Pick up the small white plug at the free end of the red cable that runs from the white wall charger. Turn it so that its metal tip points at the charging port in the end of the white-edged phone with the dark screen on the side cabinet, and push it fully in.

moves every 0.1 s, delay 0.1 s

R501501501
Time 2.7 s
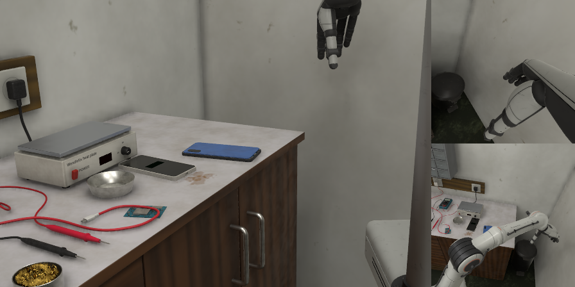C517 R573554610500600500505500600136t521485675i530648677m506649678r482650673l460647646e600482477

Ri499500500m500497500
Ri497500500m500473498r500485502l500497502
Ri494500500m501438479r501441491l502469509
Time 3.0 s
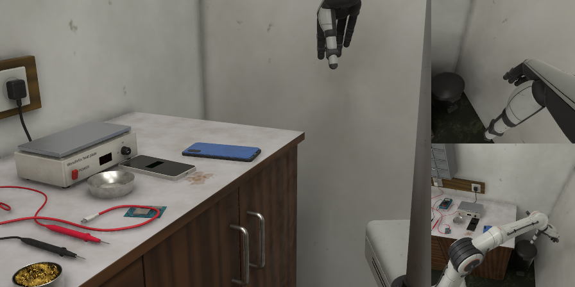C517 R573554610500600500505500600136t521485675i530648677m506648678r482650673l460647646e600482477

Ri493500499m502424446r502417458l509424494
Rm503447440r503432425l510415454
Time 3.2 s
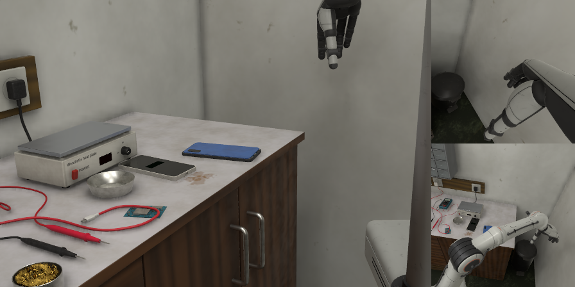C517 R573554610500600500505500600126t521485675i527648677m506615673r482624674l461637651e600482477

Rm502479459r502470436l506448436
Rl501487452
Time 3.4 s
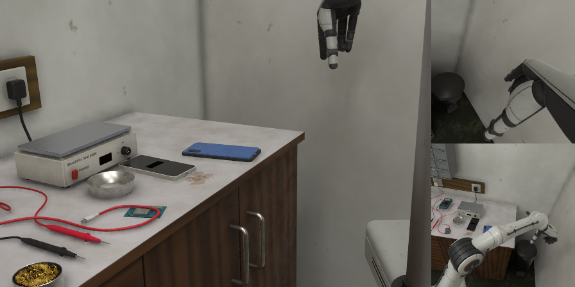C517 R573554610500600500505500600100t521484675i522644678m508566627r484562628l468568636e600482477

Rm500498491r501500492l500501482
Ri500501500m500500493r501500497l501502492
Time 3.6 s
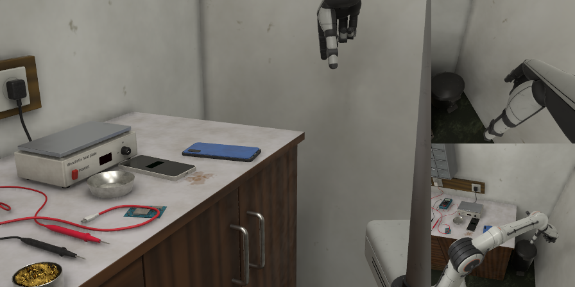C517 R573554610500600500505500600097t521484675i522643678m509562612r485557597l469554593e600482477

R497501496500499500500t500506501i500496500m500500495l501501495
R491500490500498500500t500511501i500490500
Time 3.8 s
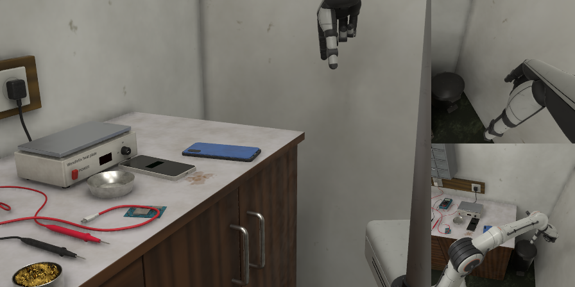C517 R573554610500600500505500600097t521484675i522643678m509562607r486557595l469555588e600482477

R481499480500496500500t500514501i500488500
R472500471500494500500t500513500i500489500
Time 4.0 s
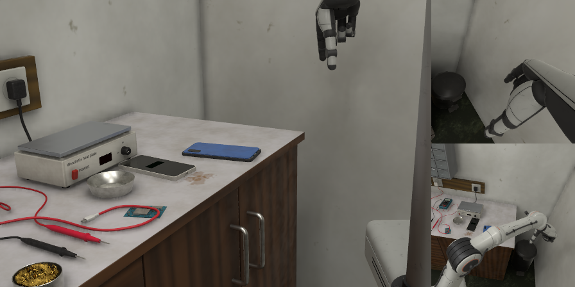C517 R571554608500600501503499600088t522491676i522637678m509562606r486557594l470556585e600481475

R467499466499493500500t500512500i500488500
R466499464499492501500t500512500i500488500
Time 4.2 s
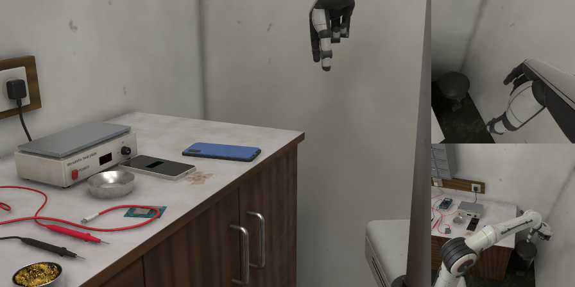C517 R565554601500600501499499600075t522500677i522630678m509562606r486557594l470555585e600479469

R466500464499492501500t500512500i500489500
R466500463499492500500t500511500i500488494
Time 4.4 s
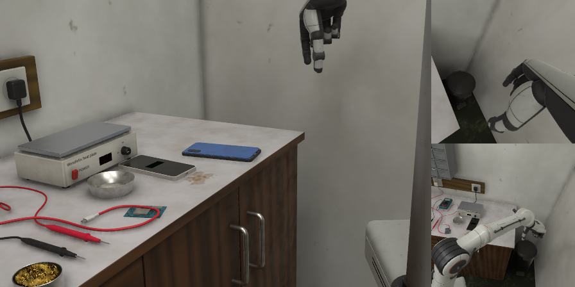C517 R558554593500600501493499600063t522507677i522621678m509562606r486557594l470555585e600477463

R465499463499492500500t500510498i500488487
R465499463499492501500t500509493i501488480
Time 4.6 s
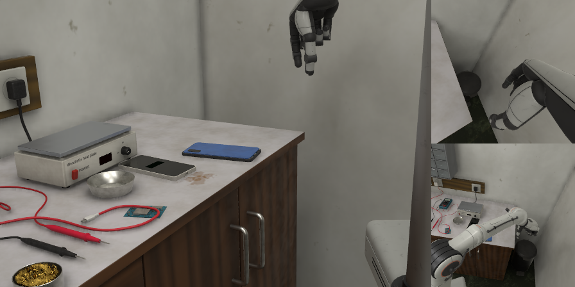C517 R551554584501600501487499599051t522515677i522613677m509562606r486557594l470555585e601475457

R465499464498492501500t500510485i501490485
R465499464498492501500t501507486i502490493
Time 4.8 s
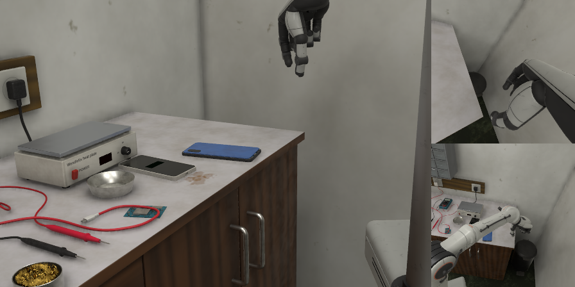C517 R544553575500600502481498598040t522522674i522604664m509562606r486557594l470555585e602474452

R465499464499492501500t500503491i502490498
R465499463499492501500t501506492i501494500
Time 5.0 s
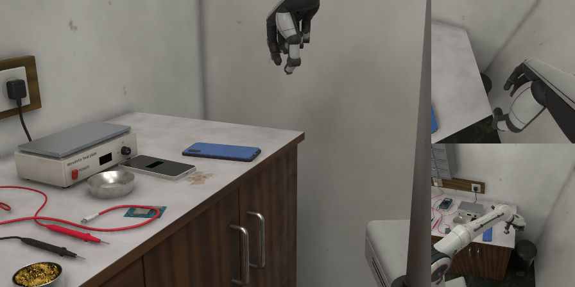C517 R536553566500600501476499597030t522528663i524598657m509562605r486557594l470555585e603474448

R465499464499492501500t502511494i501495500
R465499464498492500500t502511496i500497500
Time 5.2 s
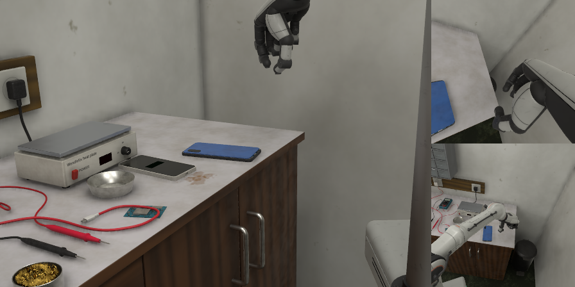C517 R529553558500600501470499595026t522530659i525592657m509562605r486557594l470555585e604473444

R465499463498492500500t501508499
R465499463499492501500t500503500
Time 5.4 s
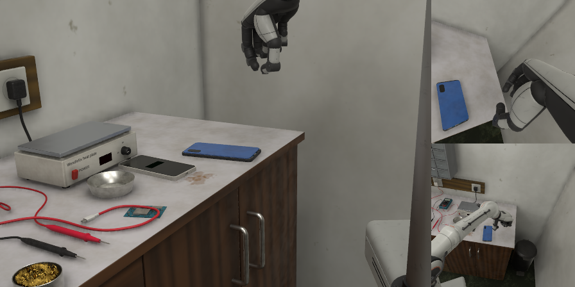C517 R522552549501600501464499593016t524538655i525590657m509562605r486557594l470555585e605473442

R464499464499492501500t500502500
R464499464499492501500t500502500
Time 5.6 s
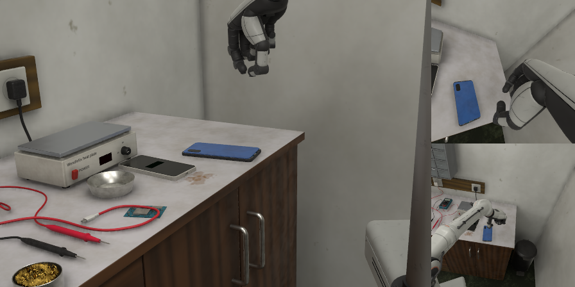C517 R514552540501600501459499591013t524542655i525590657m509562605r486557594l470555585e606473440

R465499464499492501500t500500499i500497499
R466499463498492501500t501504498i501494498m500500497r500501497l500500498
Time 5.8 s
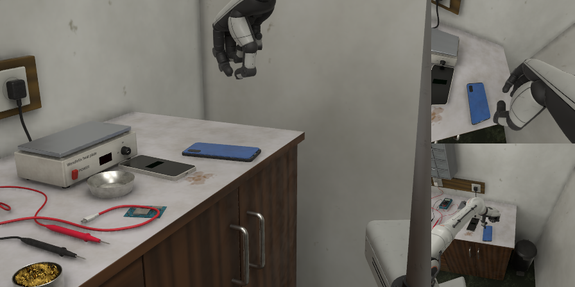C517 R507552531501600501453499588012t524542655i525590657m509562605r486557594l470555585e607473440

R465499463498492501500t500501499i500498499m500501500r500501500l501500500
R464499464499492501500t500501501i500502501m500500501l500500501
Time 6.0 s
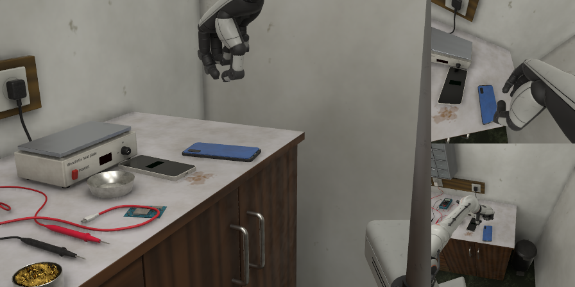C517 R500551523500600501448499586010t524543654i525587656m509562604r486557593l470555584e607473440

R464499464499492500500t500500501i499503501
R465499464499492500500m500500501
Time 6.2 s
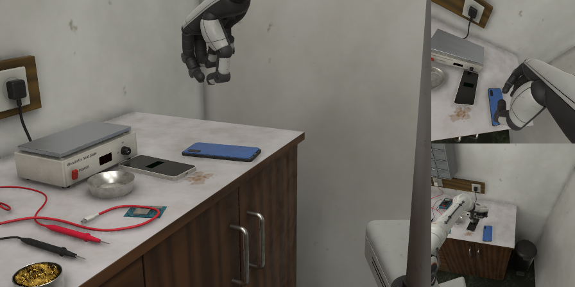C517 R492551514500600501443499582009t524544654i525588656m509562604r486557593l470555584e605473440

R465499464499492501500
R465499463498492501500
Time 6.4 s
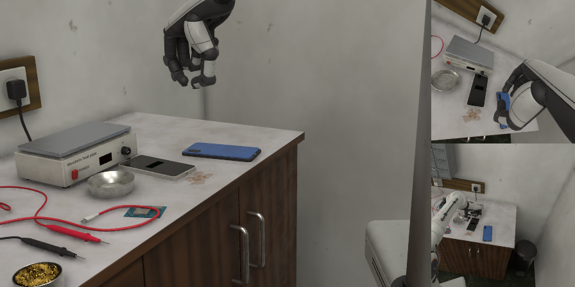C517 R485551505501600501438500579009t525544655i525589657m509562605r486558594l469555585e603473441

R465498463498492501500
R464498464499492501500
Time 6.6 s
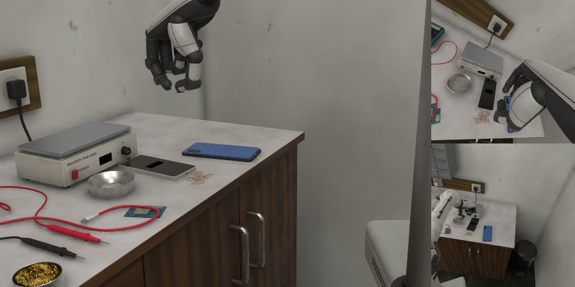C517 R477551496501600501434500575010t525545655i525589657m509562605r486558594l469556585e600473441

R464499464499492501500
R465499463499492501500
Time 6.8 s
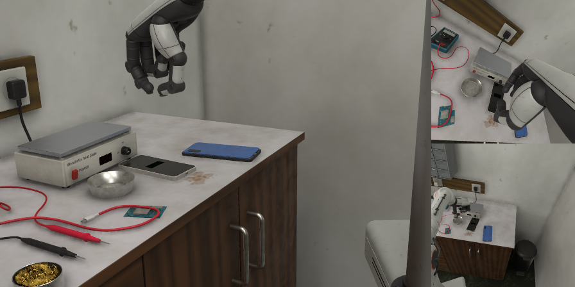C517 R470550488501600501429500571010t525545655i525589657m509562605r486558594l469556585e597474441

R466499464499492501500
R466499465499492501500
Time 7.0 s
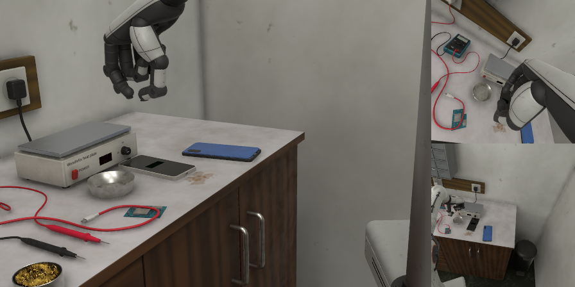C517 R462550479501600501425500567010t525545655i525589657m509562605r486558594l469556585e592475441

R471499470499493501500
R480499479499495501500
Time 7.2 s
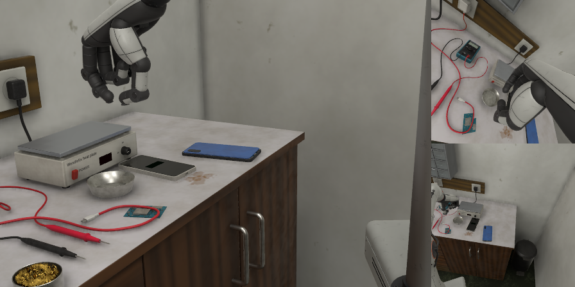C517 R455550470501600501421500562010t525545655i525589657m509562605r486558594l469556585e587476441

R489499489
R496500497
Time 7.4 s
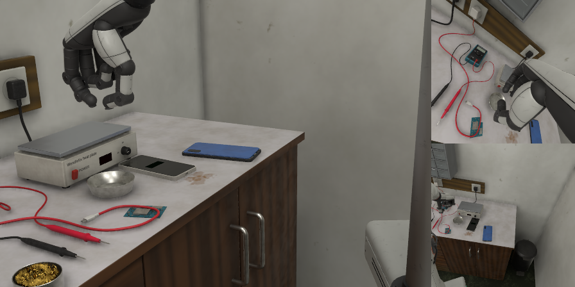C517 R451550465501600501419500559010t525545655i525589657m509562605r486558594l469556585e584476440

R500499500
R501499501
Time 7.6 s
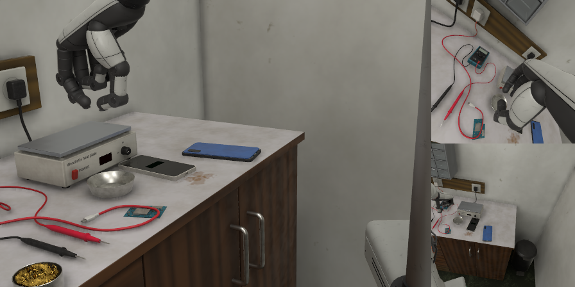C517 R450550463501600501419501558010t525545655i525589657m509562605r486558594l469556585e583477440

hold
hold
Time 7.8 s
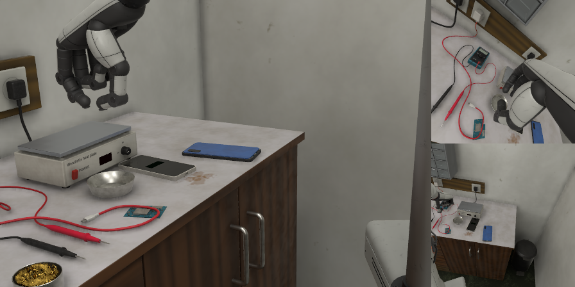C517 R450550463501600500419500558010t525545655i525589657m509562605r486558594l469556585e583477440

hold
R502499502
hold
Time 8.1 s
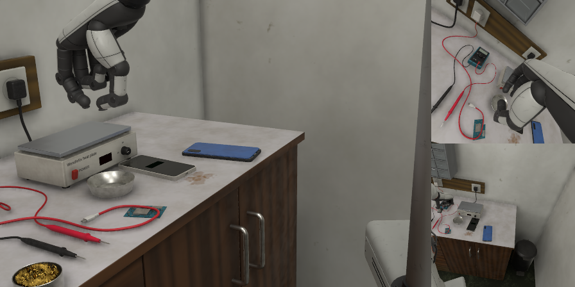C517 R449550463500600500419500558010t525545655i525589657m509562605r486558594l469556585e583477440

hold
hold
R501502501
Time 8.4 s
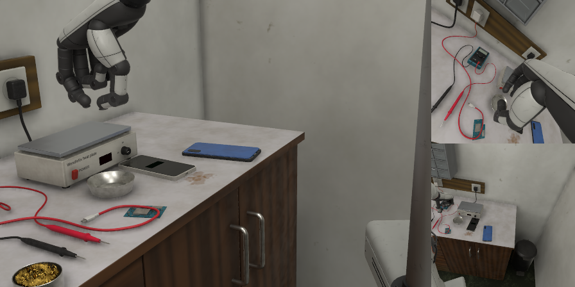C517 R450549464500600500419500558010t525545655i525589657m509562605r486558594l469556585e583477440

R501507501e497508500
R502514501e497516500
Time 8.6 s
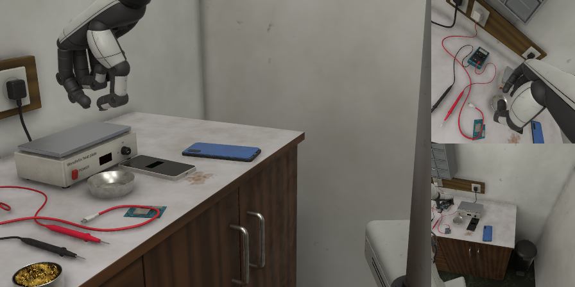C517 R450550464500600500419500558010t525545655i525589657m509562605r486558594l469556585e583477440

R502521501e497521500
R501525501e496522500
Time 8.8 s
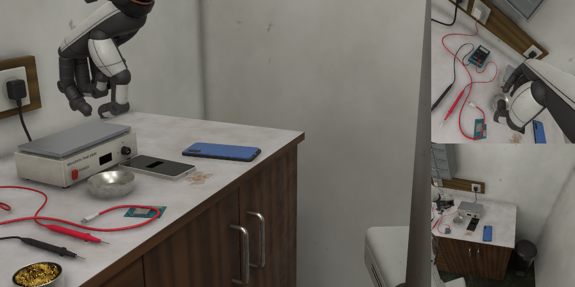C517 R450554464500600500419500558010t525545655i525589657m509562605r486558594l469556585e583480440

R501525501e496522500
R501521501e497521500
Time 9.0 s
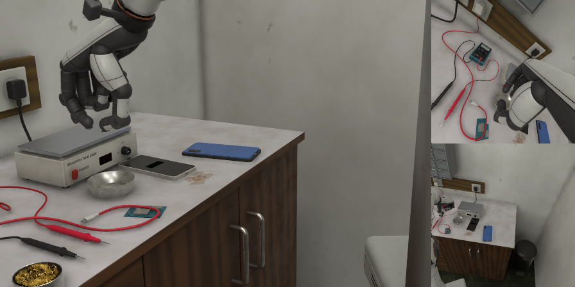C517 R450560464500600500419500558010t525545655i525589657m509562605r486558594l469556585e583484440

R501519501e497521500
R501519501e497521500
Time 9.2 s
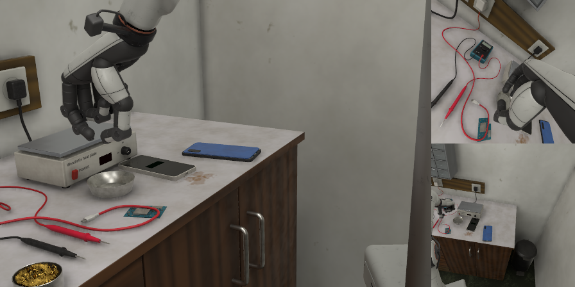C517 R450565464500600500419500558010t525545655i525589657m509562605r486558594l469556585e583489440

R501519501e497521500
R501518501e497521500
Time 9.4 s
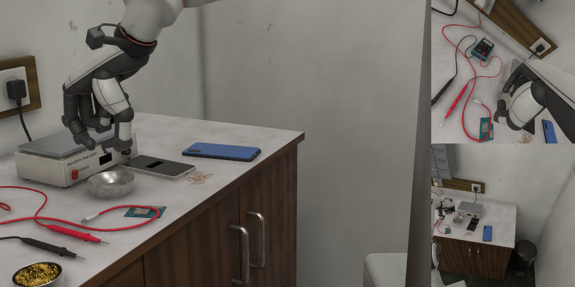C517 R450569464500600500419500558010t525545655i525589657m509562605r486558594l469556585e583493440

R501519501e497521500
R502520501e497521500
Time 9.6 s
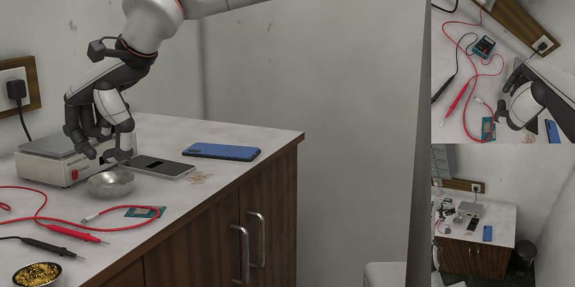C517 R450573464500600500419500558010t525545655i525589657m509562605r486558594l469556585e583498440

R502520501e497522500
R501516501e497522500
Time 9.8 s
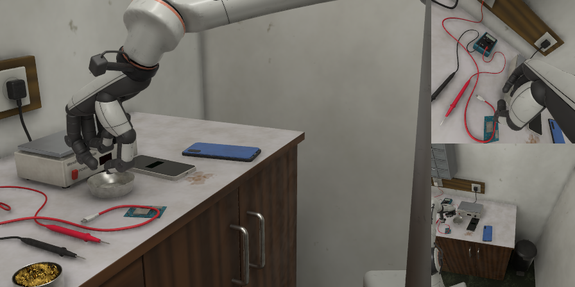C517 R450578464500600500419500558010t525545655i525589657m509562605r486558594l469556585e583502440

R501511501e497519500
R501506500e497511500
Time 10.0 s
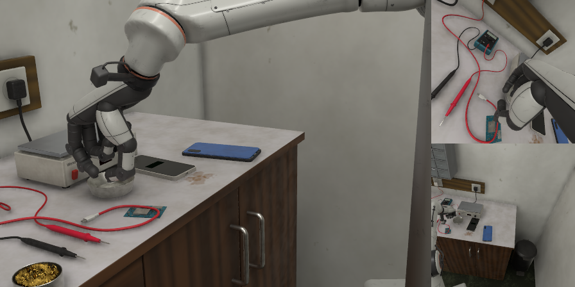C517 R450581464500600500419500558010t525545655i525589657m509562605r486558594l469556585e583507440

hold
hold
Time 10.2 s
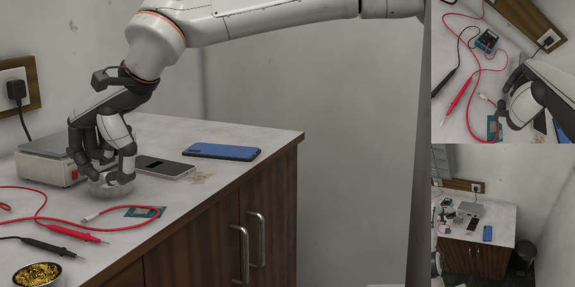C517 R450582464500600500419500558010t525545655i525589657m509562605r486558594l469556585e583509440

hold
hold
R497504496
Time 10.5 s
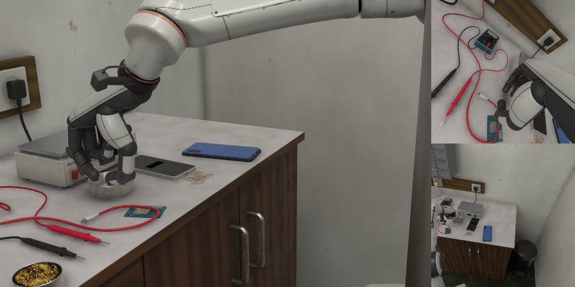C517 R450582464500600500419500558010t525545655i525589657m509562605r486558594l469556585e583509440

R494508490
R491515486500502500500
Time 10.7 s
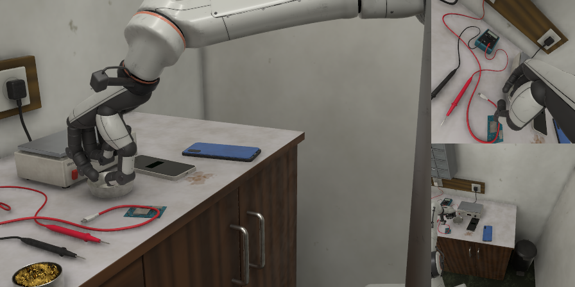C517 R449583463500600500419500558010t525545655i525589657m509562605r486558594l469556585e583509440

R490520485
R493522489500502500500
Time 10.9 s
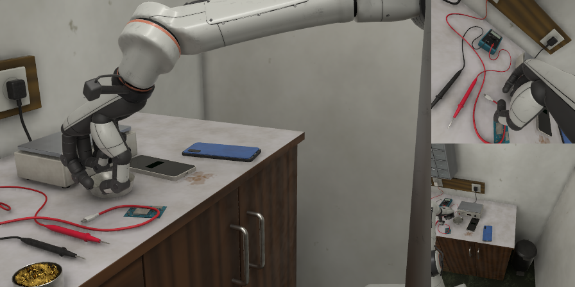C517 R447585460500600500420500559010t525545655i525589657m509562605r486558594l469556585e580510440

R497519495
R500514499
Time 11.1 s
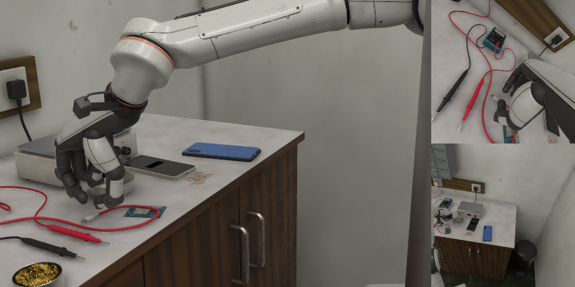C517 R445590457501600500420500561010t525545655i525589657m509562605r486558594l469556585e578511439

R501511500
R501508500
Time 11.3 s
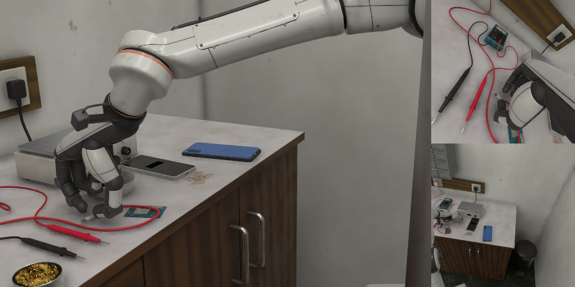C517 R445594456501600500421500561010t525545655i525589657m509562605r486558594l469556585e577511439

R500506501
R501505500
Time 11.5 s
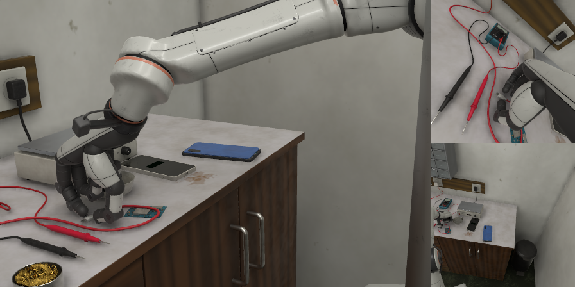C517 R445595456500600500421500561009t525545655i525589656m509562605r486558594l469556585e577511439

R502505500
hold
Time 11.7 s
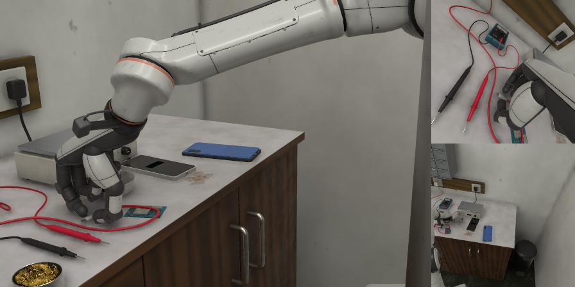C517 R445596456500600500421500561009t524545654i525588655m509562605r486558594l469556585e577511439

Ri500501502
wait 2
R502504500t500505500i500497501
R503502499
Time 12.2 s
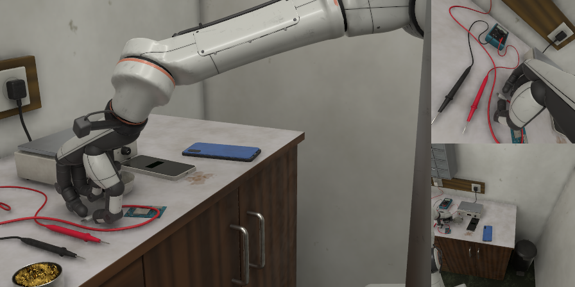C517 R445596456500600500421500561009t525545654i525588655m509562605r486558594l469556585e577511439

Ri500496501
Rt500503500i500496501
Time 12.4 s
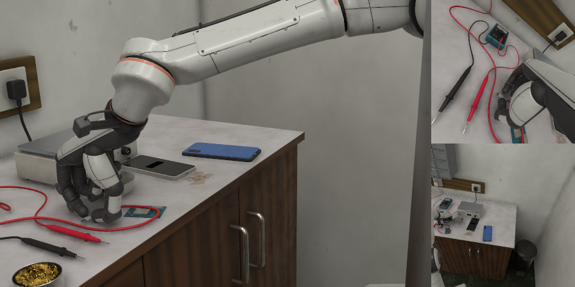C517 R445595456500600500421500561003t525549654i525586656m509562605r486558594l469556585e577511439

Ri500496501
Rt500502500i500496501
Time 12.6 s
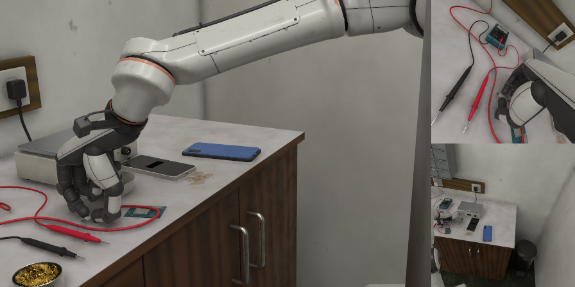C517 R445595456500600500421500561001t525550654i526584656m509562605r486558594l469556585e577511439

Rt500503500i501496501
Rt500503500i501496501
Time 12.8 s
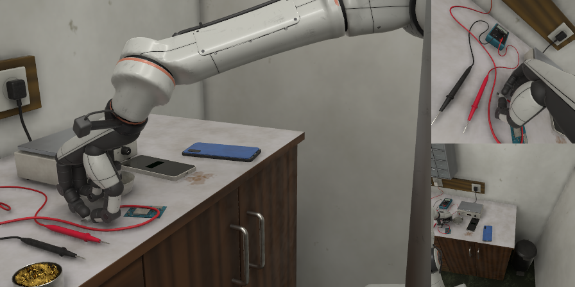C517 R445595456500600500421500561000t525551654i526581656m509562605r486558594l469556585e577511439

Rt500504500i500499500
Rt500500499m500500499r499500499l501500499
Rt500502498i500497498m500500496r499500496l501500496
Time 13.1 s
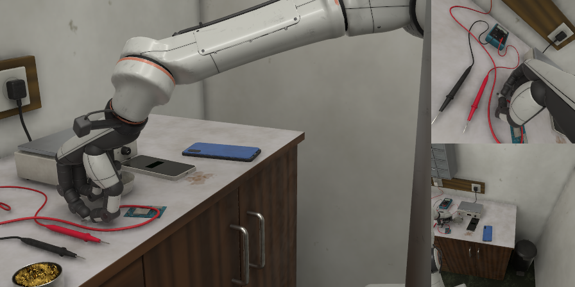C517 R445595456500600500421500561000t524553655i526580656m509562605r486558594l469556585e577511439

Ri500497499m500499495
Rm500500495r500500496l501501496
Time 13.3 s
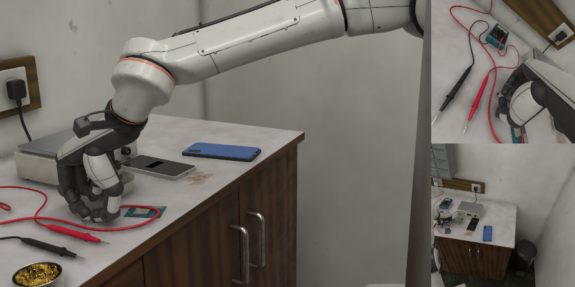C517 R445596456500600500421500561000t524553654i526580656m509562603r486557591l470556582e577511439

Rm500500495r500500496l501501496
Rm500500496r500501496
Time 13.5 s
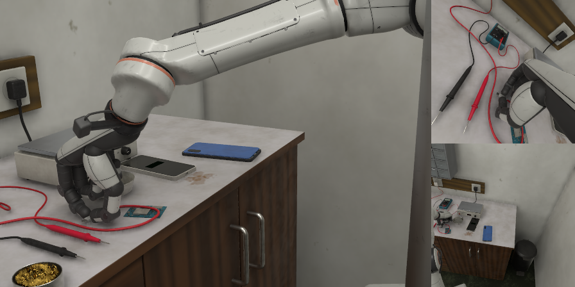C517 R445596456500600500421500561000t524553654i526580656m509562600r486557589l470556580e577511439

Rm500500496r500501496l500501497
R502501500m500500496r500501496l500501497
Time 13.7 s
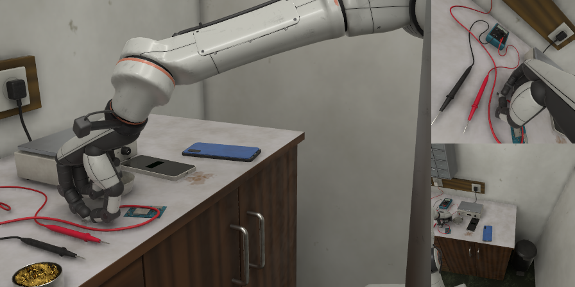C517 R445596456500600500421500561000t524553654i526580656m509562597r486558586l470557578e577511439

R502499500
R502497501m500501497r500501497l500501498
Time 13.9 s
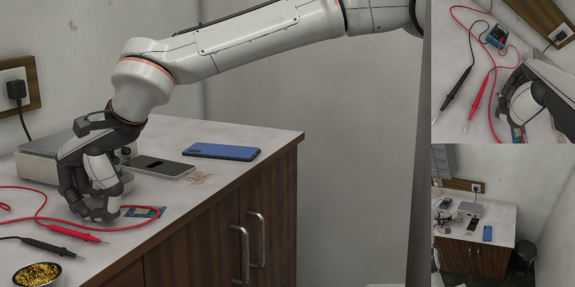C517 R445595456500600500421500561000t524553654i526580656m509562594r486558584l469558576e577511439

R502495501
R501492501t501503499i501497499r499502498
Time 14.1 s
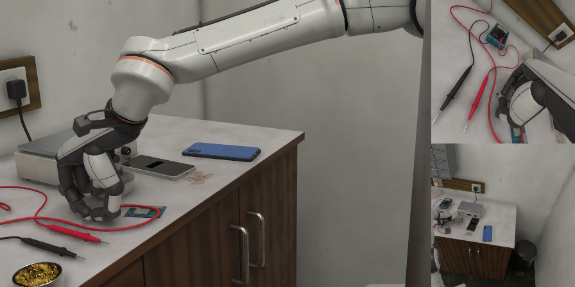C517 R445595456501600500421500561000t524553654i526580656m509562592r486559582l469558575e577511439

R501490501
R501490501
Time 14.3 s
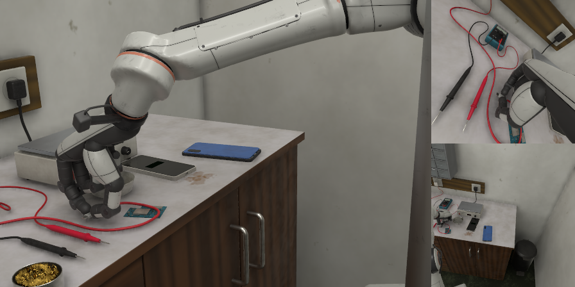C517 R445593456500600500421500561000t524553654i526580656m509563592r486560581l469559574e577511439

R501491501
R501495500
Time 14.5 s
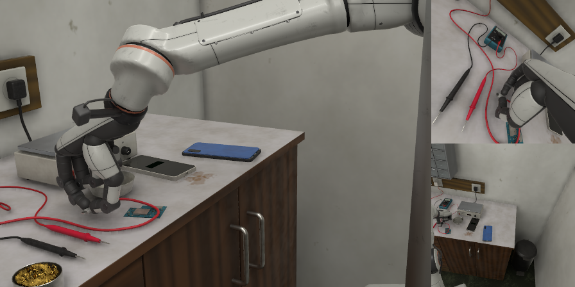C517 R446591456500600500421500561000t525553654i526579656m509563592r485560581l469559574e578511439

R501498500
hold
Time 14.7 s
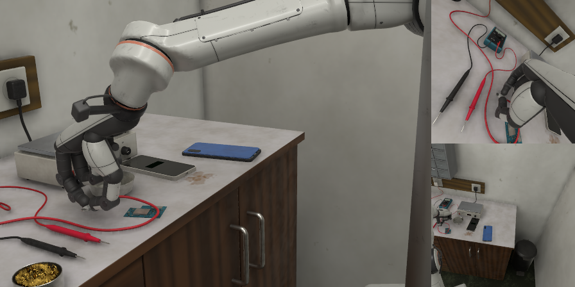C517 R446590455500600500421500561000t525553654i527579656m509563592r485560581l469559574e578511439

hold
R504495501500502500500
R507490501500505501500
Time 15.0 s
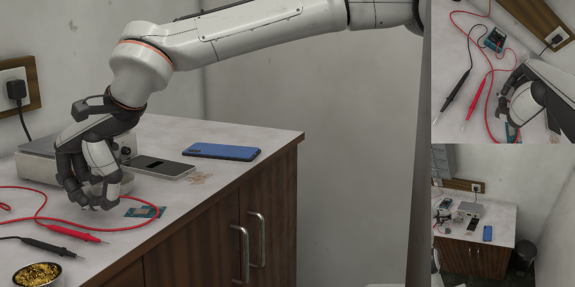C517 R445590455500600500421500561000t525553654i527579656m509563592r485560581l469559574e578511439

R510486502500510501500
R513487504500515500500
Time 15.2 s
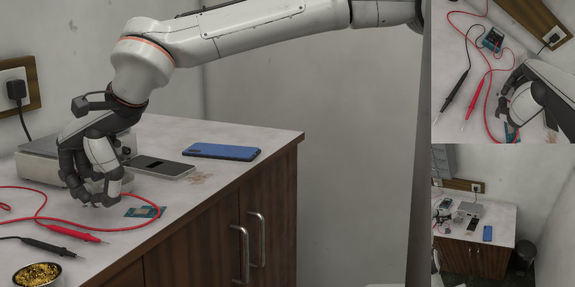C517 R447588456500600500423500564000t525553654i527579656m509563592r485560581l469559574e579510438

R515488508500517499500
R517489510500517499500
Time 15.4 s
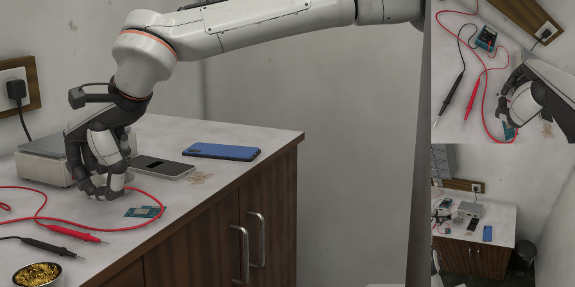C517 R449585456499600500430500572000t525553654i527579656m509563592r485560581l469559574e580510438

R520490513500517499500
R521491516500518499500
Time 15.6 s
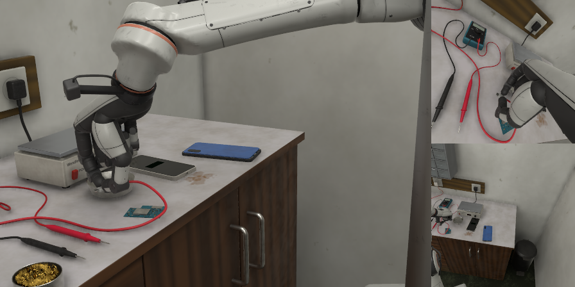C517 R453583459499600500440500580000t525553654i527579656m509563592r485560581l469559574e581510438

R522493519500518499500
R523494520500517499500
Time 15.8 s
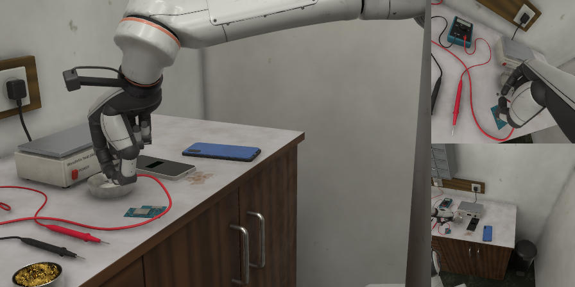C517 R457581462499600499452500588000t525553654i527579656m509563592r485560581l469559574e582509438

R524495521500517499500
R525496523501518499500
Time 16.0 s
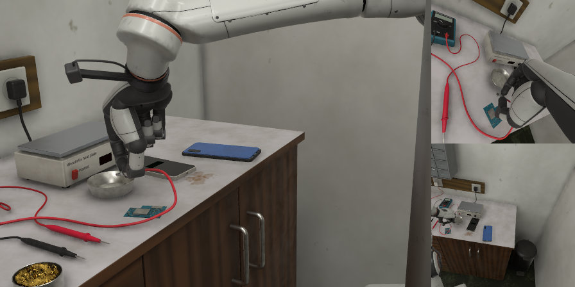C517 R461579467499600499464500593000t525553654i527579656m509563592r485560581l469559574e583509438

R525498524501518499500
R524500524500517499500
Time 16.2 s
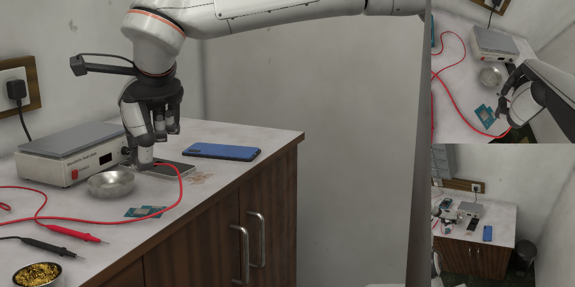C517 R466578472499600500477500597000t525553654i527579656m509563592r485560581l469559574e584509439

R524502525500518498500
R524503524500518498500
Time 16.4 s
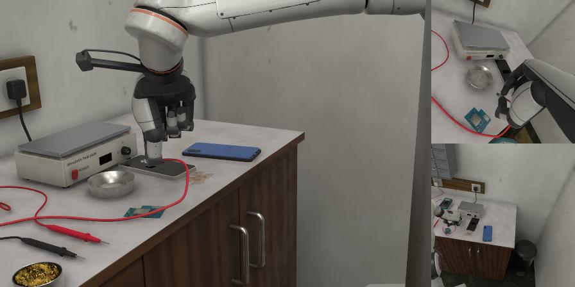C517 R471578477498600500489500599000t525553654i527579656m509563592r485560581l469559574e585509440

R523504524500517499500
R522505523500517499500
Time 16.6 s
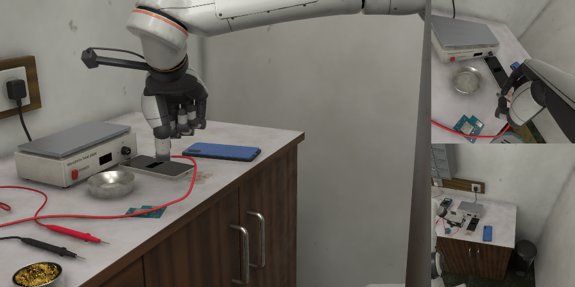C517 R476578482499600500503501600000t525553654i527579656m509563592r485560581l469559574e584509440

R521507522500518499500
R519509521501518498500
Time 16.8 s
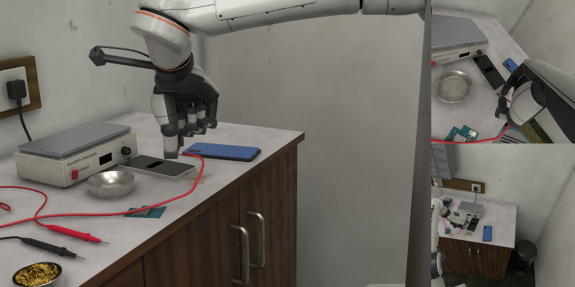C517 R480579487499600499516501599000t525553654i527579656m509563592r485560581l469559574e584509441

R517511519500518498500
R515512517500518499500
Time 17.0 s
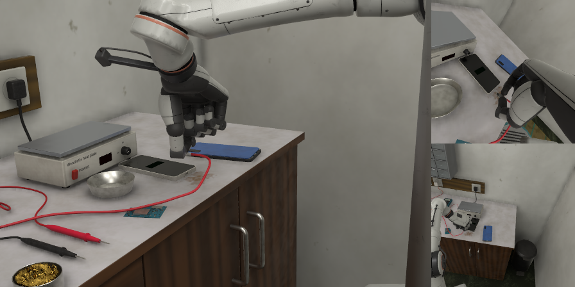C517 R484581492499600500529500596000t525553654i527579656m509563592r485560581l469559574e582510443

R512513515500517499500
R509514512500516499500
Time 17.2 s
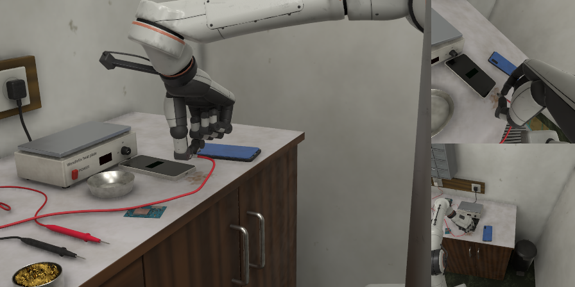C517 R486584496499600500542501591000t525553654i527579656m509563592r485560581l469559574e579510444

R506516509500510499500
R504516506500504500500
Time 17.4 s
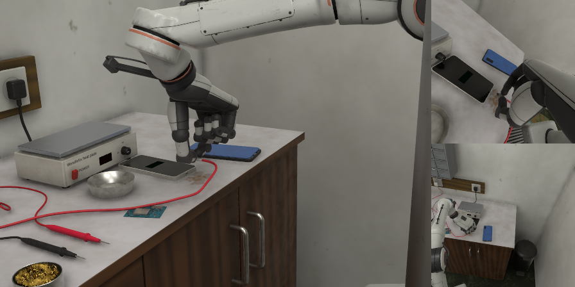C517 R488587498500600500553501585000t525553654i527579656m509563592r485560581l469559574e576512446

R503510503500501500500
hold
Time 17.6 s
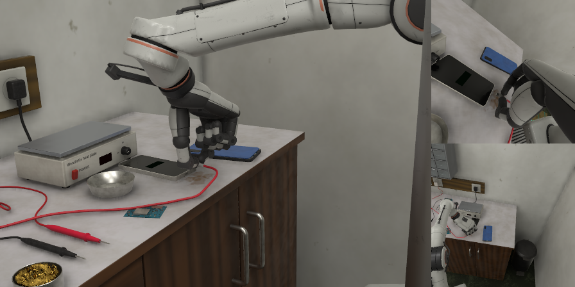C517 R489590500500600500556500583000t525553654i527579656m509563592r485560581l469559574e575512446

hold
hold
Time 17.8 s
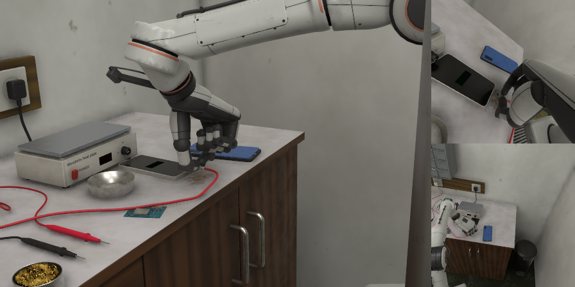C517 R489591500500600500556500583000t525553654i527579656m509563592r485560581l469559574e575512446

hold
R500503501
R499506501
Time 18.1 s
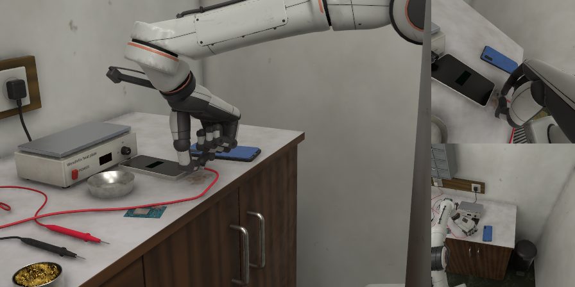C517 R489591500500600500556500583000t525553654i527579656m509563592r485560581l469559574e575512446

R498508500500499500500
R498509500
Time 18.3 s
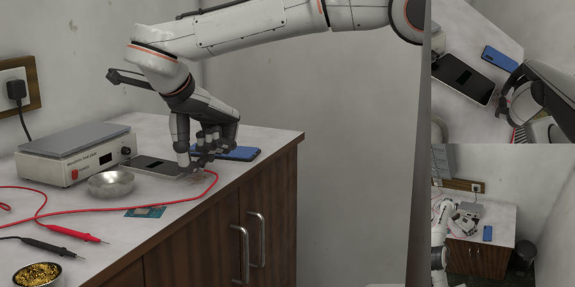C517 R489592500500600500556500583000t525553654i527579656m509563592r485560581l469559574e574513446

R500508501
R501506501
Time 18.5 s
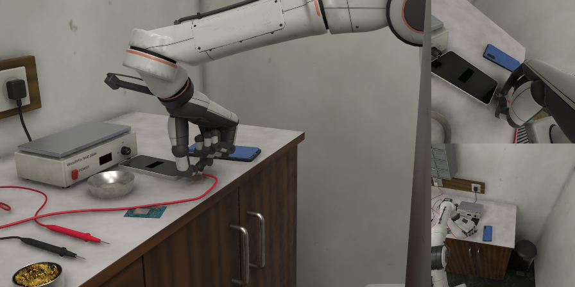C517 R488594500500600500556500583000t525553654i527579656m509563592r485560581l469559574e574513446

R501503501
R500502500
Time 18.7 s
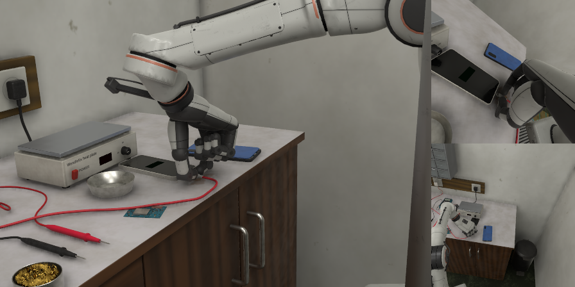C517 R488595500500600500556500583000t525553654i527579656m509563592r485560581l469559574e573513447

hold
R501502501
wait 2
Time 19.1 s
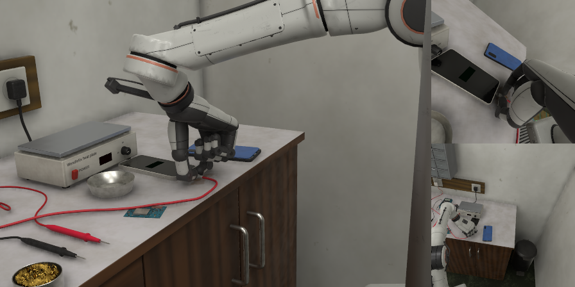C517 R488596500500600500556500583000t525553654i527579656m509563592r485560581l469559574e573513447

R500500501
R500499501500501500500
R500498501
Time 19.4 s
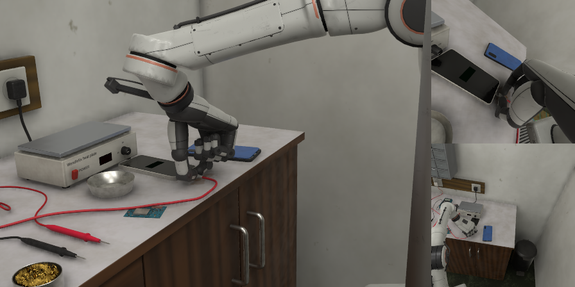C517 R488595500500600500556500583000t525553654i527580656m509563592r485560581l469559574e573513447

R500499502
hold
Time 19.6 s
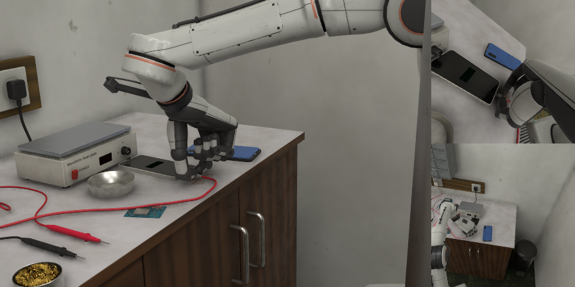C517 R487595500500600500556500583000t525553654i527579656m509563592r485560581l469559574e573513447

R501500501
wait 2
R500500501
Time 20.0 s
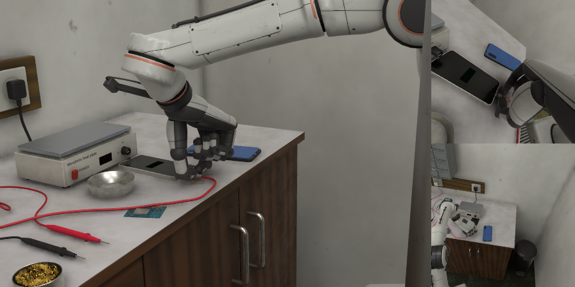C517 R487595500500600500556500583000t525553654i527579656m509563592r485560581l469559574e573513447

hold
R500500502
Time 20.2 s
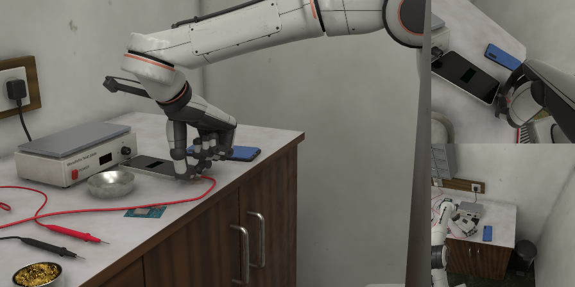C517 R487595500500600500556500583000t525553654i527579656m509563592r485560581l469559574e573513447

R500500502
hold
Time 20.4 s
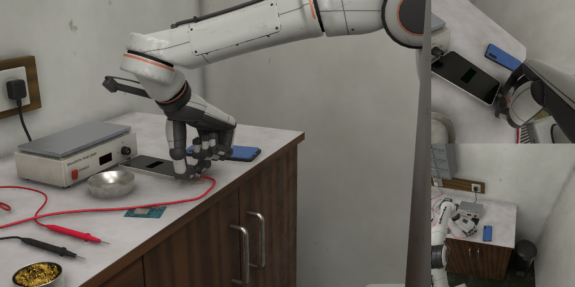C517 R487595500500600500556500583000t525553654i526579656m509563592r485560581l469559574e572514447

R500500501
hold
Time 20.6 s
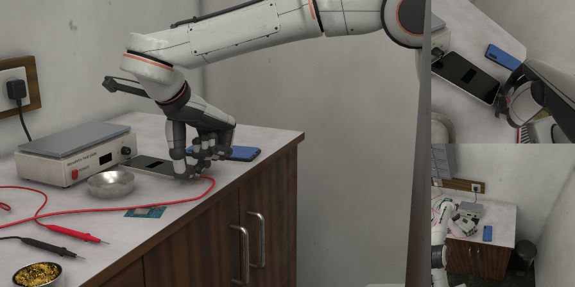C517 R487595500500600500556500583000t525553654i526579656m509563592r485560581l469559574e572514447

hold
R500500501
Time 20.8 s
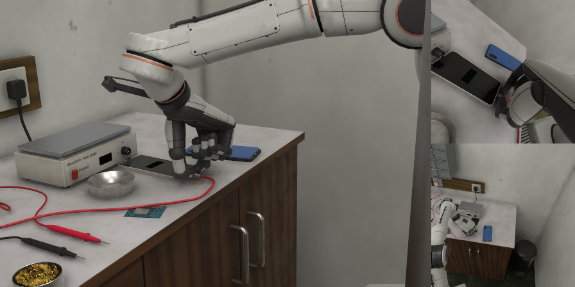C517 R486595500500600500556500583000t525553654i526579656m509563592r485560581l469559574e572514447

R499500502
R499500503
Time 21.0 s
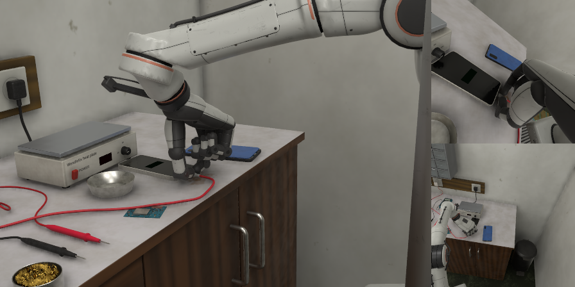C517 R486595500500600500556500583000t525553654i526579656m509563592r485560581l469559574e572514447

R499500503
R499500503
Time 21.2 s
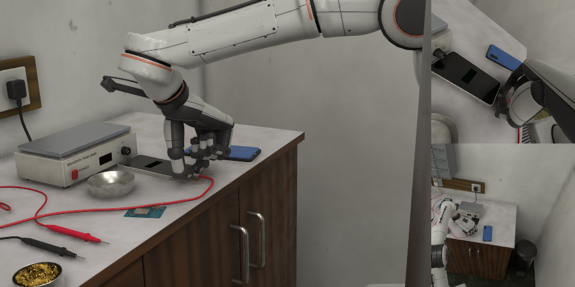C517 R486595501500600500556500583000t525553654i526579656m509563592r485560581l469559574e571514447

R498500503
hold
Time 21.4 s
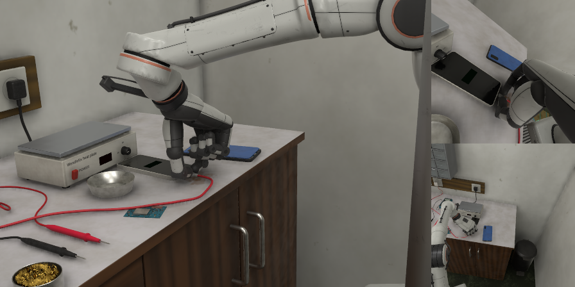C517 R485595501500600500556500583000t525553654i526579656m509563592r485560581l469559574e571514447

R499501502i500496498
R499500502
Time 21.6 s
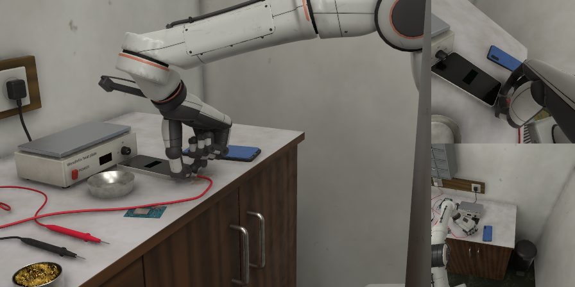C517 R485595502500600500556500583000t525553654i526580656m509563592r485560581l469559574e570515448

R499500502
hold
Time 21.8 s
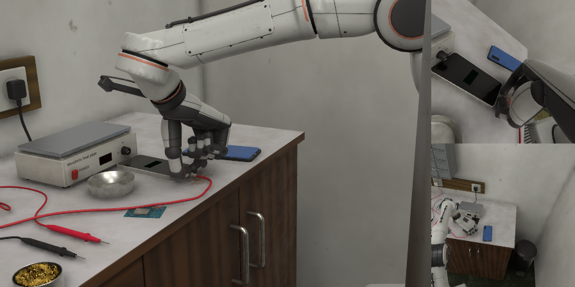C517 R484595502500600500556500583000t524553654i526579656m509563592r485560581l469559574e570515448

hold
R500500502
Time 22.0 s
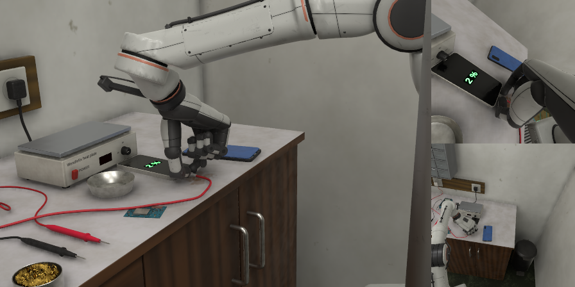C517 R484595502500600500556500583000t524553654i526579656m509563592r485560581l469559574e570515448

hold
R499501502
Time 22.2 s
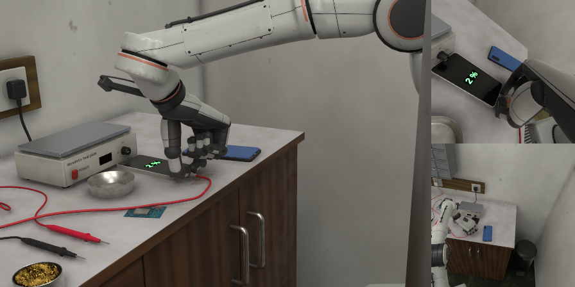C517 R484595502500600500556500583000t524553654i526579656m509563592r485560581l469559574e570515448

hold
hold
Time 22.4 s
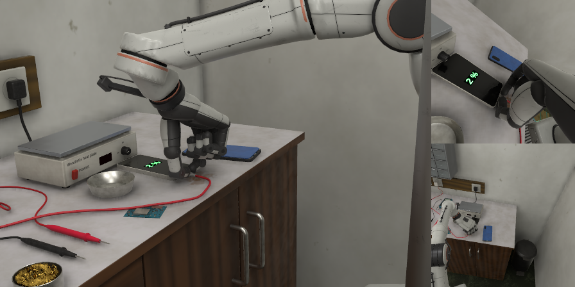C517 R484595502500600500556500583000t524553654i526579656m509563592r485560581l469559574e570515448

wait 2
R500500502
hold
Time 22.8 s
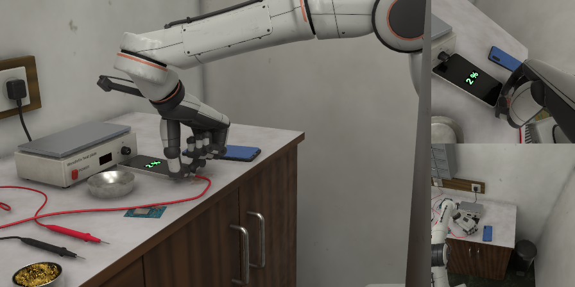C517 R484595502500600500556500583000t524553654i526579656m509563592r485560581l469559574e569515448

hold
R500501501
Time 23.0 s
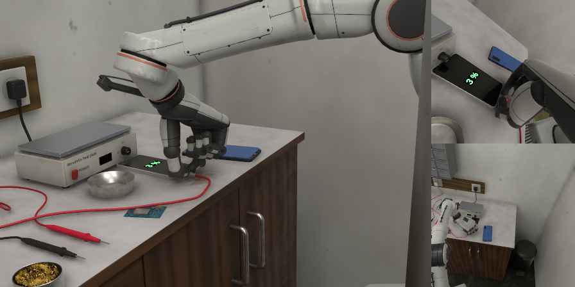C517 R484595502500600500556500583000t524553654i526579656m509563592r485560581l469559574e569515448

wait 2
R501501500
hold
R502501499
R503501499
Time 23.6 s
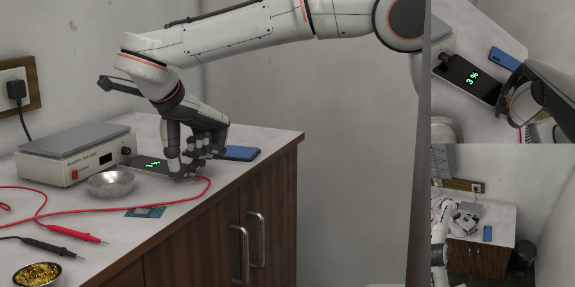C517 R484595502500600500556500583000t524553654i526579656m509563592r485560581l469559574e570515448

hold
hold
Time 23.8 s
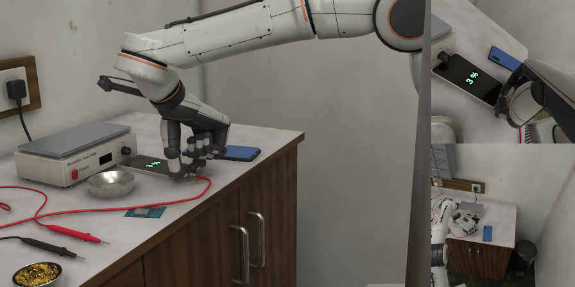C517 R484595502500600500556500583000t525553654i526579656m509563592r485560581l469559574e570515448

hold
Rt500501500i500498499
Rt500500501i500499500
Rt500499500i500501500
Rt500498500i500502500
Rt500497500i500503500
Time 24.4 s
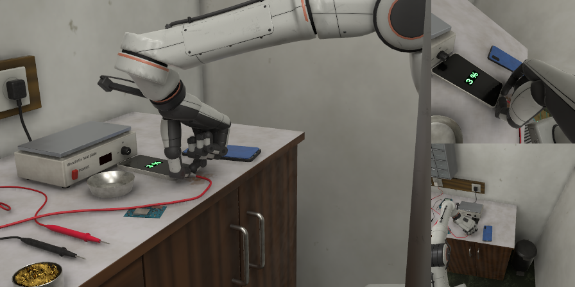C517 R484595502500600500556500583000t525552654i526580656m509563592r485560581l469559574e570515448

Rt500496500i499504500
Rt500496500i499505500m500499505r500498503l501498503
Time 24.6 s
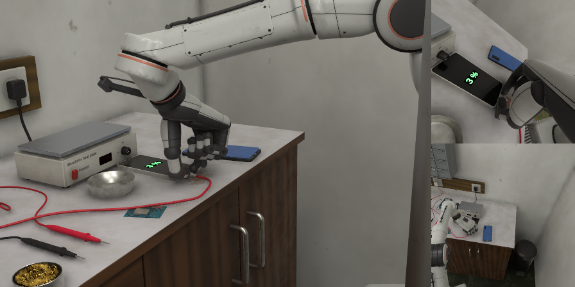C517 R484595502500600500556500583001t525550655i526582656m509563592r485560581l469559574e570515448

Ri499504500m500500508r500498506l501498505
Rm500500509l500500505
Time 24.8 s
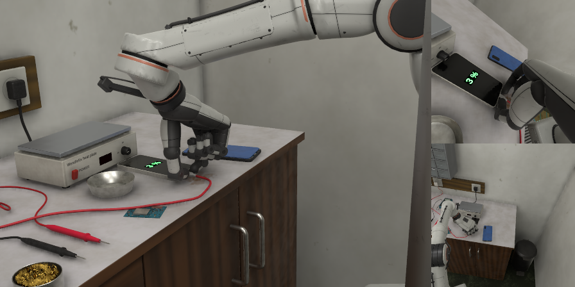C517 R484595502500600500556500583005t525548654i525585656m509562595r485558583l469557576e570515448

Ri500501500m500500503l500500504
Rm500500503r500500503
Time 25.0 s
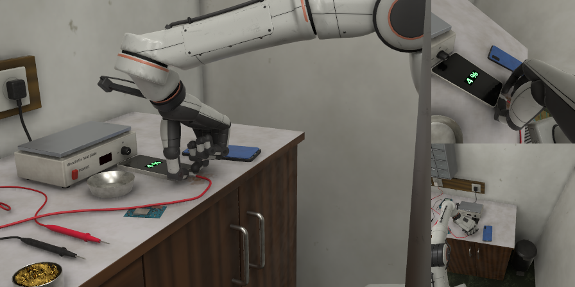C517 R484595502500600500556500583006t525547654i525587656m509562600r485558587l469557579e570515448

Rm500500503l501500502
R501499501r500500503l501500502
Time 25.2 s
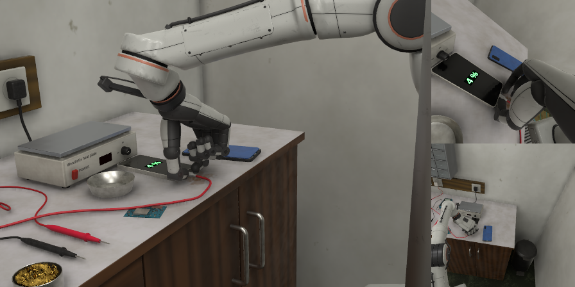C517 R484595502500600500556500583007t525546655i525587656m509562601r486558589l469557581e570515448

R501498501m499500503r500500503l501500502
R501496500r500500503
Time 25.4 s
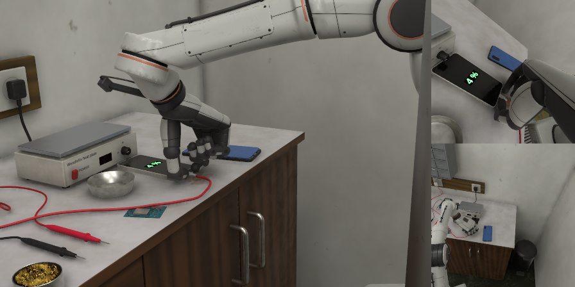C517 R484595502500600500556500583007t525546655i525587656m509562603r486558590l469557582e570515448

R502493500m500500502r500500503l500499501
R503487500r500499502
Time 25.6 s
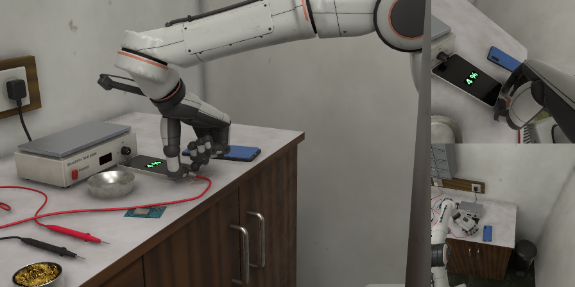C517 R484594502500600500556500583007t525546655i525587656m509562605r486558592l469557583e570515448

R504481499l501499501
R505475497
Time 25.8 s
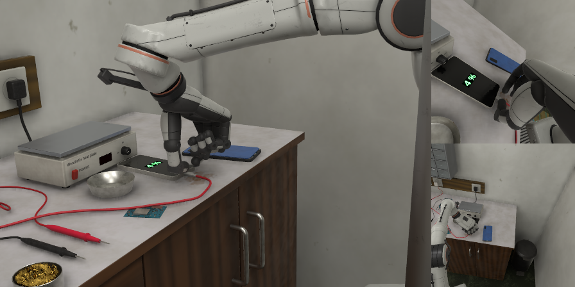C517 R485590502500600500556500583007t525546655i525587656m509562605r486557594l469556584e571514447

R507471495
R510472493
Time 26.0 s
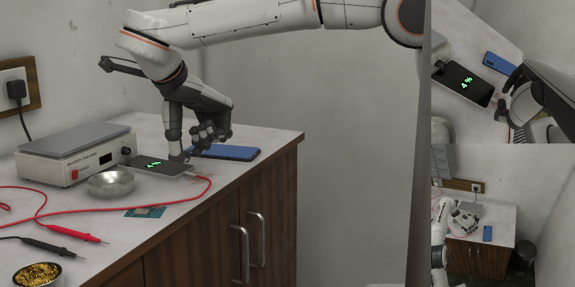C517 R486584501500600500556500583007t525546655i525587656m509562605r486557594l470556584e572514447

R512475493
R510481494
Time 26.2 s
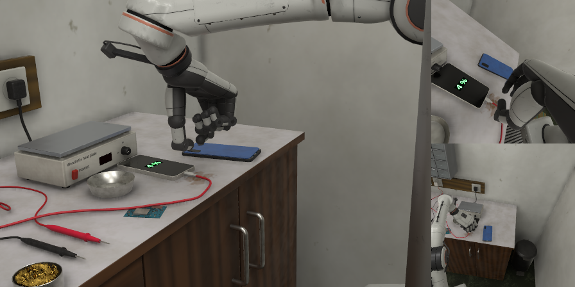C517 R488578499499600500556500583007t525546655i525587656m509562605r486557594l470556584e575512446

R508487495
R505494498
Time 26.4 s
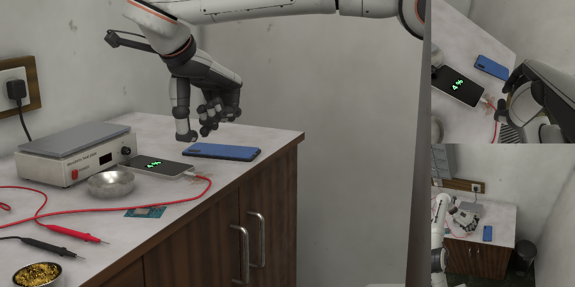C517 R490574498499600500556500583007t525546655i525587656m509562605r486557594l470556584e578511445

R503498500
hold
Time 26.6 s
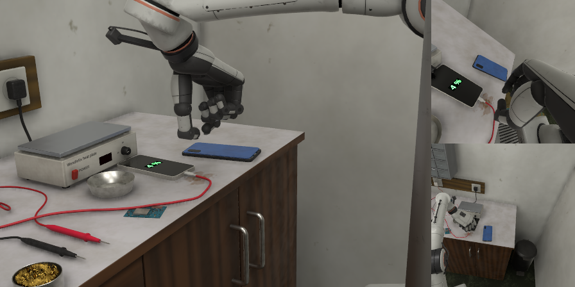C517 R491573497500600500556500583007t525546655i525587656m509562605r486557594l470556584e578511445

hold
hold
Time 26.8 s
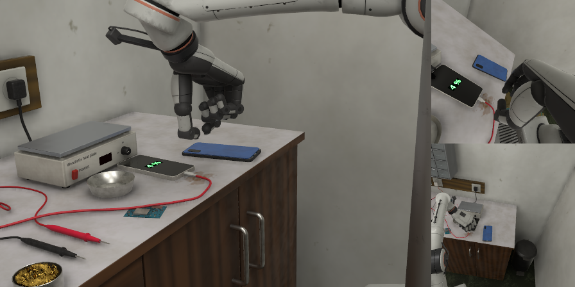C517 R491573497500600500556500583007t525546655i525587656m509562605r486557594l470556584e578511445

hold
hold
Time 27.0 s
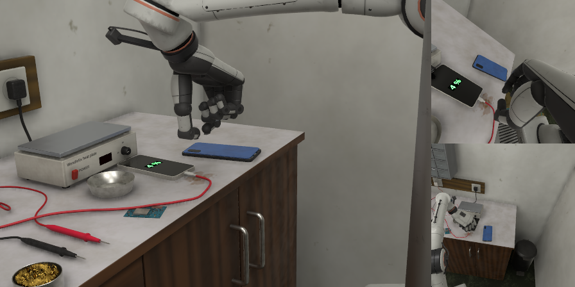C517 R491573497500600500556500583007t525546655i525587656m509562605r486557594l470556584e578511445

hold
hold
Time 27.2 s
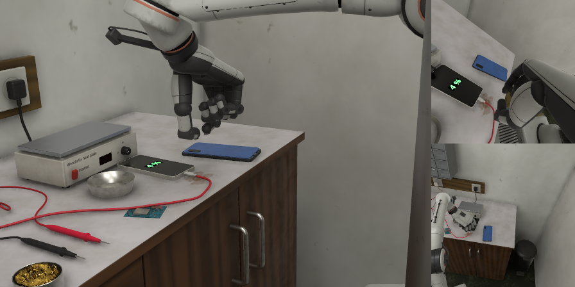C517 R491573497500600500556500583007t525546655i525587656m509562605r486557594l470556584e578511445

hold
hold
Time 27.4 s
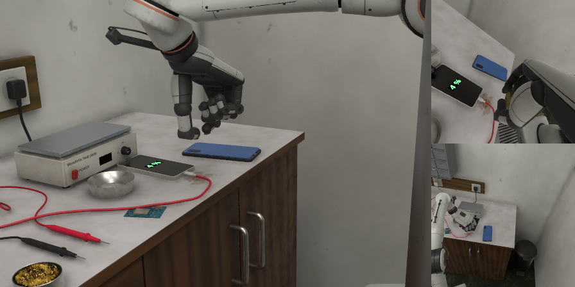C517 R491573497500600500556500583007t525546655i525587656m509562605r486557594l470556584e578511445

hold
hold
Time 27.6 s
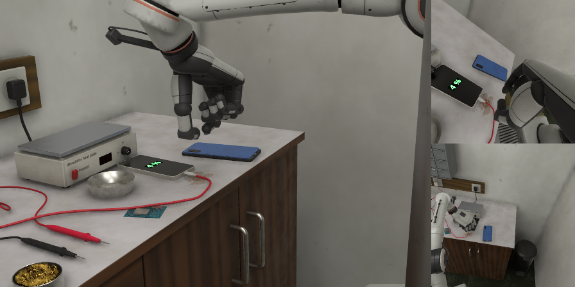C517 R491573497500600500556500583007t525546655i525587656m509562605r486557594l470556584e578511445

done
